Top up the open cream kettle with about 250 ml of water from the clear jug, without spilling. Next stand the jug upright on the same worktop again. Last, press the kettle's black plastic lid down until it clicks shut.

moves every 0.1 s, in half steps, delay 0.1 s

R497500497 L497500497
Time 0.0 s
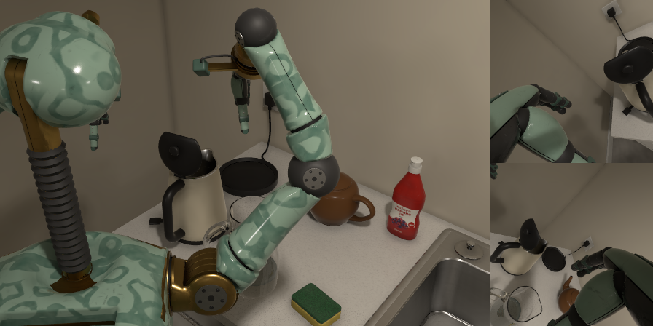C533 R500600441499600500493500600081t513490603i518589604m503590605e524602398 L430622465500600500506500400080t513510603i518411604m503411605e386596412

Rt500499500i500502500
Rt500493497i500508496m500505498
Rt500486493i500516491m500512493
Rt499483490i500517489m500514491
Rt500486489i500516488m500513490
Rm500511492
Rt500496495m500507494
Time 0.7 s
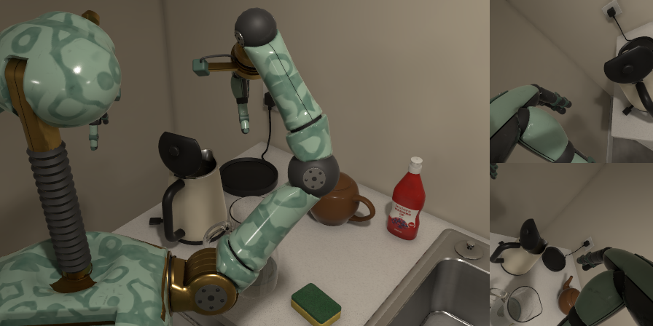C533 R500600441499600500493500600081t512473594i518605596m503603597e524602398 L430622465500600500506500400080t513510603i518411604m503411605e386596412

hold
Rt500499498
R499512502500504500500
R502532509500512500500
R503556519500520500500
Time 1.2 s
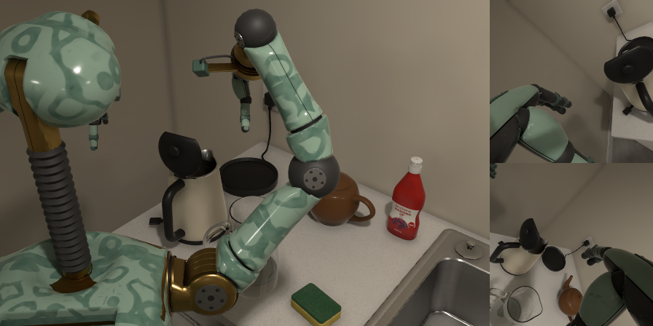C533 R500600441499600500494500600081t512469589i518610590m503610591e525602398 L430622465500600500506500400080t513510603i518411604m503411605e386596412

R503576528500526500500
R506586533500530500500e530542519
R506590533500532500500e527544524
R504592532502532501500e520538520
R504590532502532499500e514532516
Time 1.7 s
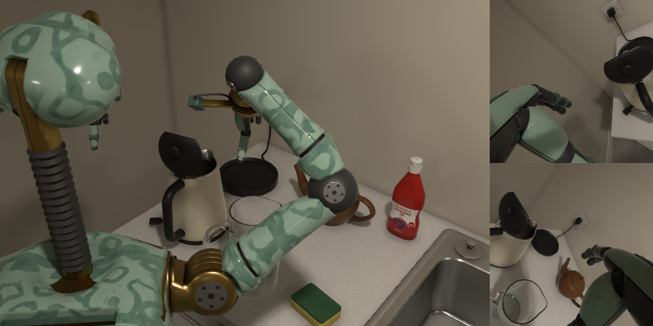C533 R502622450500600499520501598081t512469588i518610590m503610591e533612401 L430622465500600500506500400080t513510603i518411604m503411605e386596412

R504590530501530498500
R503592528500526500500 L497500495
R502592521502518501500
R502590515502510501500
R502576509
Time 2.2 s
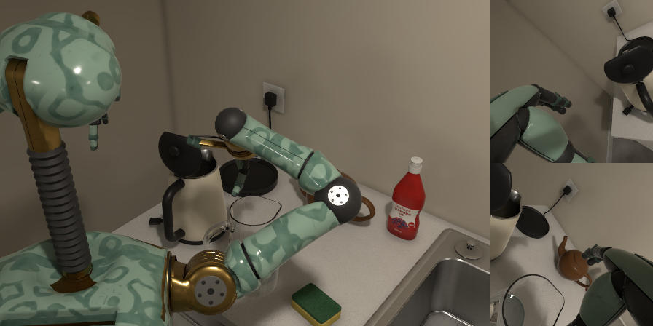C533 R503646458500600500544500590081t512469588i518610590m503610591e536620405 L430622465500600500506500400080t513510603i518411604m503411605e386596412

R499558504
R498536501500500500500
hold
hold
hold
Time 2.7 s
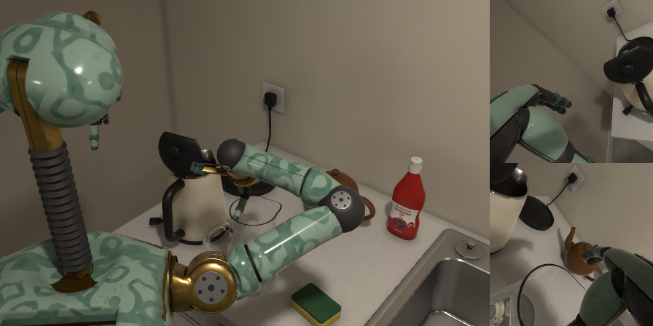C533 R504663461500600500547500589081t512469588i518610590m503610591e538625406 L430622465500600500506500400080t513510603i518411604m503411605e386596412

hold
hold
R497498495
hold
hold
R497502497
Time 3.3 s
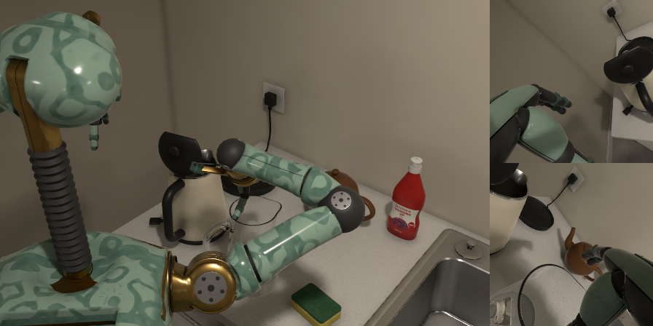C533 R504662460500600500546500589081t512469588i518610590m503610591e538625406 L430622465500600500506500400080t513510603i518411604m503411605e386596412

R497514495
R497526495
R498532493
R498534493500502500500t500503504i500495504m500496504
R497528495t500503503i500497502m500499500
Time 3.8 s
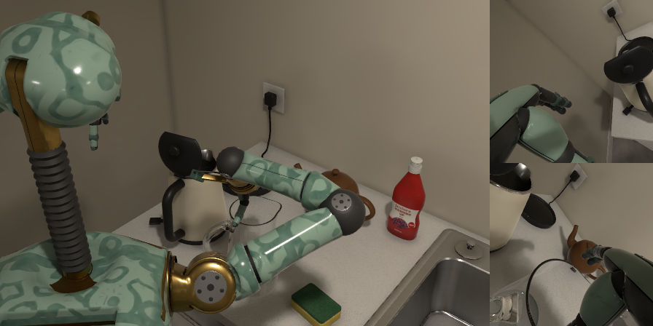C533 R504666460500600500547500589081t512469588i518610590m503610591e538627406 L430622465500600500506500400080t513510603i518411604m503411605e386596412

R497518495t500509507i500492505m500497502
R497510495t500503502i500498501m500499500
Rt500507505i500492504m500496503
Rt500503502i500496502m500498502
Rt500501500i500498501
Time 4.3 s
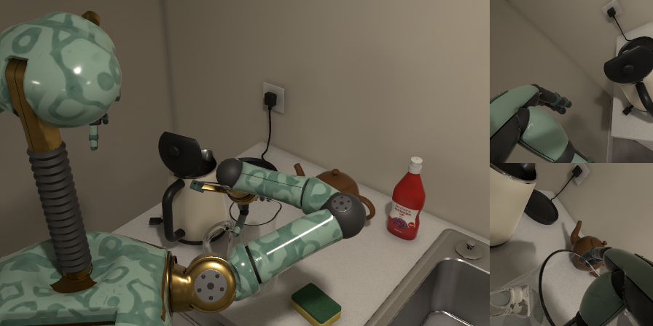C533 R503672459500600500547500588081t513475594i518603595m503607593e539628406 L430622464500600500506500400080t513510603i518411604m503411605e386596412

Rt500500499i500499501m500499501
Rt500501501
hold
hold
R499500498m500499500
Rt499501501i500497502m500498501
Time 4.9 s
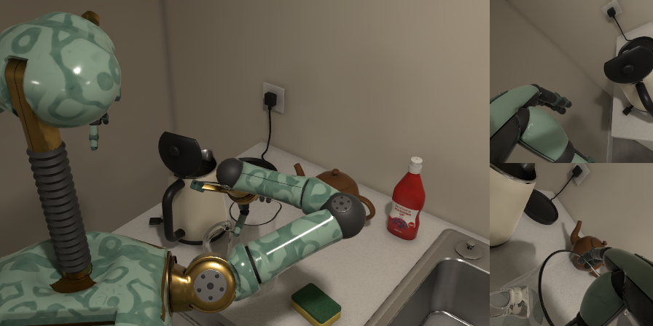C533 R504672460500600500547500588081t513476595i518602596m503604595e539628406 L430622465500600500506500400080t513510603i518411604m503411605e386596412

Rt499502501
hold
R499498496t500501500i500499501
R499494496t500499500i500500499m500501500
R497490497t501498499i500501499m500502499
R497484497t500498498i500502498m500502498
R497486497t500497498i500503499
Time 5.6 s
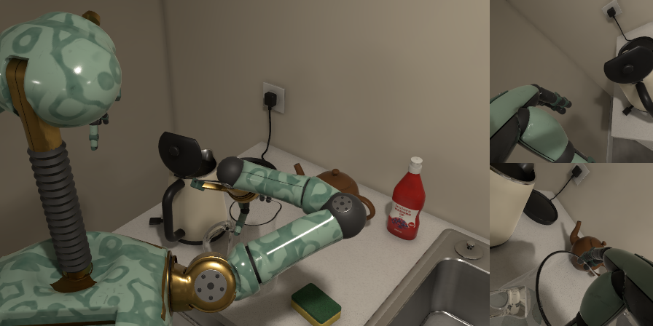C533 R504671460500600500547500588081t513477596i518601596m503603596e539628406 L430622465500600500506500400080t513510603i518411604m503411605e386596412

Rt500497498i500503498m500502499
R499498498500500500500
R499498498t500502502i500497503m500498503
Rt500504503i500497503m500496504
Rt500504503i500496503m500495504
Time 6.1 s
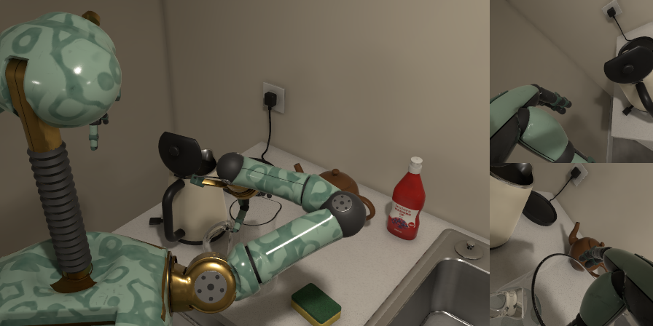C533 R504669460500600500547500588081t513474594i518604594m503605595e539627406 L430622465500600500506500400080t513510603i518411604m503411605e386596412

Rt500503502i500494504m500495504
Ri500494504m500494504
Rt500502501i500495503m500494503
Rt500502501i500500499m500499500
Rt500503502i500500499
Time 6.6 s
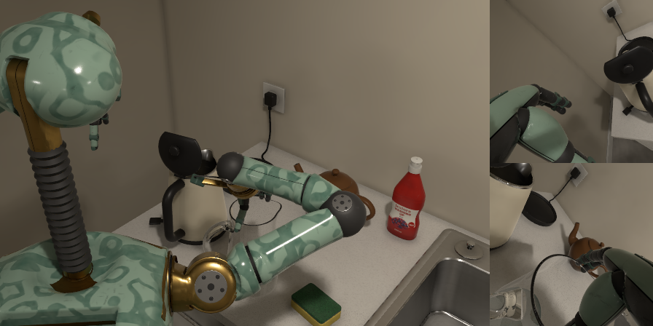C533 R504669460500600500547500588081t513479597i518599599m503598601e539627406 L430622465500600500506500400080t513510603i518411604m503411605e386596412

Rt500504502
Ri500501500
Rt500503501i500501499
Rt500502501
Rt500502501
Rt500499500i499501500
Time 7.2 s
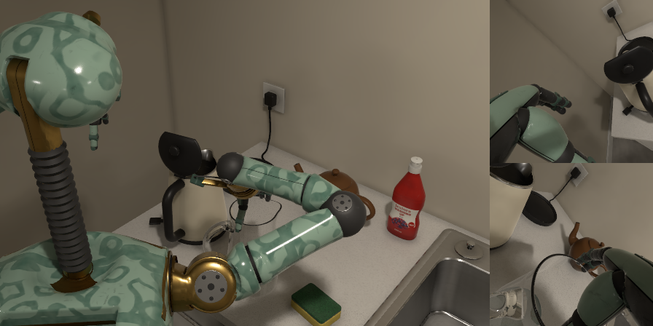C533 R504669460500600500547500588081t513484600i518600597m503600600e539627406 L430622465500600500506500400080t513510603i518411604m503411605e386596412

Rt500504501i499496502m500496501
Rt500515504i499489505m500492502
Rt501528505i499482506m500488503
Rt501528504i500482505m500488502
Rt501527503i500482505m500488502
Rm501487503
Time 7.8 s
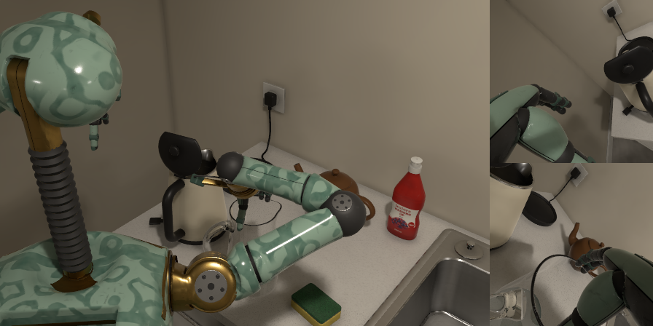C533 R504669460500600500547500588081t513490602i518596599m503597600e539627406 L430622465500600500506500400080t513510603i518411604m503411605e386596412

Ri499482505
Rt500526503
hold
R497500495498498499500
R497500495498490499500
R497498495500480500500
R499498496499466502500
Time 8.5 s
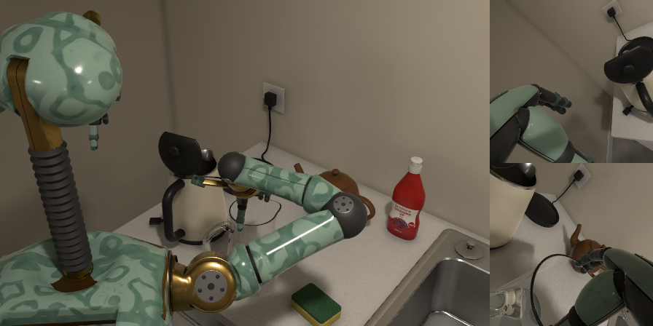C533 R504669460500600500543500590081t514490602i518596599m503597601e539628406 L430622465500600500506500400080t513510603i518411604m503411605e386596412

R501498496499456502500
R501498498500452500500t497527502m501488502
R499500498500448500500
R499500498500444500500
R499498498498444499500
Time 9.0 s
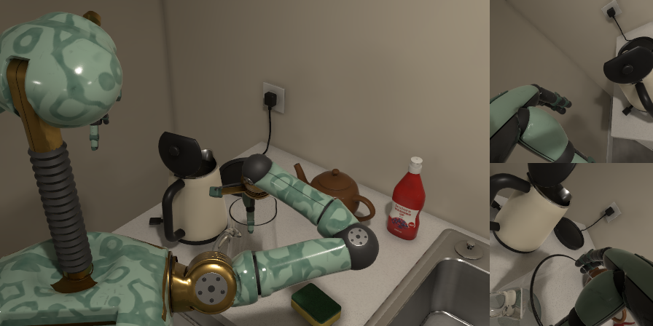C533 R504669459499600500499500600081t514490603i518596599m503597601e543637399 L430622464500600500506500400080t513510603i518411604m503411605e386596412

R501498498498446499500
R501500498500446500500
R499500496500444500500
R499500496501444498500t496526502m502487502
R501500498501446498500
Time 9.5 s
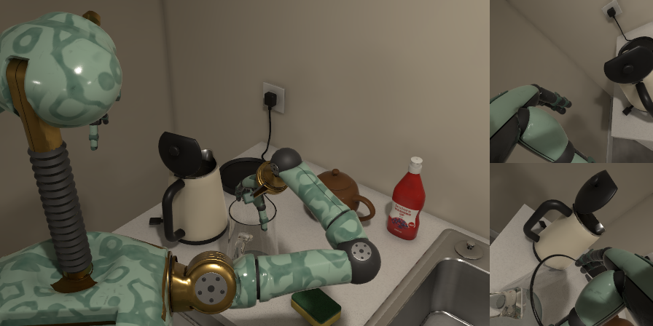C533 R505669459499600499449500586081t514491603i518597599m503597601e544642396 L430622465500600500506500400080t513510603i518411604m503411605e386596412

R501500498501446498500
R498500499500444500500
R498500499500444500500
R499500498501444498500
R499500498501444498500
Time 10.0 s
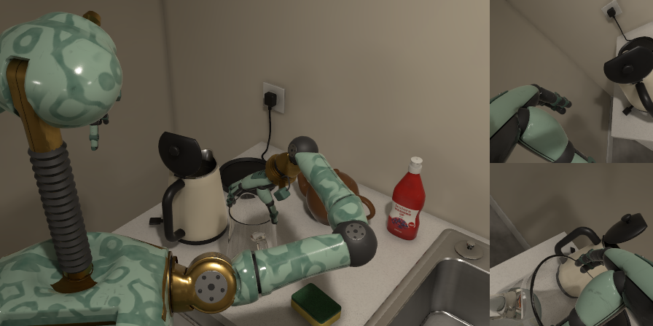C533 R505669460499600499415500553081t512490603i518596599m504597601e543637400 L430622465500600500506500400080t513510603i518411604m503411605e386596412

R499500498500446500500
R499500498500446500500e480482544
R499500498501444498500
R498498499500444500500
R496500499502446501500
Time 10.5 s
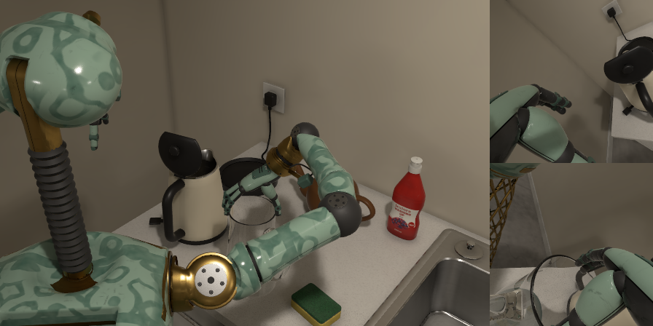C533 R505669460500600499400500498081t512490603i518596599m504597601e538631410 L430622465500600500506500400080t513510603i518411604m503411605e386596412

R496500499502446501500t499526502
R497500497500450500500
R497500497500456500500
R497502497500466500500
R497502497500476500500
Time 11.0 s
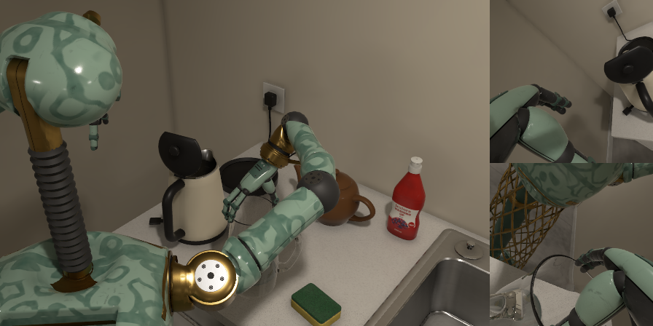C533 R505669461500600499412499453081t513490603i518596599m504597601e530627421 L430622465500600500506500400080t513510603i518411604m503411605e386596412

R497502495500488500500
R497502495500496500500
hold
hold
Rt498513502i500491503m500493501
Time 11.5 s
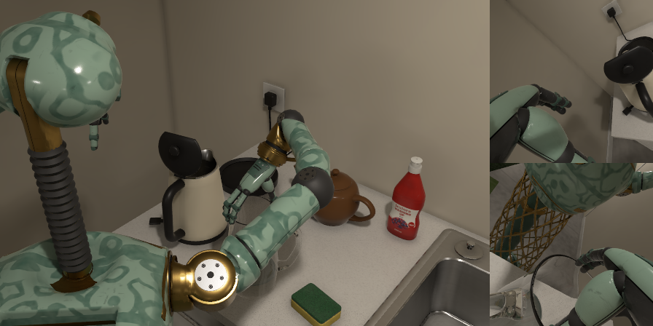C533 R505669461500600499416499446081t514490603i518596599m504597601e528627423 L430622465500600500506500400080t513510603i518411604m503411605e386596412

Rt499500500i500500501m500500501
Rt500498499i500502499m500501499
Rt500497498i500502498m500502498
Rt500497498i500503497m500503497
Rt499493497i500507495m500507495
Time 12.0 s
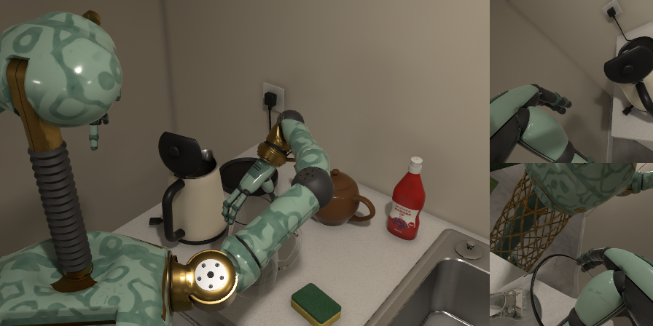C533 R505669461500600499416499446081t514487601i518599598m503599599e528627423 L430622465500600500506500400080t513510603i518411604m503411605e386596412

Rt500490495m500504497
Rt499491496i500502499m500502499
Rt498495497i500498502
Rt499497498i500498502
hold
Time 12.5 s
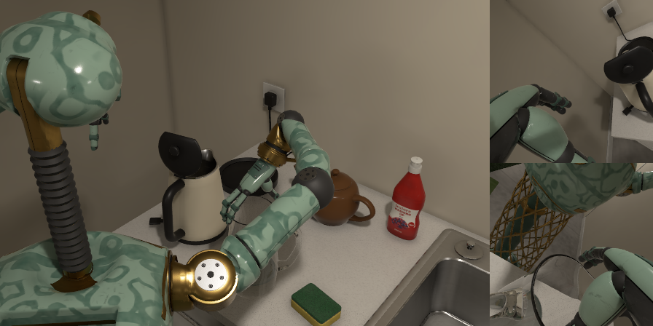C533 R505669461500600499416499446081t512476596i518604595m503604596e529627423 L430622465500600500506500400080t513510603i518411604m503411605e386596412

Rt501499499e498512508
hold
R499494498502502501500t500495495i500506495m500506495e498510506
R499476498504502501500t500494494i500507494m500507494e497500503
R498466499509506505500
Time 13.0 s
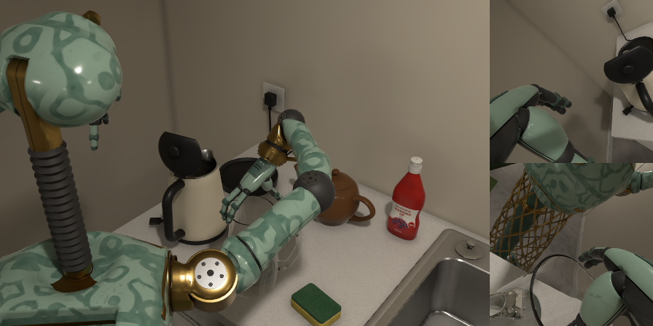C533 R505668461499600499416499446081t513474594i518604595m503605596e529629423 L430622465500600500506500400080t513510603i518411604m503411605e386596412

R499468504518512511500
R500474506522516516500t500499499
R502480507524520517500
R502486507524520517500
R500490508526520517500
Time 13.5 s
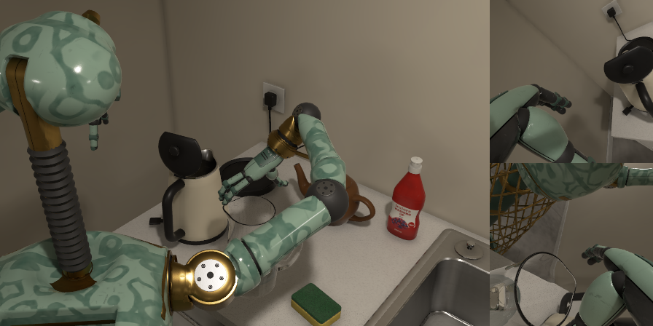C533 R506661464490598517410498457081t513469589i518610590m503611591e534629417 L430622464500600500506500400080t513510603i518411604m503411605e386596412

R500488508526520517500
R500488508524518517500
R500490508524520517500
R498492506527520516500
R498492506527520516500
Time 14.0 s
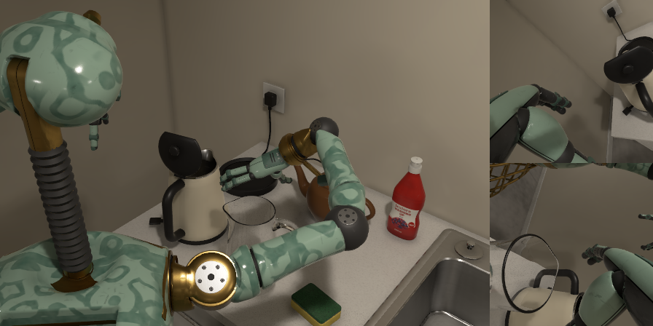C533 R506657468480588543404491474081t513469589i518610590m503611590e540634406 L430622465500600500506500400080t513510603i518411604m503411605e386596412

R498492506527520516500
R498494506525522513500
R498494506526522511500
R497496503528522510500
R497498503528522510500
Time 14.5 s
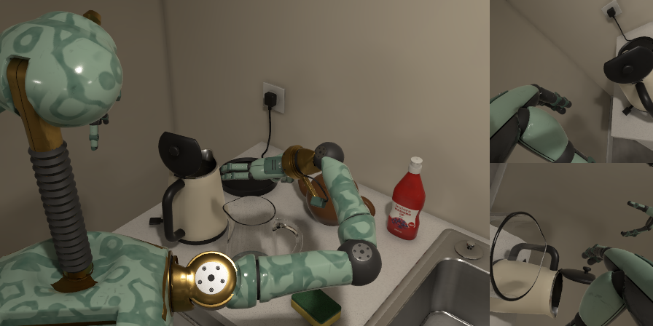C533 R507655472482569570402482493081t513469589i518610590m503611590e544642395 L430622464500600500506500400080t513510603i518411604m503411605e386596412

R497498503527522507500
R496500501528522505500
R496502501528522505500
R496502499528522503500
R497502497529522502500
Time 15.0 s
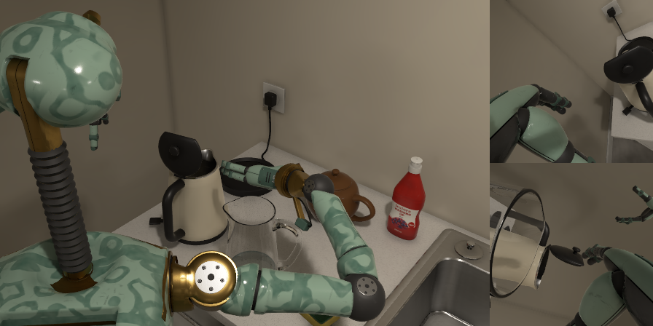C533 R507654474496547588403476509081t513469589i518610590m503611590e544650385 L430622464500600500506500400080t513510603i518411604m503411605e386596412

R495502495527522501500
R496504491525518500500
R497504487523516498500
R495504482521512498500
R494506476519506497500
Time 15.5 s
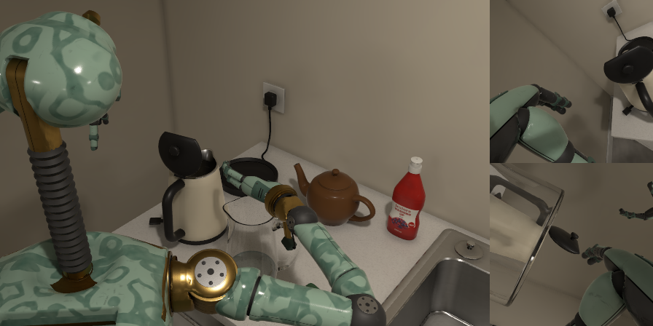C533 R508655472513524596406473520081t513469589i518610590m503611590e543652376 L430622465500600500506500400080t513510603i518411604m503411605e386596412

R496508476516504496500e494492478
R498508479509502496500e500464485
R495508480506498500500e502456492
R493510479505496497500
R495516474505494495500
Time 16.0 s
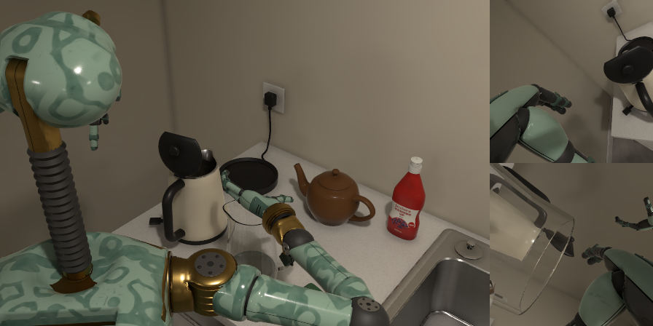C533 R507657466516513598406473518081t513469589i518610590m503611590e542647369 L430622464500600500506500400080t513510603i518411604m503411605e386596412

R495522465506492493500
R492528461505490491500
R492530462505490489500
R490530466503490488500
R491528471503492490500
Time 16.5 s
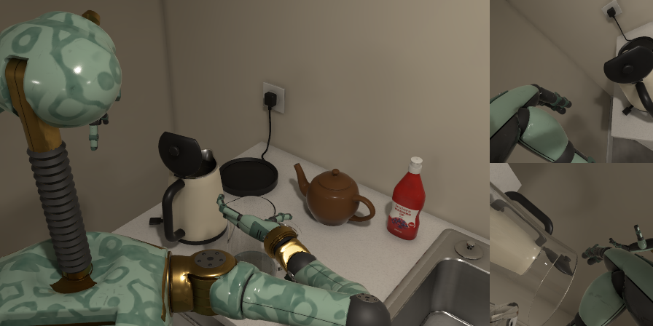C533 R506664457508507599402480509081t513469589i518610590m503611590e540640365 L430622464500600500506500400080t513510603i518411604m503411605e386596412

R492524475503494490500
R492524475503494490500
R491528473503492488500
R490536468504492485500
R489538466504492485500
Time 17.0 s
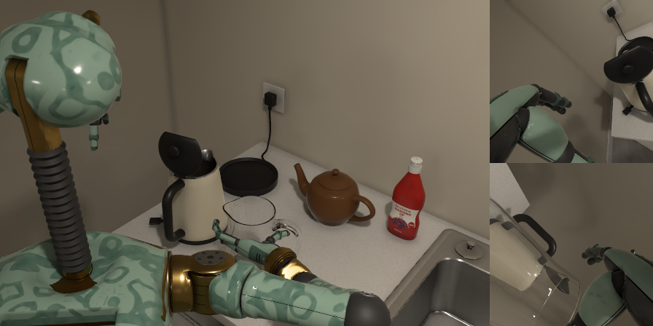C533 R504671450502503600401490502081t513469589i518610590m503611590e540638364 L430622465500600500506500400080t513510603i518411604m503411605e386596412

R488536468504492485500
R490528475504494486500
R493514488502496494500
R497502497
hold
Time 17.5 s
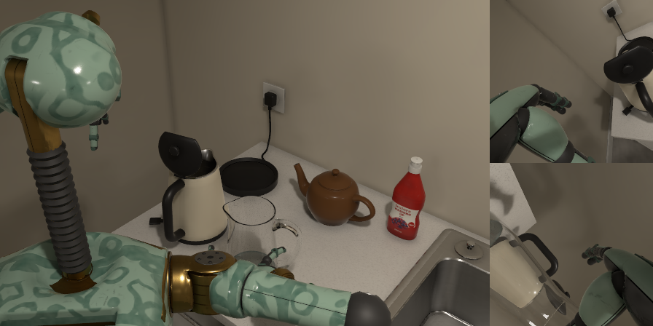C533 R502678444496500600400500496081t513469589i518610590m503611590e540639364 L430622464500600500506500400080t513510603i518411604m503411605e386596412

hold
R500508508
R502516521
R505516536
R508510546t500503503i500496504m500496504
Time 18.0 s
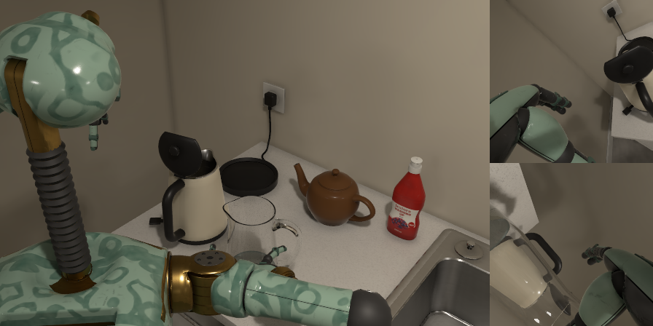C533 R502680447496500600400500496081t513469589i518610590m503611590e541640367 L430622464500600500506500400080t513510603i518411604m503411605e386596412

R507506543t500505504i500495504m500495504
R505504535t500504504i500495504m500495504
R504502524t500503503
R500500515t500501501i500499500m501500500
R498498506t500503502i500496503m500497501
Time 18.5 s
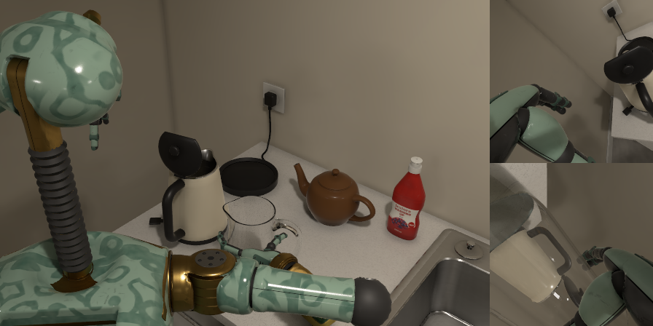C533 R505682459496500600400500496081t513474594i518605594m503606595e544644376 L430622465500600500506500400080t513510603i518411604m503411605e386596412

Rt500499500i500500501m500499501
Rt500503502i500497502m500497502
R499500498t500511506i500492504m500495503
Rt500504502i500494504m500496503
Rt500502501m500496503
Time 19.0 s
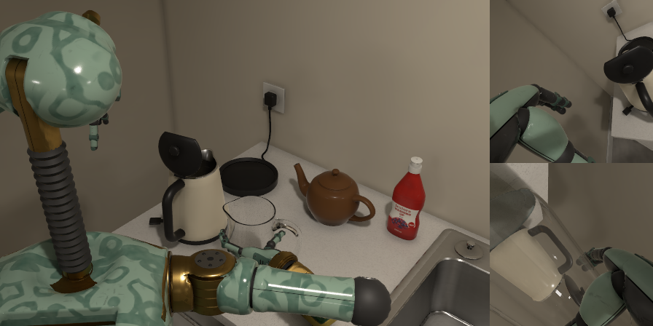C533 R505682459496500600400500496081t513480598i518599598m503602597e544645377 L430622464500600500506500400080t513510603i518411604m503411605e386596412

Rt500494497i500498502m500497503
Rt500495497i500495503m500496503
Ri500499500m500495503
Rm500495503
Rm500495503
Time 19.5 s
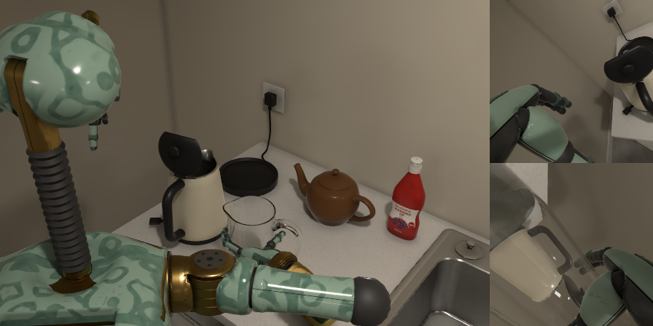C533 R505682459496500600400500496081t513476595i518596600m503596601e544645377 L430622464500600500506500400080t513510603i518411604m503411605e386596412

Ri500501500m500495503
Rt500506503i500496501m500497500
Rt500517507i500488504m500493500
Rt501528510i499480505m500488501
Rt502526508i499481505
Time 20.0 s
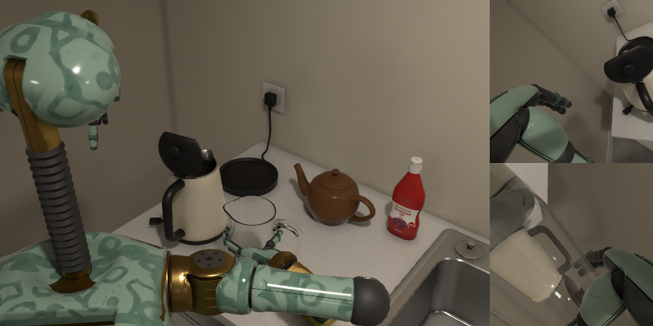C533 R504682459496500600400500496081t513484599i518593601m503592603e544645377 L430622464500600500506500400080t513510603i518411604m503411605e386596412

Rt502525506i499479505m500486502
Rt502526505i499479505m500486502
hold
hold
Ri500478504
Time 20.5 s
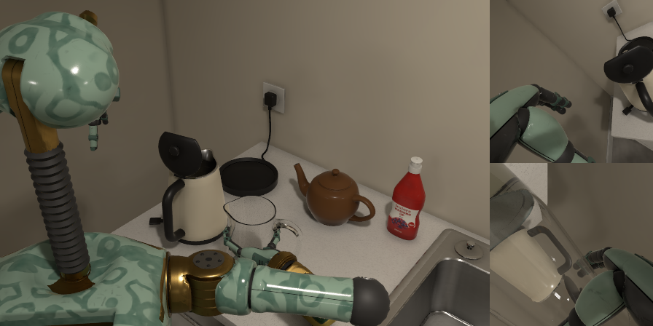C533 R504682459496500600400500496081t512486601i517593601m503591604e544645377 L430622464500600500506500400080t513510603i518411604m503411605e386596412

R500500500500500500500
hold
R500498500
R501484502
R501466504502502501500
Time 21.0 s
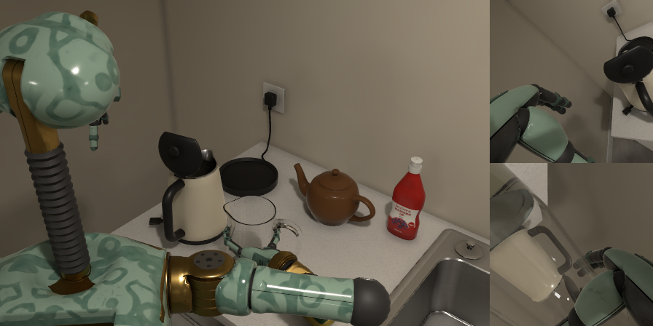C533 R505682459497500600400501497081t513487602i518593601m504592604e544644377 L430622464500600500506500400080t513510603i518411604m503411605e386596413

R500446515502508501500t498524503m499485501
R501434525502514499500t492524503
R510430538503522490500t487523503i499476505
R519434553501526482500
R522444556499522473500t485523503m500485502
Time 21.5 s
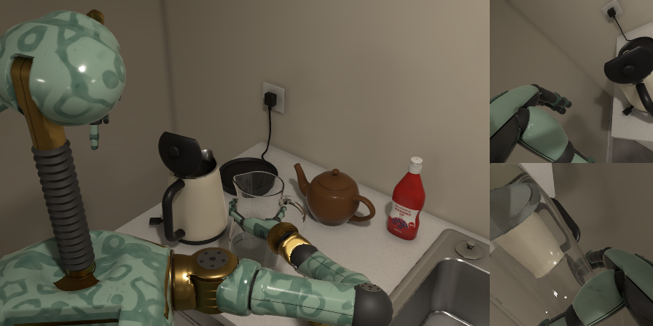C533 R509667468511501599401506510081t522487602i519594601m504591604e543644373 L430622465500600500506500400080t513510603i518411604m503411605e385596412

R521450553496516468500t485523503
R516452550495510465500
R506452545495506464500t485522502i499475505m500485501
R497456543496502462500
R489458541494500461500t484522502i500476505
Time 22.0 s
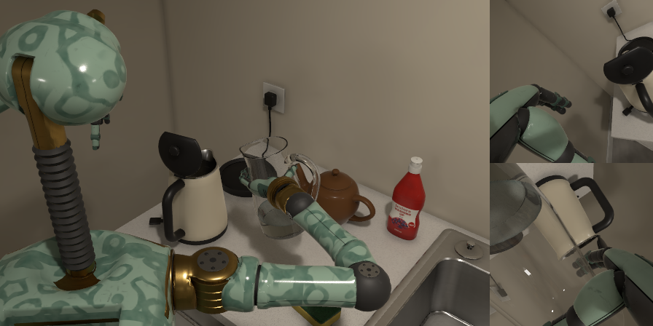C533 R514657482521501598408533520081t519487602i519594601m505591605e544644383 L431622465500600500506500400080t513510603i518411604m503411605e385596412

R481464540494496461500
R476470541494494459500
R473480540494492459500t484521502i500475505m501484501
R470488542496492462500
R468494541498492462500
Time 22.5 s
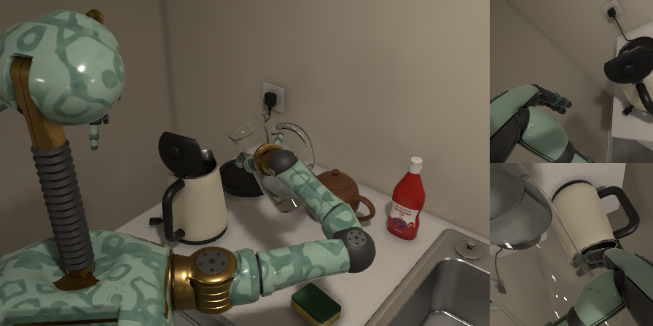C533 R509649496517501599426567512081t516488602i519594601m505591605e543642401 L430622465500600500506500400080t513510603i518411604m503411605e385596412

R466500534497490464500
R468502525498492468500e477488546
R475500514499494475500e480488536
R484498504t485520501i500474505e485492525
R493496496
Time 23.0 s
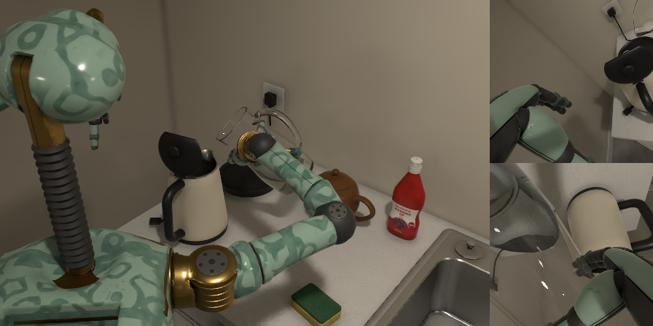C533 R502650505509500600444583505081t515488602i519594601m505591605e537639414 L430622465500600500506500400080t513510603i518411604m503411605e385596411

hold
R500494494500500492500
hold
hold
Rt484518501i500473505
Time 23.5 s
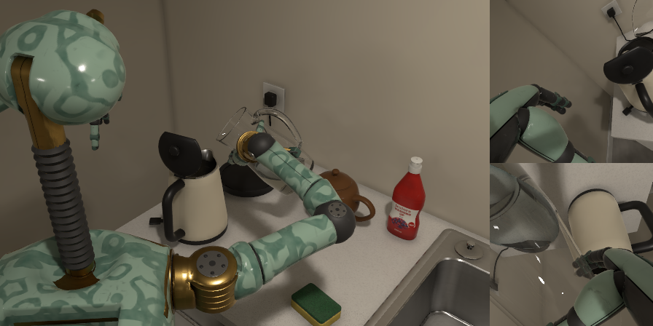C533 R503650505509500600445583505081t515488603i519594601m505591605e537639415 L431622465500600500506500400080t513510603i518411604m503411605e385596411

R495496497500500492500
R497496497501498490500
R499496502501494488500
R500496508502490484500
R499498512501486480500
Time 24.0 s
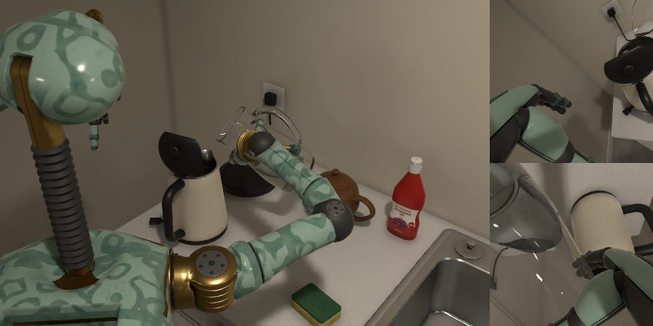C533 R503651506506500600449586504081t514488602i519594601m505591605e537639416 L430622465500600500506500400080t513510603i518411604m503411605e385596411

R494500515500482475500
R487502517502480471500t486518501m500484501
R479502515503480472500
R472502511503480472500
R469502506503480474500t487518502i501472505
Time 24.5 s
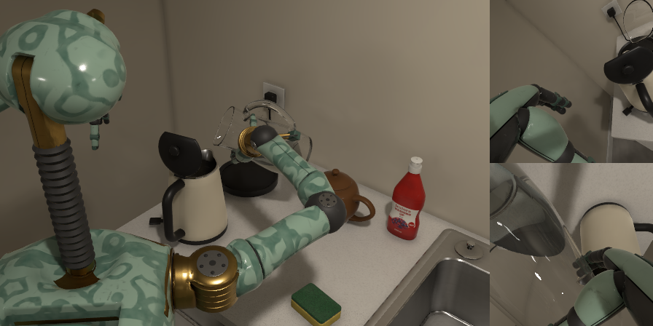C533 R500653512488499599466594497081t514488602i518594601m504591605e534638420 L430622465500600500506500400080t513510603i518411604m503411605e385596411

R468500502502482476500
R471496498502488476500
R483490495504496476500
R489486493506500479500
R494486492507500483500
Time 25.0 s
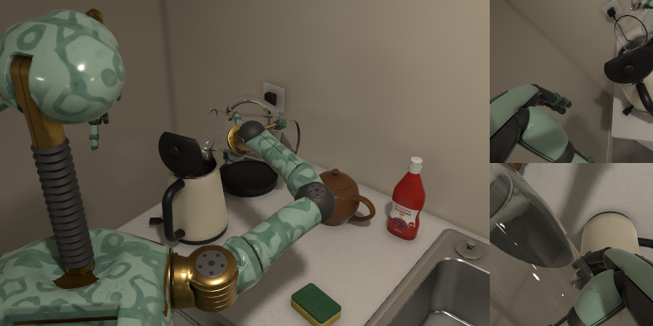C533 R493653514477501597484599495081t514486602i518593602m504590605e530636424 L430622465500600500506500400080t513510603i518411604m503411605e385596411

R494488492506500487500
R493490494506500487500
R493490494506500485500
R491490494504500485500
R491490494504500486500
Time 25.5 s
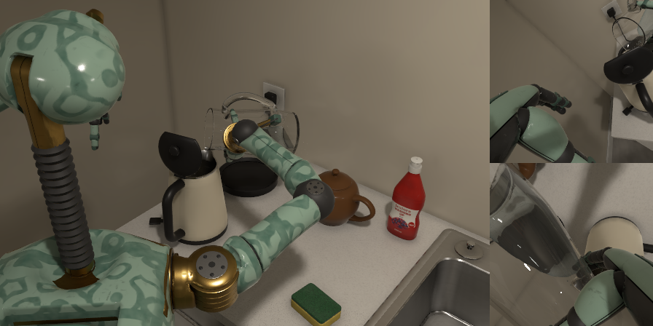C533 R493651513477500597492600498081t514486602i518592602m504590605e529635425 L430622465500600500506500400080t513510603i518411604m503411605e385596411

R493490494506500487500
R494490492506500487500
R492490492504500486500
R491490494504500485500t489519502m502485501
R493490494504500485500e491508510
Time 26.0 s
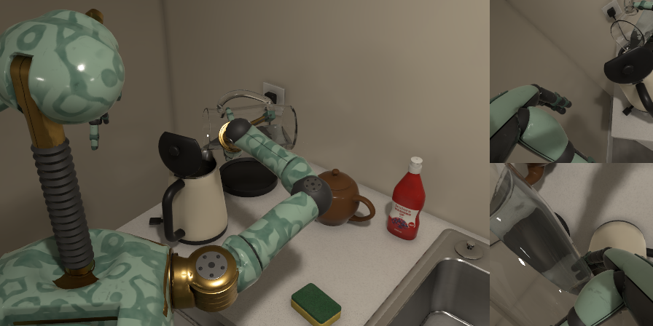C533 R491650513477500597499600500081t513486602i518592602m504590605e529634425 L430622465500600500506500400080t513510603i518411604m503411605e385596411

Re491510512
R495494495502500492500
hold
R498494493503500495500
hold
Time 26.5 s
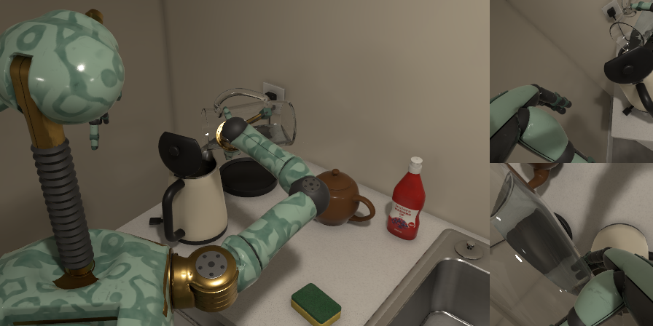C533 R491649513477500597505600501081t513487602i518593602m504590605e528634426 L430622465500600500506500400080t513510603i518411604m503411605e385596411

Rt491518502i501472504
hold
R495496495
R494496492
hold
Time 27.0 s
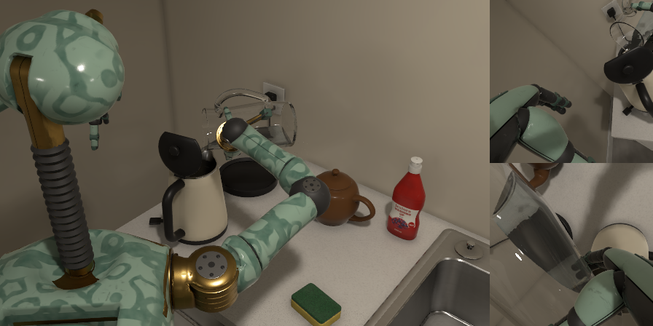C533 R491649513477500597504600501081t514487602i518593602m504590605e528635426 L430622465500600500506500400080t513510603i518411604m503411605e385596411

hold
hold
hold
hold
hold
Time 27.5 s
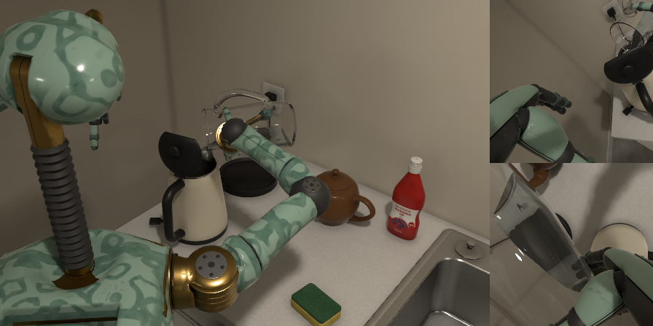C533 R490649513477500597504600501081t514487602i518593602m504590605e528635426 L430622465500600500506500400080t513510603i518411604m503411605e385596411

hold
hold
hold
hold
hold
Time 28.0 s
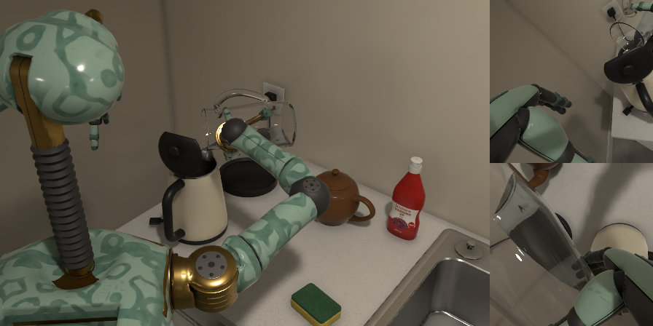C533 R490649513477500597505600501081t514487602i518593602m504590605e528635426 L430622465500600500506500400080t513510603i518411604m503411605e385596411

hold
Rt492518502i501471504
hold
hold
hold
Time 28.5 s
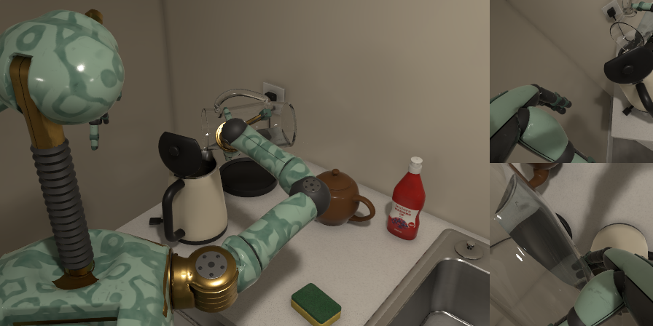C533 R490649513477500597505600501081t514487602i518593602m504590605e528635426 L430622465500600500506500400080t513510603i518411604m503411605e385596411

hold
hold
hold
hold
hold
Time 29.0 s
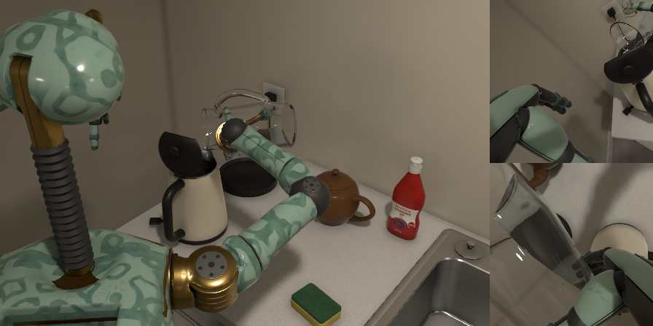C533 R490649513477500597505600501081t515487602i518593602m504590605e528635426 L430622465500600500506500400080t513510603i518411604m503411605e385596411

hold
hold
hold
hold
hold
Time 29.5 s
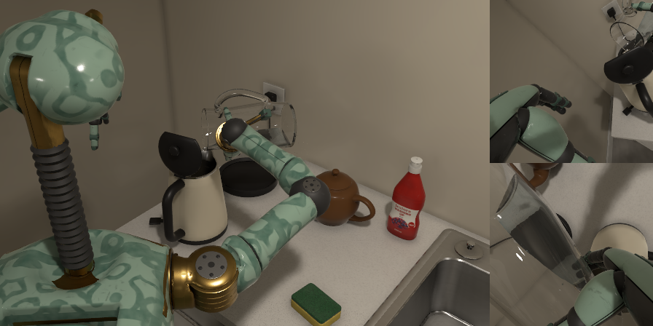C533 R490649513477500597505600501081t515487602i518593602m504590605e528635426 L430622465500600500506500400080t513510603i518411604m503411605e385596411

hold
hold
hold
hold
hold
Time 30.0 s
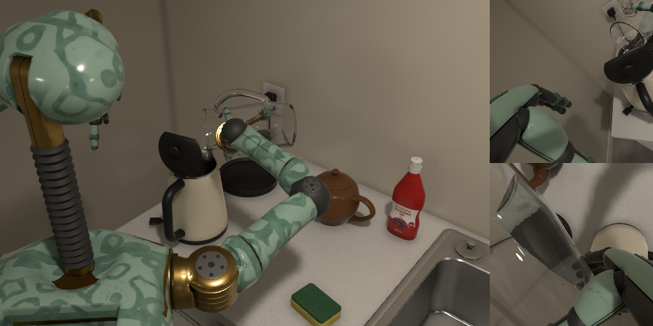C533 R490649513477500597505600501081t515487602i518593602m504590605e528635426 L430622465500600500506500400080t513510603i518411604m503411605e385596411

hold
hold
hold
hold
hold
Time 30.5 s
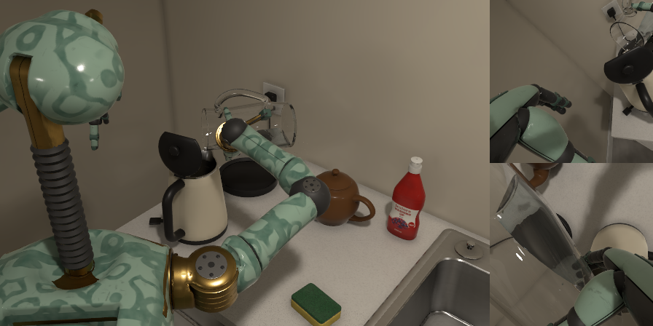C533 R490649513477500597505600501081t515487602i518593602m504590605e528635426 L430622465500600500506500400080t513510603i518411604m503411605e385596411

hold
hold
hold
hold
hold
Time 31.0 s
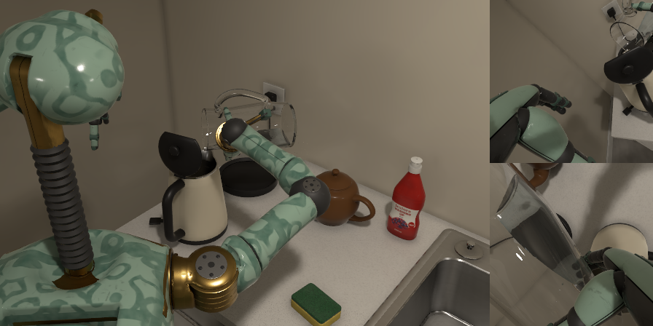C533 R490649513477500597505600501081t515487602i518593602m504590605e528635426 L430622465500600500506500400080t513510603i518411604m503411605e385596411

hold
hold
hold
hold
hold
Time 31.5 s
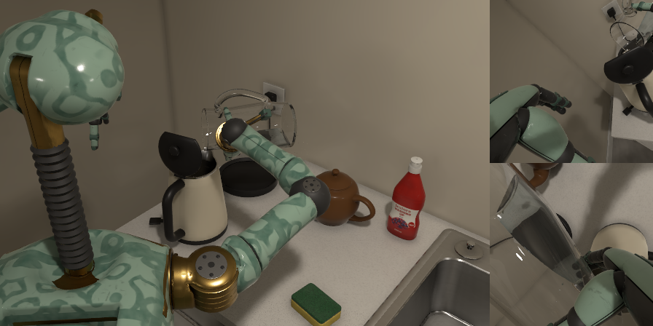C533 R490649513477500597505600501081t515487602i518593602m504590605e528635426 L430622465500600500506500400080t513510603i518411604m503411605e385596411

hold
hold
hold
hold
R495494495502500492500
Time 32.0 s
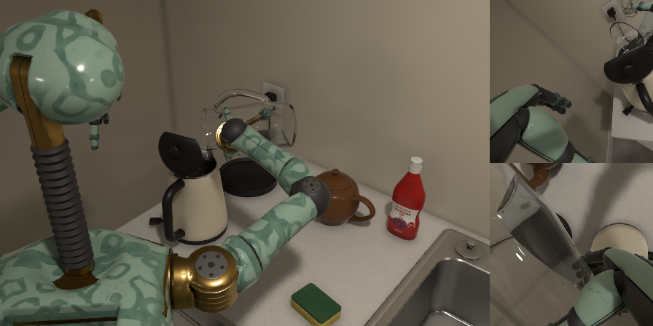C533 R490649513477500597505600501081t515487602i518593602m504590605e528635426 L430622465500600500506500400080t513510603i518411604m503411605e385596411

R493492494503500490500
R493492494503500490500
R493492494503500490500
R493492494505500489500
R496492493505500489500
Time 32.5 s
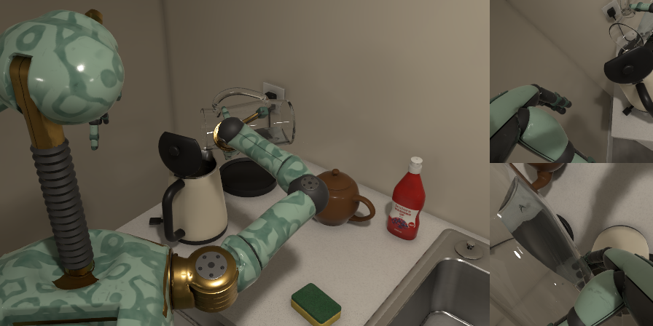C533 R490649513477500597509600502081t515487602i518593602m504590605e527634427 L430622465500600500506500400080t513510603i518411604m503411605e385596411

hold
hold
hold
hold
hold
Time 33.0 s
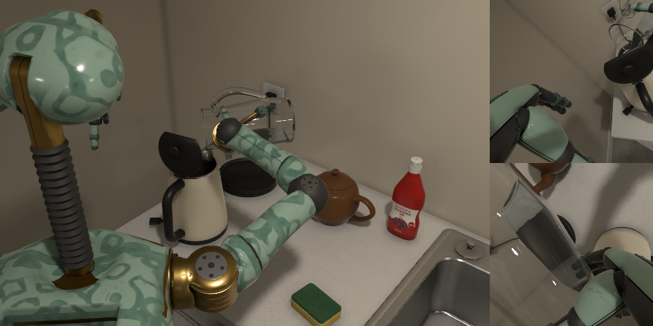C533 R490648512477500597511599503081t515487602i518593602m504590605e527634427 L430622465500600500506500400080t513510603i518411604m503411605e385596411

hold
hold
hold
hold
hold
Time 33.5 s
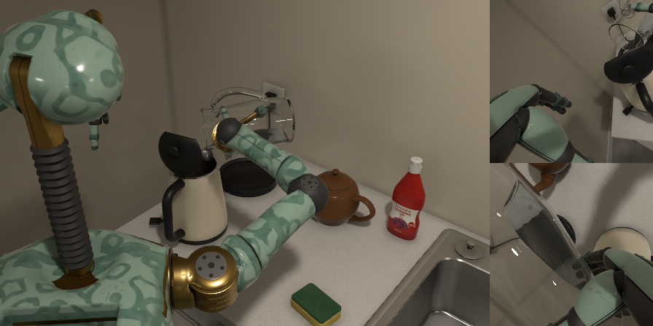C533 R490648512477500597511599503081t515487602i518593602m504590605e527634427 L430622465500600500506500400080t513510603i518411604m503411605e385596411

hold
hold
hold
hold
hold
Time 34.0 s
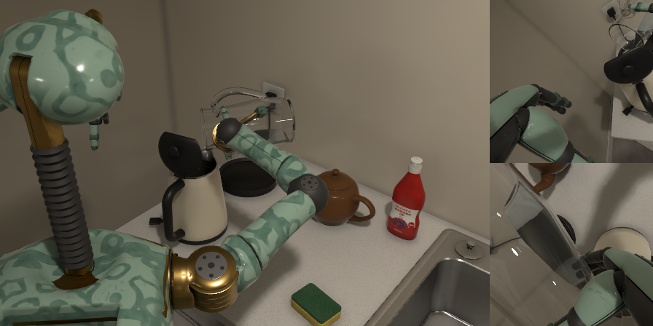C533 R490648512477500597511599503081t515487602i518593602m504590605e527634427 L430622465500600500506500400080t513510603i518411604m503411605e385596411

R495496495501500496500
R497496495498500506500
R501498496498500516500
R507506498496500522500
R513512497495500528500
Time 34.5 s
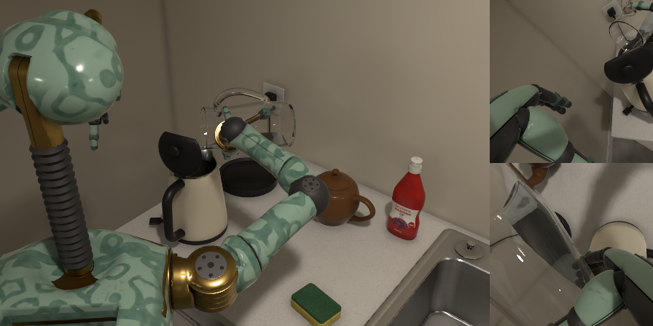C533 R490649513477500597503600501081t515487602i518593602m504590605e528634426 L430622465500600500506500400080t513510603i518411604m503411605e385596411

R519514497494502529500
R522510494494506529500
R526500486497514526500
R530492479500520523500
R528488474500524523500
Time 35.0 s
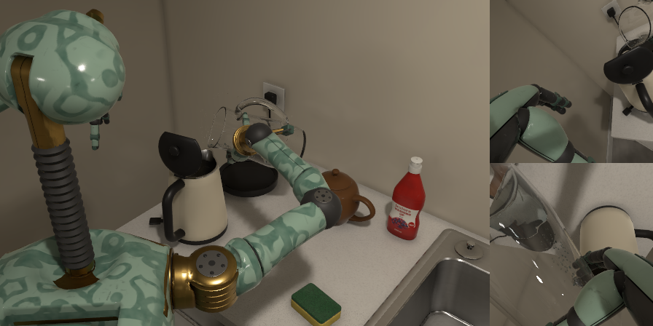C533 R497652512483499599472596496081t516487602i519593602m504590605e532637422 L430622465500600500506500400080t513510603i518411604m503411605e385596411

R518488472498524522500
R504490468499524520500
R497490464501524521500
R507488460501520525500
R520486458503514528500
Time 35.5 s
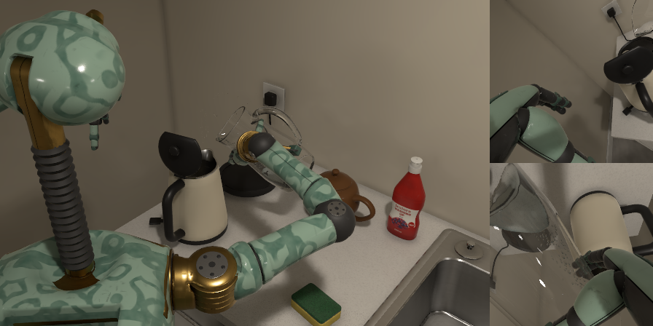C533 R502650504508499600445584505081t516487602i519593602m505590605e537638415 L430622465500600500506500400080t513510603i518411604m503411605e385596411

R529488456503510528500
R529492454504510530500
R525500453506508531500
R521506454506508531500
R513512454506506531500
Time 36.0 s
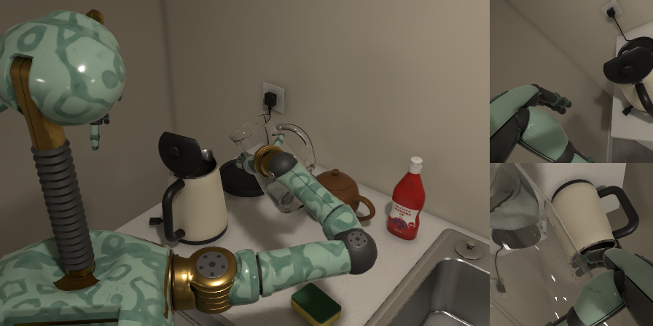C533 R511649492519499598422561515081t516487602i520593602m506590605e543642400 L431622465500600500506500400080t513510603i518411604m503411605e385596412

R509518453506504531500
R504526454506502531500
R498530454508500531500
R490534452508498531500
R483538450506494531500
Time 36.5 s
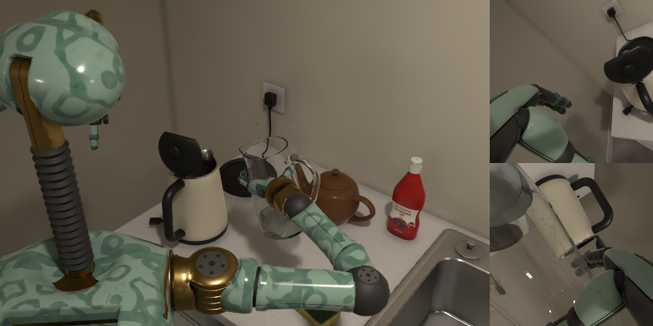C533 R513657479521499598407531521081t516487602i521592602m507590605e544646383 L430622465500600500506500400080t513510603i518411604m503411605e385596412

R475540448504488530500
R471542445503482528500
R470538442502478521500e501470488
R470534442502476515500e499478496
R476532452500478508500e500482506
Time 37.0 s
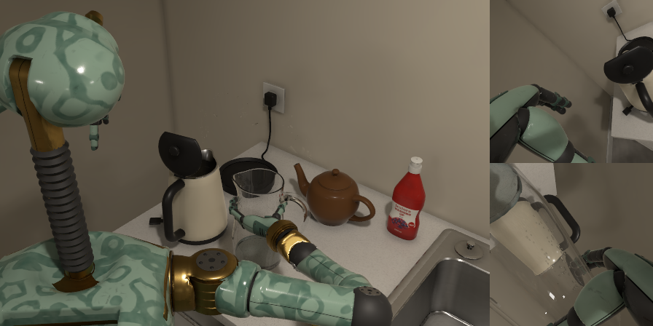C533 R508667466509499600401506509081t515486602i522592602m507590605e543644372 L430622465500600500506500400080t513510603i518411604m503411605e385596412

R483530464498482501500e501492511
R491516481498490499500e501500511
R496502493e501498511
R497498497501498498500t492518503m498484502
hold
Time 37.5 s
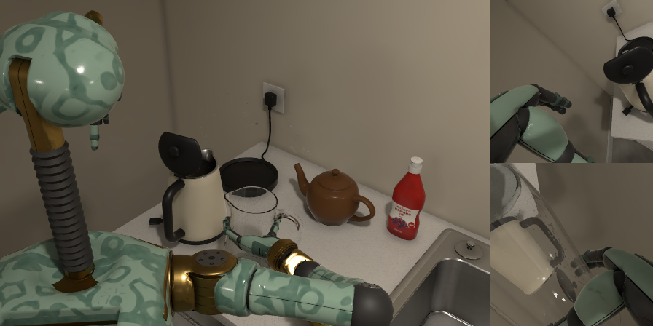C533 R504674458497500600400501497081t515486602i522592602m507590605e542642371 L430622465500600500506500400080t513510603i518411604m503411605e386596412

hold
Rt494519503i497474504
hold
R498496499
hold
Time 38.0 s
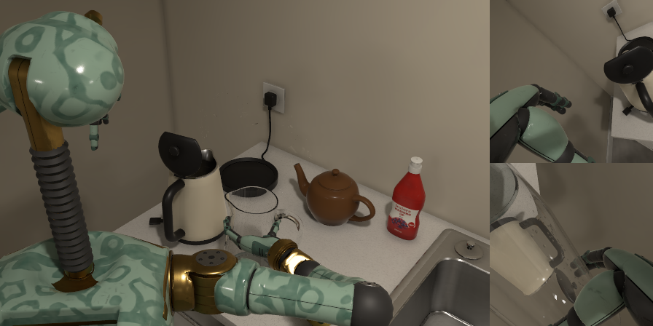C533 R504674458496500600400501496081t515485602i522591603m507588606e542642371 L430622465500600500506500400080t513510603i518411604m503411605e385596412

hold
hold
R497496497
Rt494519503m498486501
R497500497501500498500
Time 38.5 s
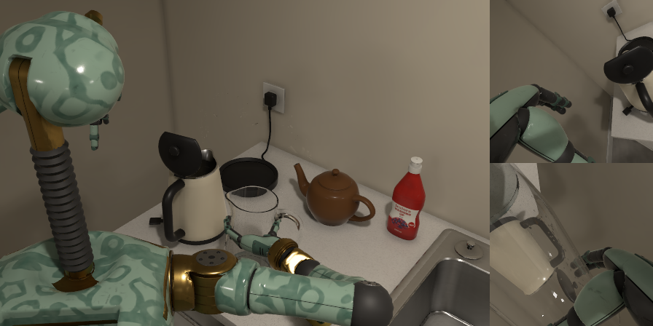C533 R504674459496500600400502496081t515485602i521591603m507589606e543642372 L430622465500600500506500400080t513510603i518411604m503411605e385596412

R497506497501500496500
R497512497502500494500
R495516497500500492500
R495518495500500492500
R498518491
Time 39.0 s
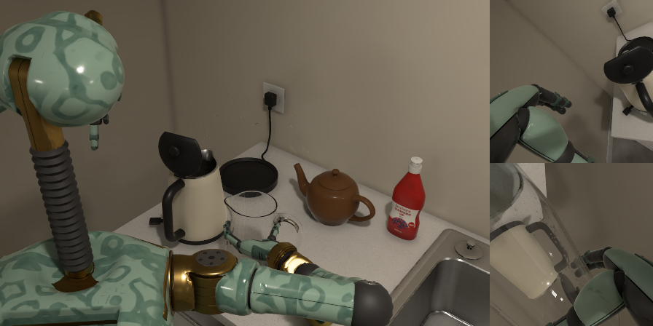C533 R504677459496500600400506496081t516486602i521591602m506589606e543643373 L430622465500600500506500400080t513510603i518411604m503411605e385596412

R497512489501500496500
R497508487
R498504491
R499502496i498473504m499485501
hold
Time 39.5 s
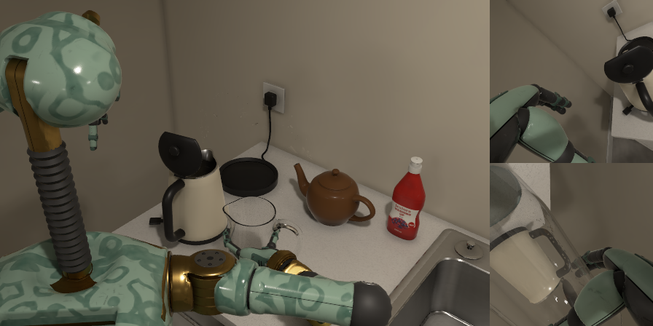C533 R504680457496499600400508496081t514486602i520591602m506589606e543643373 L430622464500600500506500400080t513510603i518411604m503411605e386596412

hold
hold
R499482498
R500462500500502500500
R505446518502510501500t495519503i497473504
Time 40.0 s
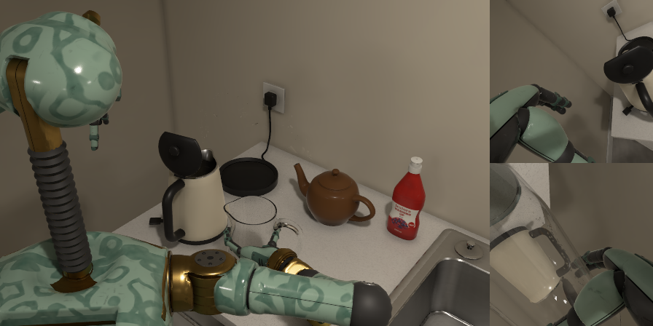C533 R505678457496500600400508496081t516486602i521591603m506589606e543643373 L430622465500600500506500400080t513510603i518411604m503411605e386596412

R511442536502518501500
R516442556501524496500
R523446568501526490500
R523450566498522479500
R520450557496516470500
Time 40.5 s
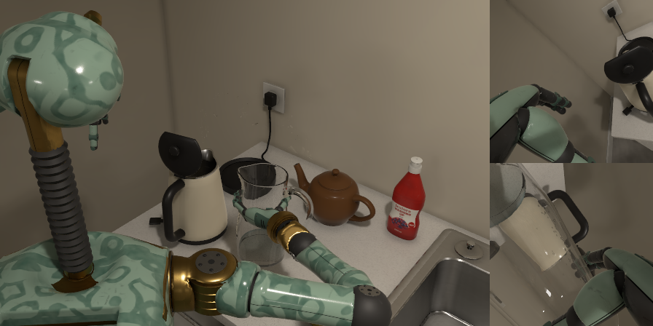C533 R511665472515501599402513515081t519486602i519592603m505588606e543646374 L430622465500600500506500400080t513510603i518411604m503411605e385596412

R514450547495510465500
R506454541495506464500t490519503i499472504
R495458540495502464500
R489462541494498461500
R483468541494496461500t488519503m500486501
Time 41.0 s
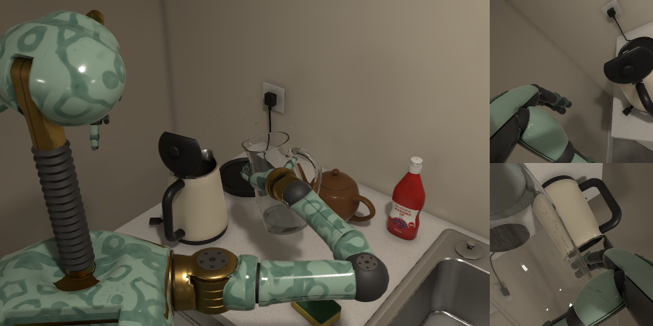C533 R514653486522501598413545519081t519486602i520592602m505589606e545643387 L430622465500600500506500400080t513510603i518411604m503411605e385596412

R478476542495494464500
R472484542495492464500
R469488539496490462500
R465494538496490462500t487519503i500472504
R465502536496490462500
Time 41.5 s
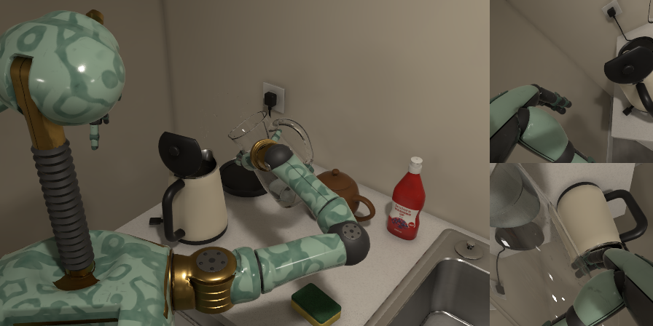C533 R509650498516501599429570511081t519486602i519592602m505589606e541642405 L430622465500600500506500400080t513510603i518411604m503411605e385596412

R476506535499486465500t486520502m501486500
R489508534501480467500
R494506529503478468500
R489504524504476468500
R480504520504474470500
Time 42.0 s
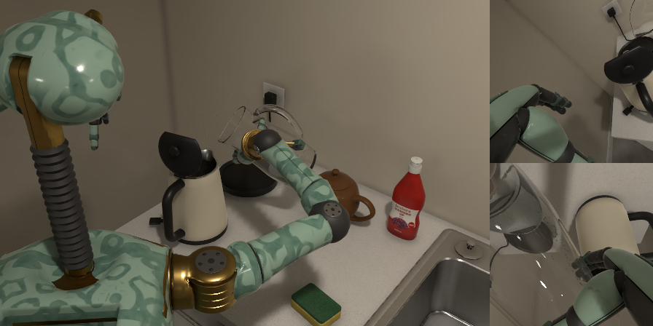C533 R503652510498499600455589499081t518487602i519593602m505590606e536641417 L430622465500600500506500400080t513510603i518411604m503411605e385596411

R469502514504476470500t486519502
R462498508504480468500
R462494504505484466500
R472488497507490467500
R484482491508498469500
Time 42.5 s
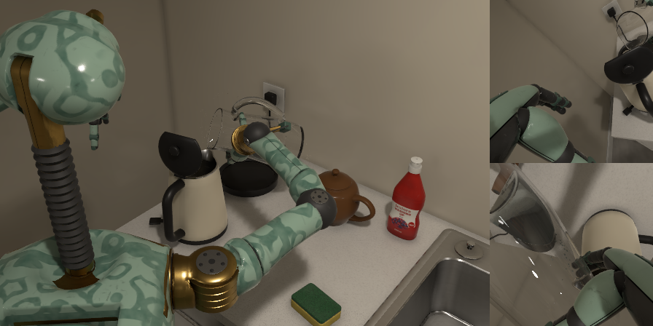C533 R494653514478500598480598495081t516487602i519593602m505590605e531640424 L430622465500600500506500400080t513510603i518411604m503411605e385596411

R488482491507500473500
R489484493506500477500
R491488494505500481500
R491488494504500485500
R493492496503500488500
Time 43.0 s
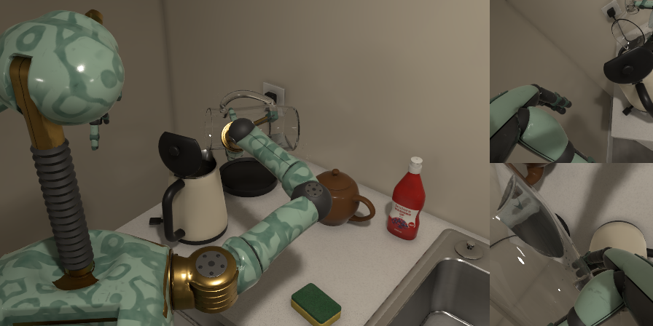C533 R492650513477500597499600499081t514487602i519593602m505590605e529637426 L430622465500600500506500400080t513510603i518411604m503411605e385596411

hold
hold
hold
hold
hold
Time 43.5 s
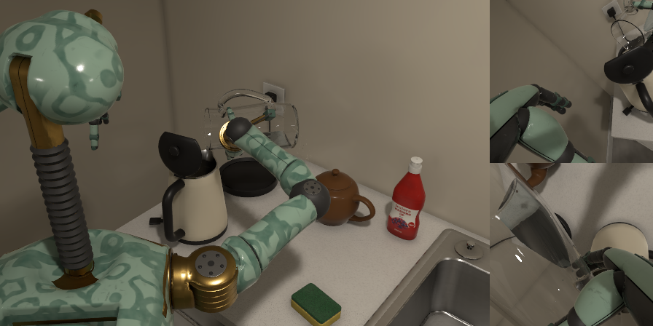C533 R492650514477500597501600500081t514487602i519593602m505590605e528636426 L430622465500600500506500400080t513510603i518411604m503411605e385596411

R496496493
R496496491
hold
hold
hold
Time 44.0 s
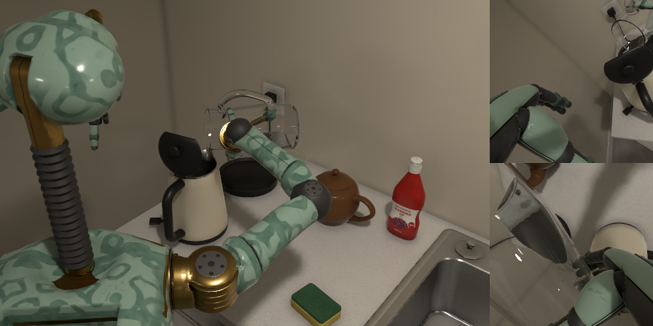C533 R492650513477500597501600500081t514487602i519593602m505590605e529636426 L430622465500600500506500400080t513510603i518411604m503411605e385596411

hold
hold
hold
hold
hold
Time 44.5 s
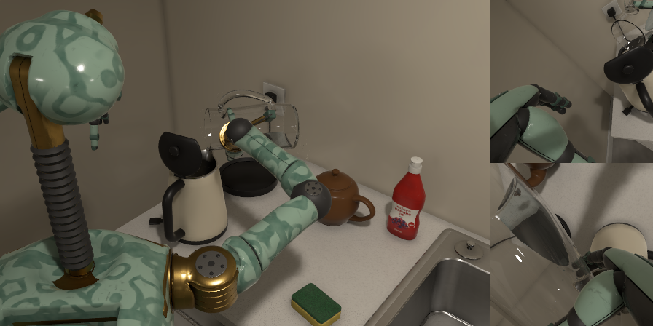C533 R492650513477500597501600500081t514487602i519593602m505590605e529636426 L430622465500600500506500400080t513510603i518411604m503411605e385596411

hold
R495494495502500492500
R493492494503500488500
R493490494504500486500e491508510
R493490494505500489500t491518502m502483501e491506510
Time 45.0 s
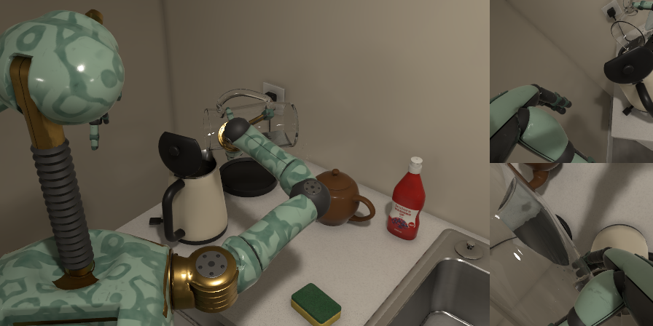C533 R492649513477501597505600500081t514487602i519593602m505590605e528636426 L430622465500600500506500400080t513510603i518411604m503411605e385596411

R493494494503500488500
R493492494503500488500
R493492494503500488500
R493492494505500489500
R493492494505500491500
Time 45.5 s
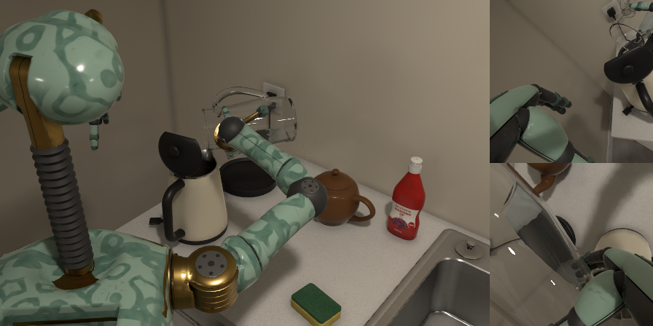C533 R491649513478501597511599502081t513487602i519593602m505590605e527636427 L430622465500600500506500400080t513510603i518411604m503411605e385596411

hold
hold
R498496493501500496500
Rt493518502m501483501
hold
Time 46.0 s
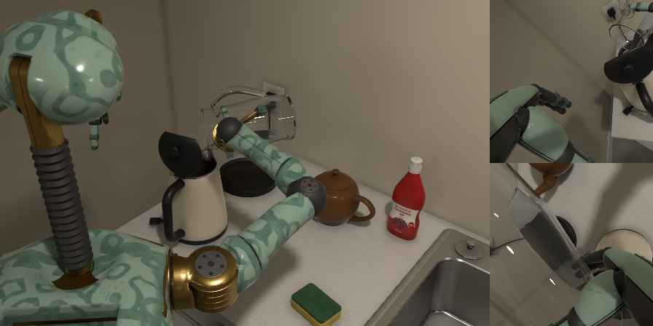C533 R490648513478501597513599502081t513487602i519593602m505590605e527636427 L430622465500600500506500400080t513510603i518411604m503411605e385596411

hold
hold
hold
hold
hold
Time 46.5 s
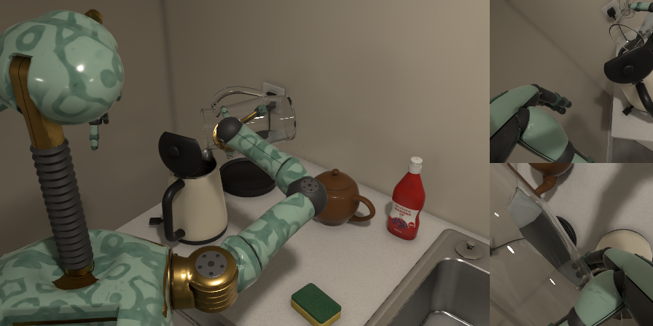C533 R490648513478501597513599502081t514487602i519593602m505590605e527635427 L430622465500600500506500400080t513510603i518411604m503411605e385596411

hold
hold
hold
hold
hold
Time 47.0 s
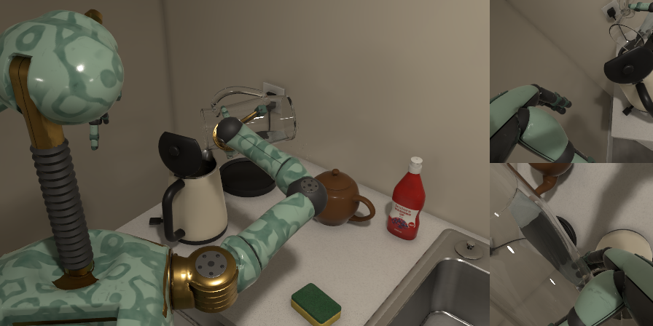C533 R490648513478501597513599502081t514487602i519593602m505590605e527635427 L430622465500600500506500400080t513510603i518411604m503411605e385596411

hold
hold
R501498496500500506500t494518502i499471504
R505500495498500516500
R509506496494500523500
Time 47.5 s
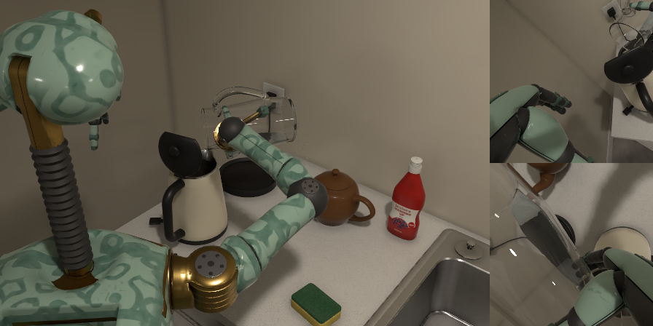C533 R491649513478500597507600502081t515487602i518593602m504590605e527636427 L430622465500600500506500400080t513510603i518411604m503411605e385596411

R513512497494500529500
R513516497494500531500
R516514496494504529500
R523502490497512526500
R532492482500520523500
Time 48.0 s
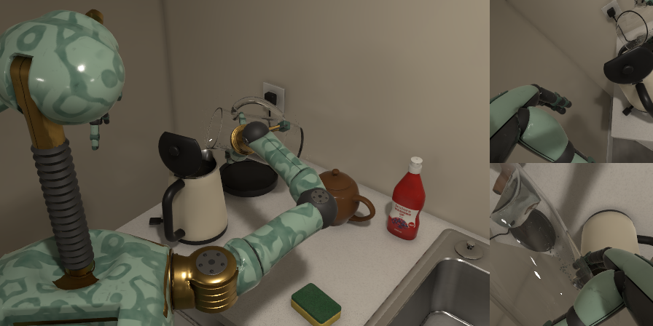C533 R496653513480500598476597495081t518488603i518593602m504590605e531639424 L430622465500600500506500400080t513510603i518411604m503411605e385596411

R530486475500524523500t488518502i501470504
R520486470500524523500
R508488469501524521500e509510488
R501490467499524520500
R502488461500520525500
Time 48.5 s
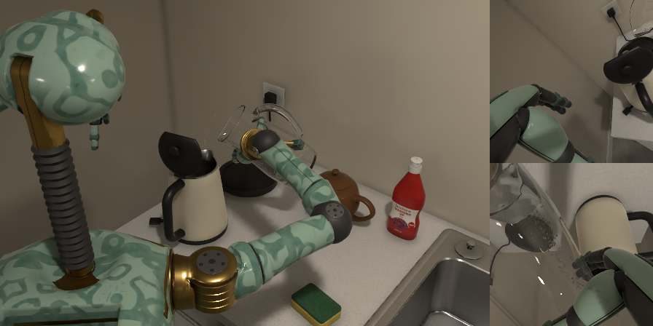C533 R503651507503499600451587503081t518487602i519593602m505590606e536641417 L430622464500600500506500400080t513510603i518411604m503411605e385596411

R510484457503516528500t487519502m502484501
R521488454505512528500
R528492452504510530500
R528498452504508530500
R523506452506508531500
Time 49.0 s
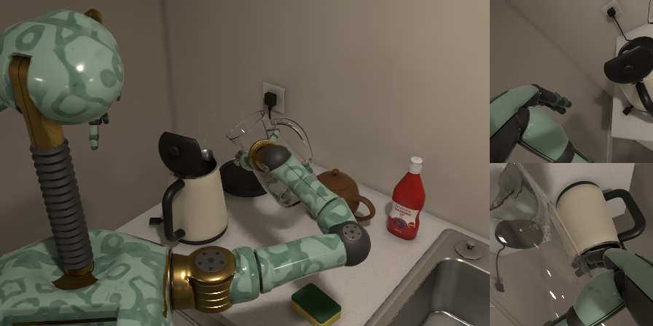C533 R508649496516499599430570512081t518487602i520593602m506590606e542642404 L430622465500600500506500400080t513510603i518411604m503411605e385596412

R517514453506506531500
R509518453508504531500t487519502i499472504m500484501
R504524454508504531500
R498530454506502531500
R490536452506498533500
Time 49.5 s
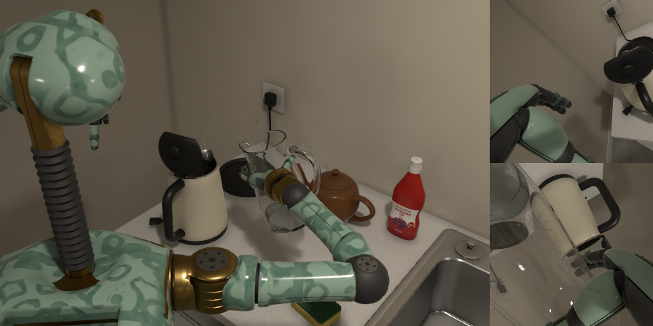C533 R514654482522499597410539521081t516487602i521592602m507590606e545643386 L430622465500600500506500400080t513510603i518411604m503411605e385596412

R484540450506492533500
R477542446506486531500
R471542445505484528500
R470538442502480523500
R470536442500476515500
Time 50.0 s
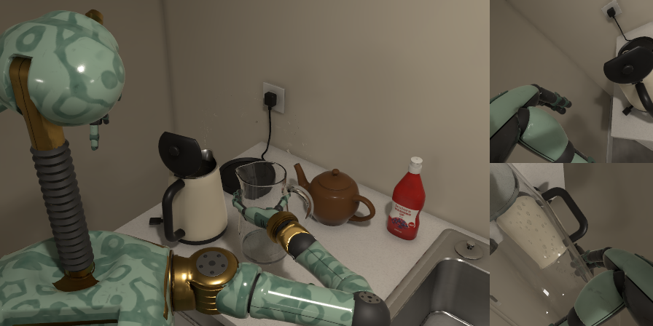C533 R509666468512499599401507512081t514487602i522592602m508590605e543648372 L430622465500600500506500400080t513510603i518411604m503411605e385596412

R476534450500476506500t492519502m498484501
R483528462499482502500
R491516481498490499500
R495504495t493518502i496472504
hold
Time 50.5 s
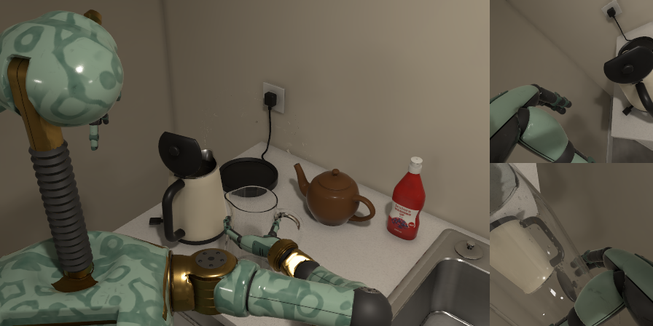C533 R505673458497500600400501497081t513487602i522592602m507590605e542643370 L430622465500600500506500400080t513510603i518411604m503411605e385596412

Rt494518503
R497496497
hold
R499496498t495518503
R498496499
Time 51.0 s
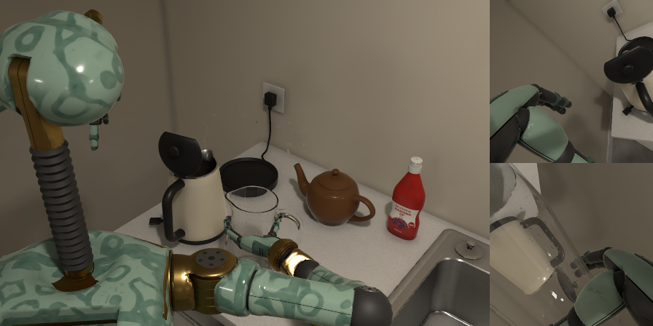C533 R504674459496500600400502496081t514485602i521591603m507589606e542643371 L430622465500600500506500400080t513510603i518411604m503411605e385596412

hold
hold
hold
R497496497
R497500497501500498500
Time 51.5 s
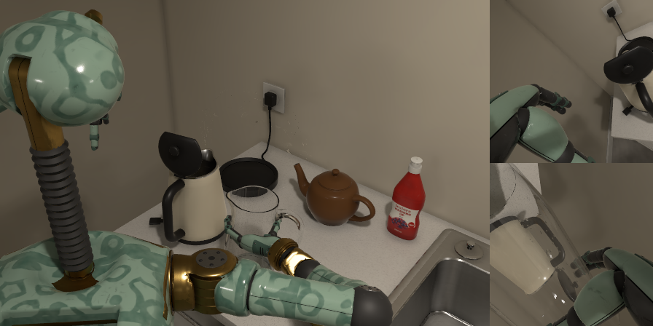C533 R505674459497500600400502497081t516485602i521591603m506588606e542643371 L430622465500600500506500400080t513510603i518411604m503411605e385596412

R497506497501500496500
R497512497502500492500
R497518497502500492500
R497518495500500492500
R496514491
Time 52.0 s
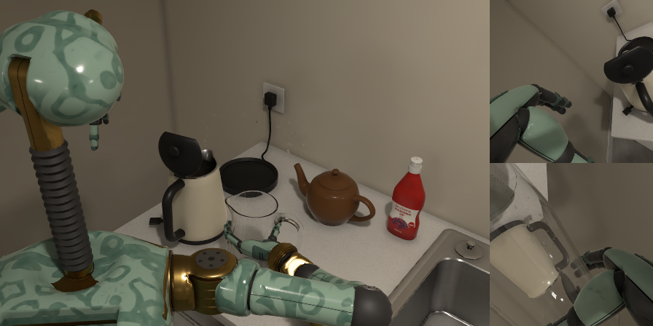C533 R505678459497499600400506497081t516485602i521591603m506588606e543644372 L430622465500600500506500400080t513510603i518411604m503411605e385596412

R495512486501500496500
R497508487
R499504489
hold
hold
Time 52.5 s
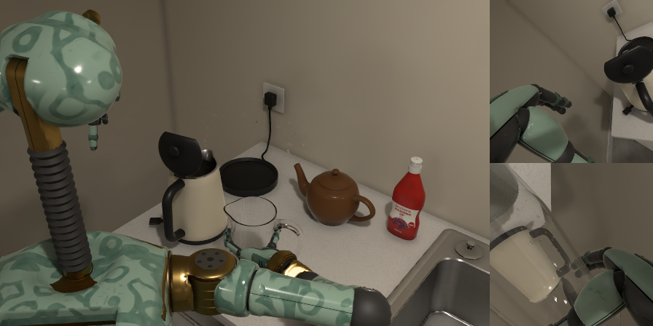C533 R504680457496499600400508497081t514485602i520591603m506589606e543645372 L430622464500600500506500400080t513510603i518411604m503411605e385596412

R499500498
hold
R499496498502500494500
hold
hold
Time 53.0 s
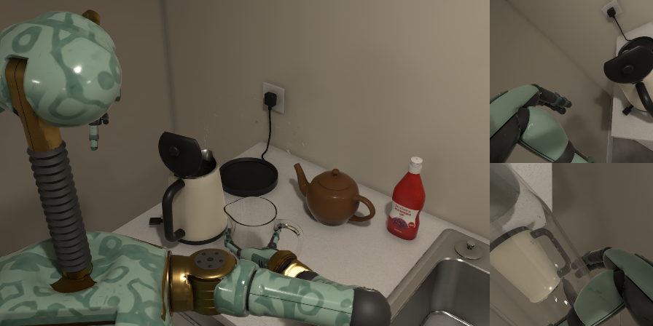C533 R505680457497499600401510497081t515485602i520591603m505588606e543645372 L430622465500600500506500400080t513510603i518411604m503411605e386596412

hold
R497496497502500494500
hold
hold
hold
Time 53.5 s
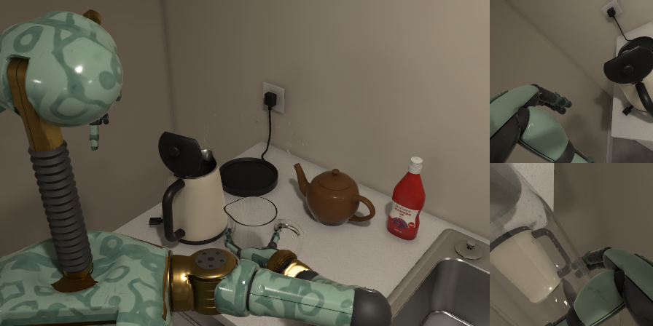C533 R505680457496498600401511497081t517485602i519591603m505588606e543644371 L430622465500600500506500400080t513510603i518411604m503411605e386596412

R497496497502500494500
hold
hold
hold
R499500498499500504500t493515503i499479504m500489501
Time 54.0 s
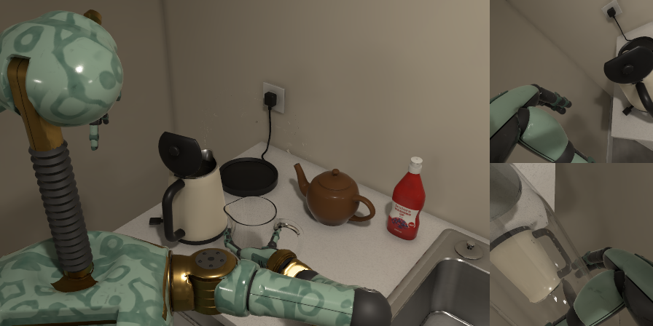C533 R504680457496498600401513497081t517485602i519591603m505588606e542644371 L430622465500600500506500400080t513510603i518411604m503411605e386596412

Rt498506502i500492503m500496501
Rt501499500i500501500m500501500
R495498497t501498499i500502499m500502499
Rt500497498i499503498m500503498
Rt499497497i500504497m500504497
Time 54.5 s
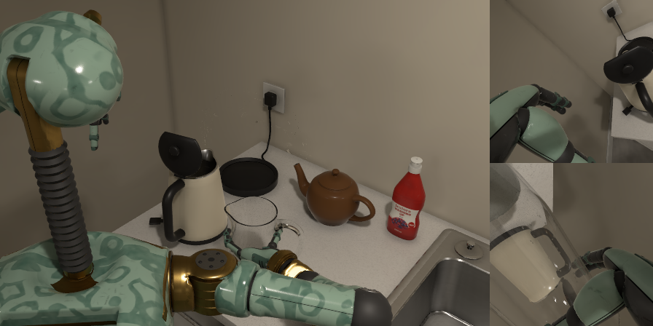C533 R505680457496498600401511497081t518483601i520593602m505590606e543644372 L430622464500600500506500400080t513510603i518411604m503411605e386596412

Rt498492494i499510493m499511493
Rt496493495i499507495m499510493
Rt496496497m498508495
Rt497500500
hold
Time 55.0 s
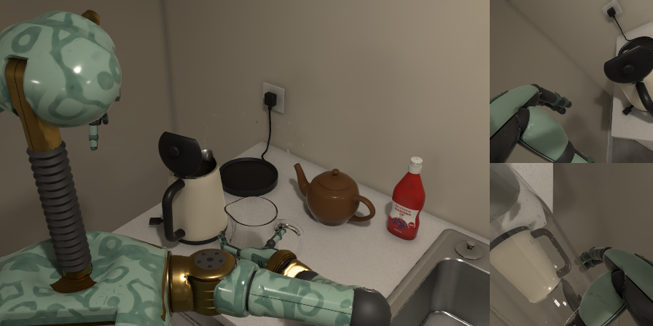C533 R504680457496498600401511497081t514475595i519601596m504601598e543644372 L430622464500600500506500400080t513510603i518411604m503411605e386596412

hold
Ri499500500
hold
hold
R495504486499500502500t499494494i500508494m500508493 L499498498507502496500t500495501i500505501m500505500
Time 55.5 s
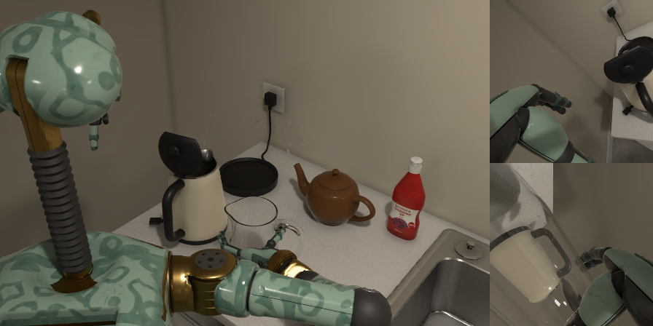C533 R504680457496498600401511497081t513476596i518602596m503602598e543644372 L430622465500600500506500400080t513510603i518411604m503411605e386596412

R495506474499500504500t499492491 L499496498515502492500
R492502462499500504500t500494494i500507495 L499494498520504489500i500506501m500505500
R490498452m500503498 L502492499525506484500t500494500i500505500m500505500
R490492445 L504492501529506483500i500505500m500505500
R488482445e484462467 L504494501531506484500t500495500i500504500m500505500
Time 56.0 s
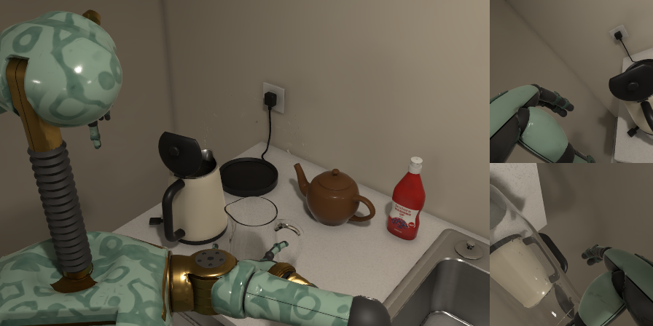C533 R503680448497499600400508497081t513469589i518610590m503610591e541643366 L431620466511598517504517402072t513503604i518419606m504417605e379596410

R491472456e484454475 L503496503530506481500t500495500i500504500m500505500
R495464472e482458481 L505498505530506481500t500494500i500504500m500505500
R496466482e485462488 L508506510529504483500t500494500i500504500m500505500
R497474489e489470493 L512514516529504483500t500495500i500504500m500505500
R497484495e495484497 L517526523530506481500t500495500i500504500m500505500
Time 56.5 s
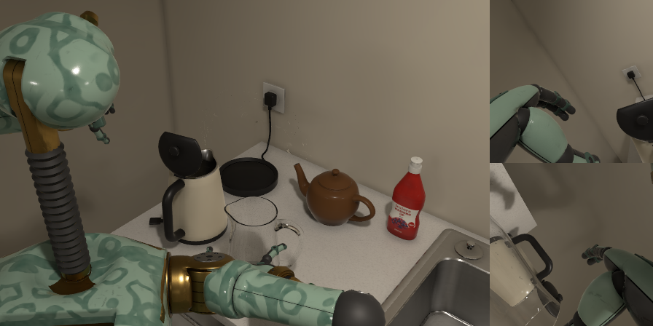C533 R501672439496499600400509496081t513469589i518610590m503611591e536631359 L434620469528586544504545411057t513495604i518425605m504425605e371598407

R499494498 L517538528532508482500t500495500i500504500m500505500
L522550535531506484500t500495500i500504500m500505500
L526560542530506481500t500496500i500504500m500505500
L531568548530506481500t500496500i500505500m500505500
L532572550532506482500t500496500i500505500m500505500
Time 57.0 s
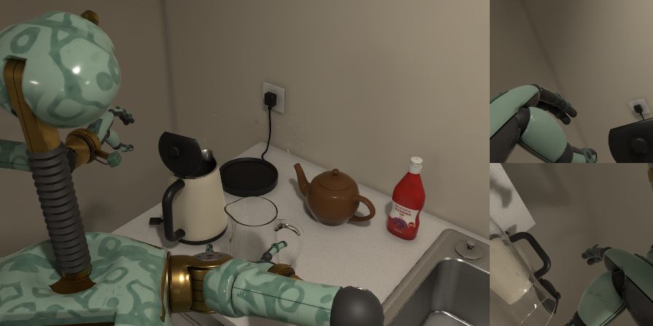C533 R501671438496499600400509496081t513469589i518610590m503611591e535629358 L441631479542566562508565425045t513489604i518431605m504432605e372606418

L531570546529506483500t500496500i500505500m500505500e533588569
L526562540527506485500t500496500i500505500m500505500e531588554
L519548530522504489500t500496500i500505500m500505500e527572536
L513536520515504492500t500496500i500506500m500505500e523552523
L506518508t500496500i500506500m500505500
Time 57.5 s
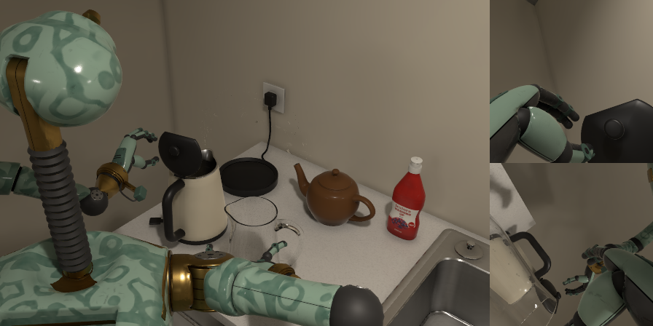C533 R501671439496499600400509496081t513469589i518610590m503611591e535629358 L450649492554542573515580442032t513484604i518438605m504439605e380628434

L500504500504500499500t500496500i500506500m500505500
Lt500496500i500506500m500505500
L497498497500500500500t500496500i500506500m500505500
Lt500496500i500506500m500505500
Lt500496500i500506500m500505500
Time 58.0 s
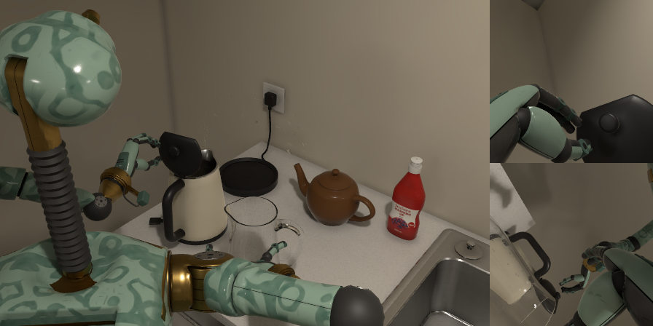C533 R501671438496499600400509496081t513469589i518610590m503611591e535629358 L451651493555539574516582445017t513478605i518448606m504448605e382631435

R498500499 Lt500495500i500506500m500505500
L495498497t500495500i500506500m500505500
R499500498 Lt500495500i500506500m500505500
Lt500495500m500505500
Lt499495500m500504500
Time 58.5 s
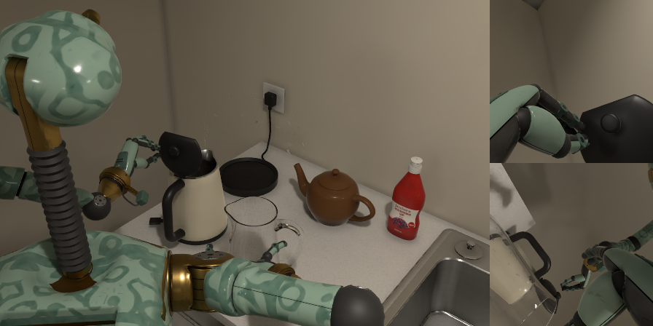C533 R501671439496499600400509496081t513469589i518610590m503611591e535629358 L450651493555539574516582445003t513471605i518456606m504455606e381631435

Lt499495500
L501502502t500494500
L508504515t501495498i500502499m500502499
L517504528498500501500t501494498i500503499
L523504539493500504500t500497498i500501499m500501499
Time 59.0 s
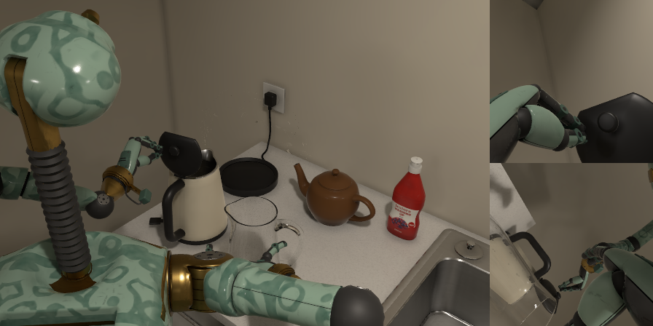C533 R501671439496499600400509496081t513469589i518610590m503611591e535629358 L452652496555539574516582445000t512467605i518459605m504459605e383631436

L523506544487500509500t501495498i500502499
L523510546481500516500
L523516544476500518500
L520522541474500518500
L517528536474500518500t501495499i499500500
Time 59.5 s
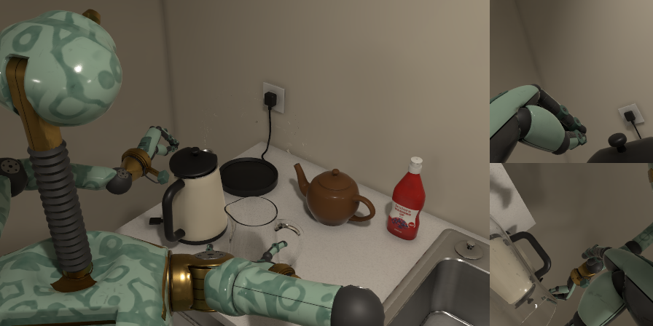C533 R501671439496499600400509496081t513469589i518610590m503611591e535629358 L459656509549557566506573432000t512467604i518461604m504459605e393630437

L513536528474498520500i500499500
L509530519476500518500
L506516510482500514500
L503506503490500508500m500501500
L499502498495500503500
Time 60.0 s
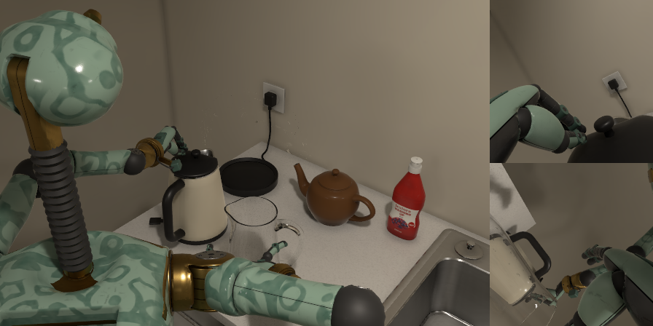C533 R502671439496499600400509496081t513469589i518610590m503611591e535629358 L463663515539576552496557418000t512467605i518460605m504459605e406629435

R497500497
L495500495
hold
hold
Lt500496499
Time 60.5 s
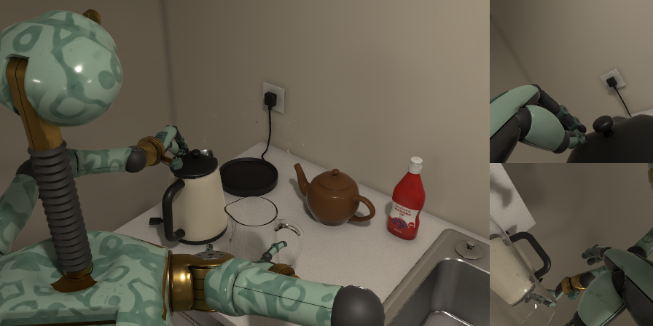C533 R501671439496499600400509496081t513469589i518610590m503611591e535629358 L463664516538577551496556417000t512467605i518460605m504459605e408629435

hold
L496500493
Lt501496498
hold
L495500495
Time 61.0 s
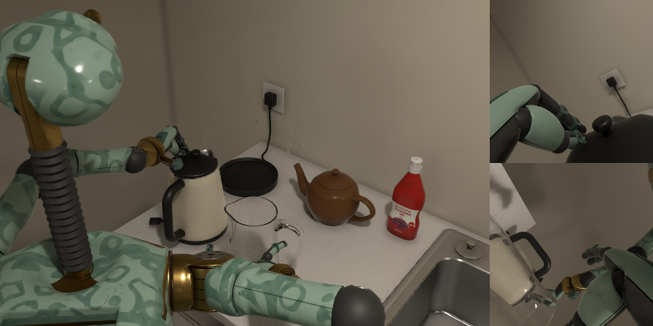C533 R501671439496499600400509496081t513469589i518610590m503611591e535629358 L463664515538577551496556417000t512467604i518460605m504459605e408629435

hold
L495502495
L495506497502500501500
L495510497
L495510495
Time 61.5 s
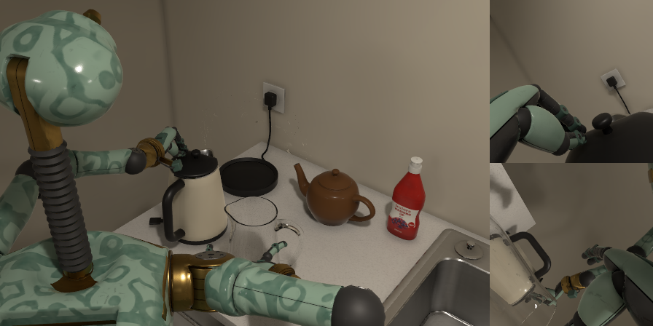C533 R501671439496499600400509496081t513469589i518610590m503611591e535629358 L463665515538577551496557418000t512467604i518460605m504459605e407629435

L497512495
L497512495
L497514495t500493497i500503498m500502498
L499516498t502483492i499511494m500506497
L498500499t502480490i498517490m501509495
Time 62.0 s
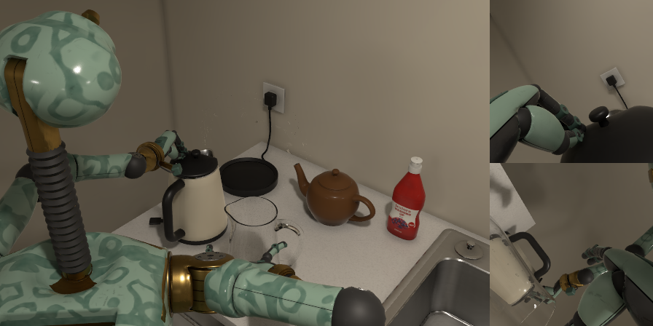C533 R501671438496499600400509496081t513469589i518610590m503611591e535629358 L463666515538577552496557418000t513464603i518459605m504459605e407631435

Lt502485494i499514493m501508497
Lt504490496i501508496m501504498
Lt504494498i501506497m502503499
Lt503497500i500505498m501503499
hold
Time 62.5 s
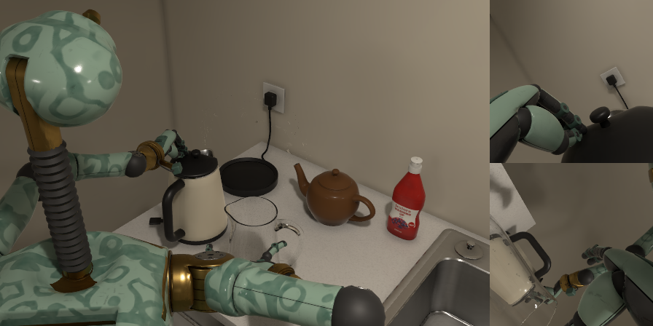C533 R501671439496499600400509496081t513469589i518610590m503611591e535629358 L463666516538577551496557418000t511463603i520461604m503459605e407631435

L499496496t501498500i498503499m500502500
L499480496t501509502i500493502m499491502
L496462491t501525502i502476503m499477503
L489448480t501532501i500468501m500466501
L480442468t500526499m500477498
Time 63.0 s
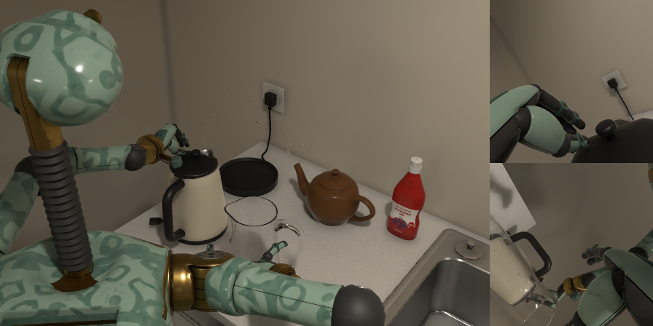C533 R502671439496499600400509496081t513469589i518610590m503611591e535629358 L463662515538577551496557418007t512472605i519453607m503451608e407628434

L473450453i498483498m500488497
L470460444t500506499m500494498
L470464444i499497499
L472470449
L480478459
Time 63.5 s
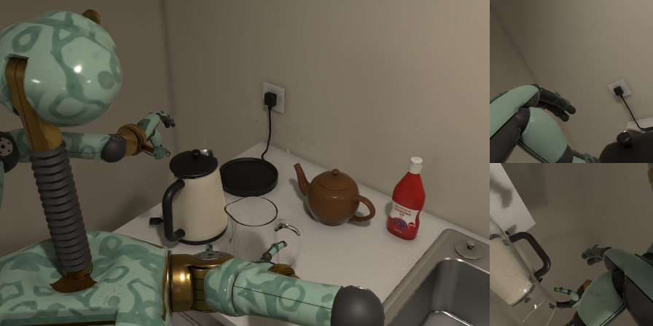C533 R501671439496499600400509496081t513469589i518610590m503611591e535629358 L457649504538577552496557418060t512497604i518425606m503425606e397612429

L487484472
L492492485
hold
L497502497
hold
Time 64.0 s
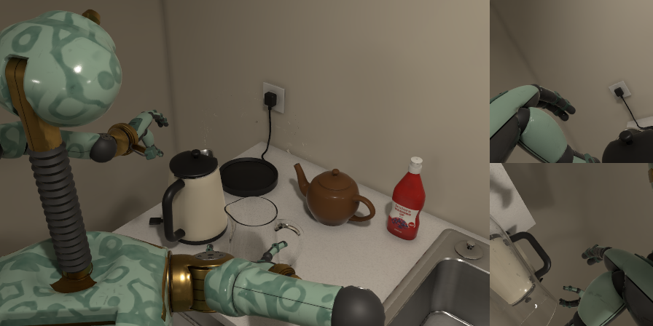C533 R501671439496499600400509496081t513469589i518610590m503611591e535629358 L454645498538577551496557418060t512498604i518425605m503424606e393607425

hold
hold
hold
hold
hold
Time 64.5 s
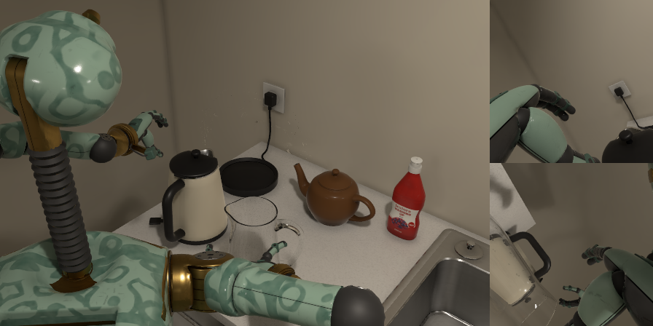C533 R501671439496499600400509496081t513469589i518610590m503611591e535629358 L454645497538577551496557418060t512498604i518425605m503424606e393607425

hold
hold
hold
hold
hold
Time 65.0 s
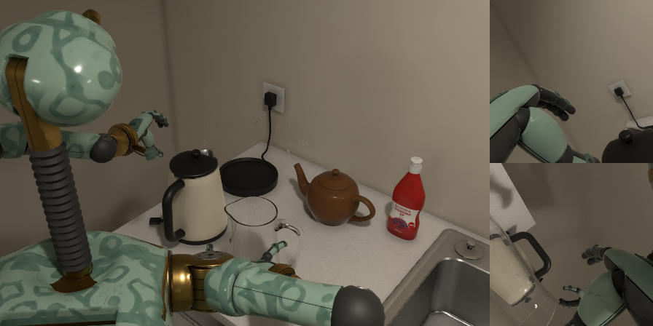C533 R501671439496499600400509496081t513469589i518610590m503611591e535629358 L454645497538577551496557418060t512498604i518425605m503424606e393607425

hold
hold
hold
hold
hold
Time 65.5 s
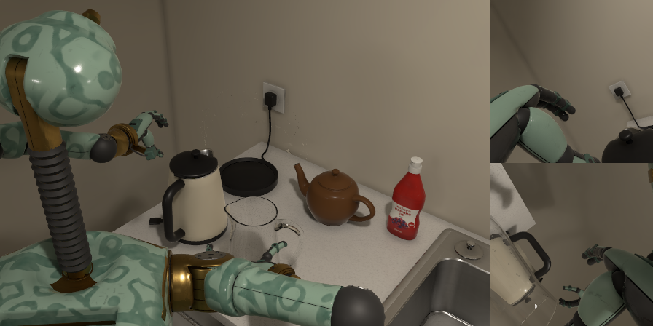C533 R501671439496499600400509496081t513469589i518610590m503611591e535629358 L454645497538577551496557418060t512498604i518425605m503424606e393607425

done
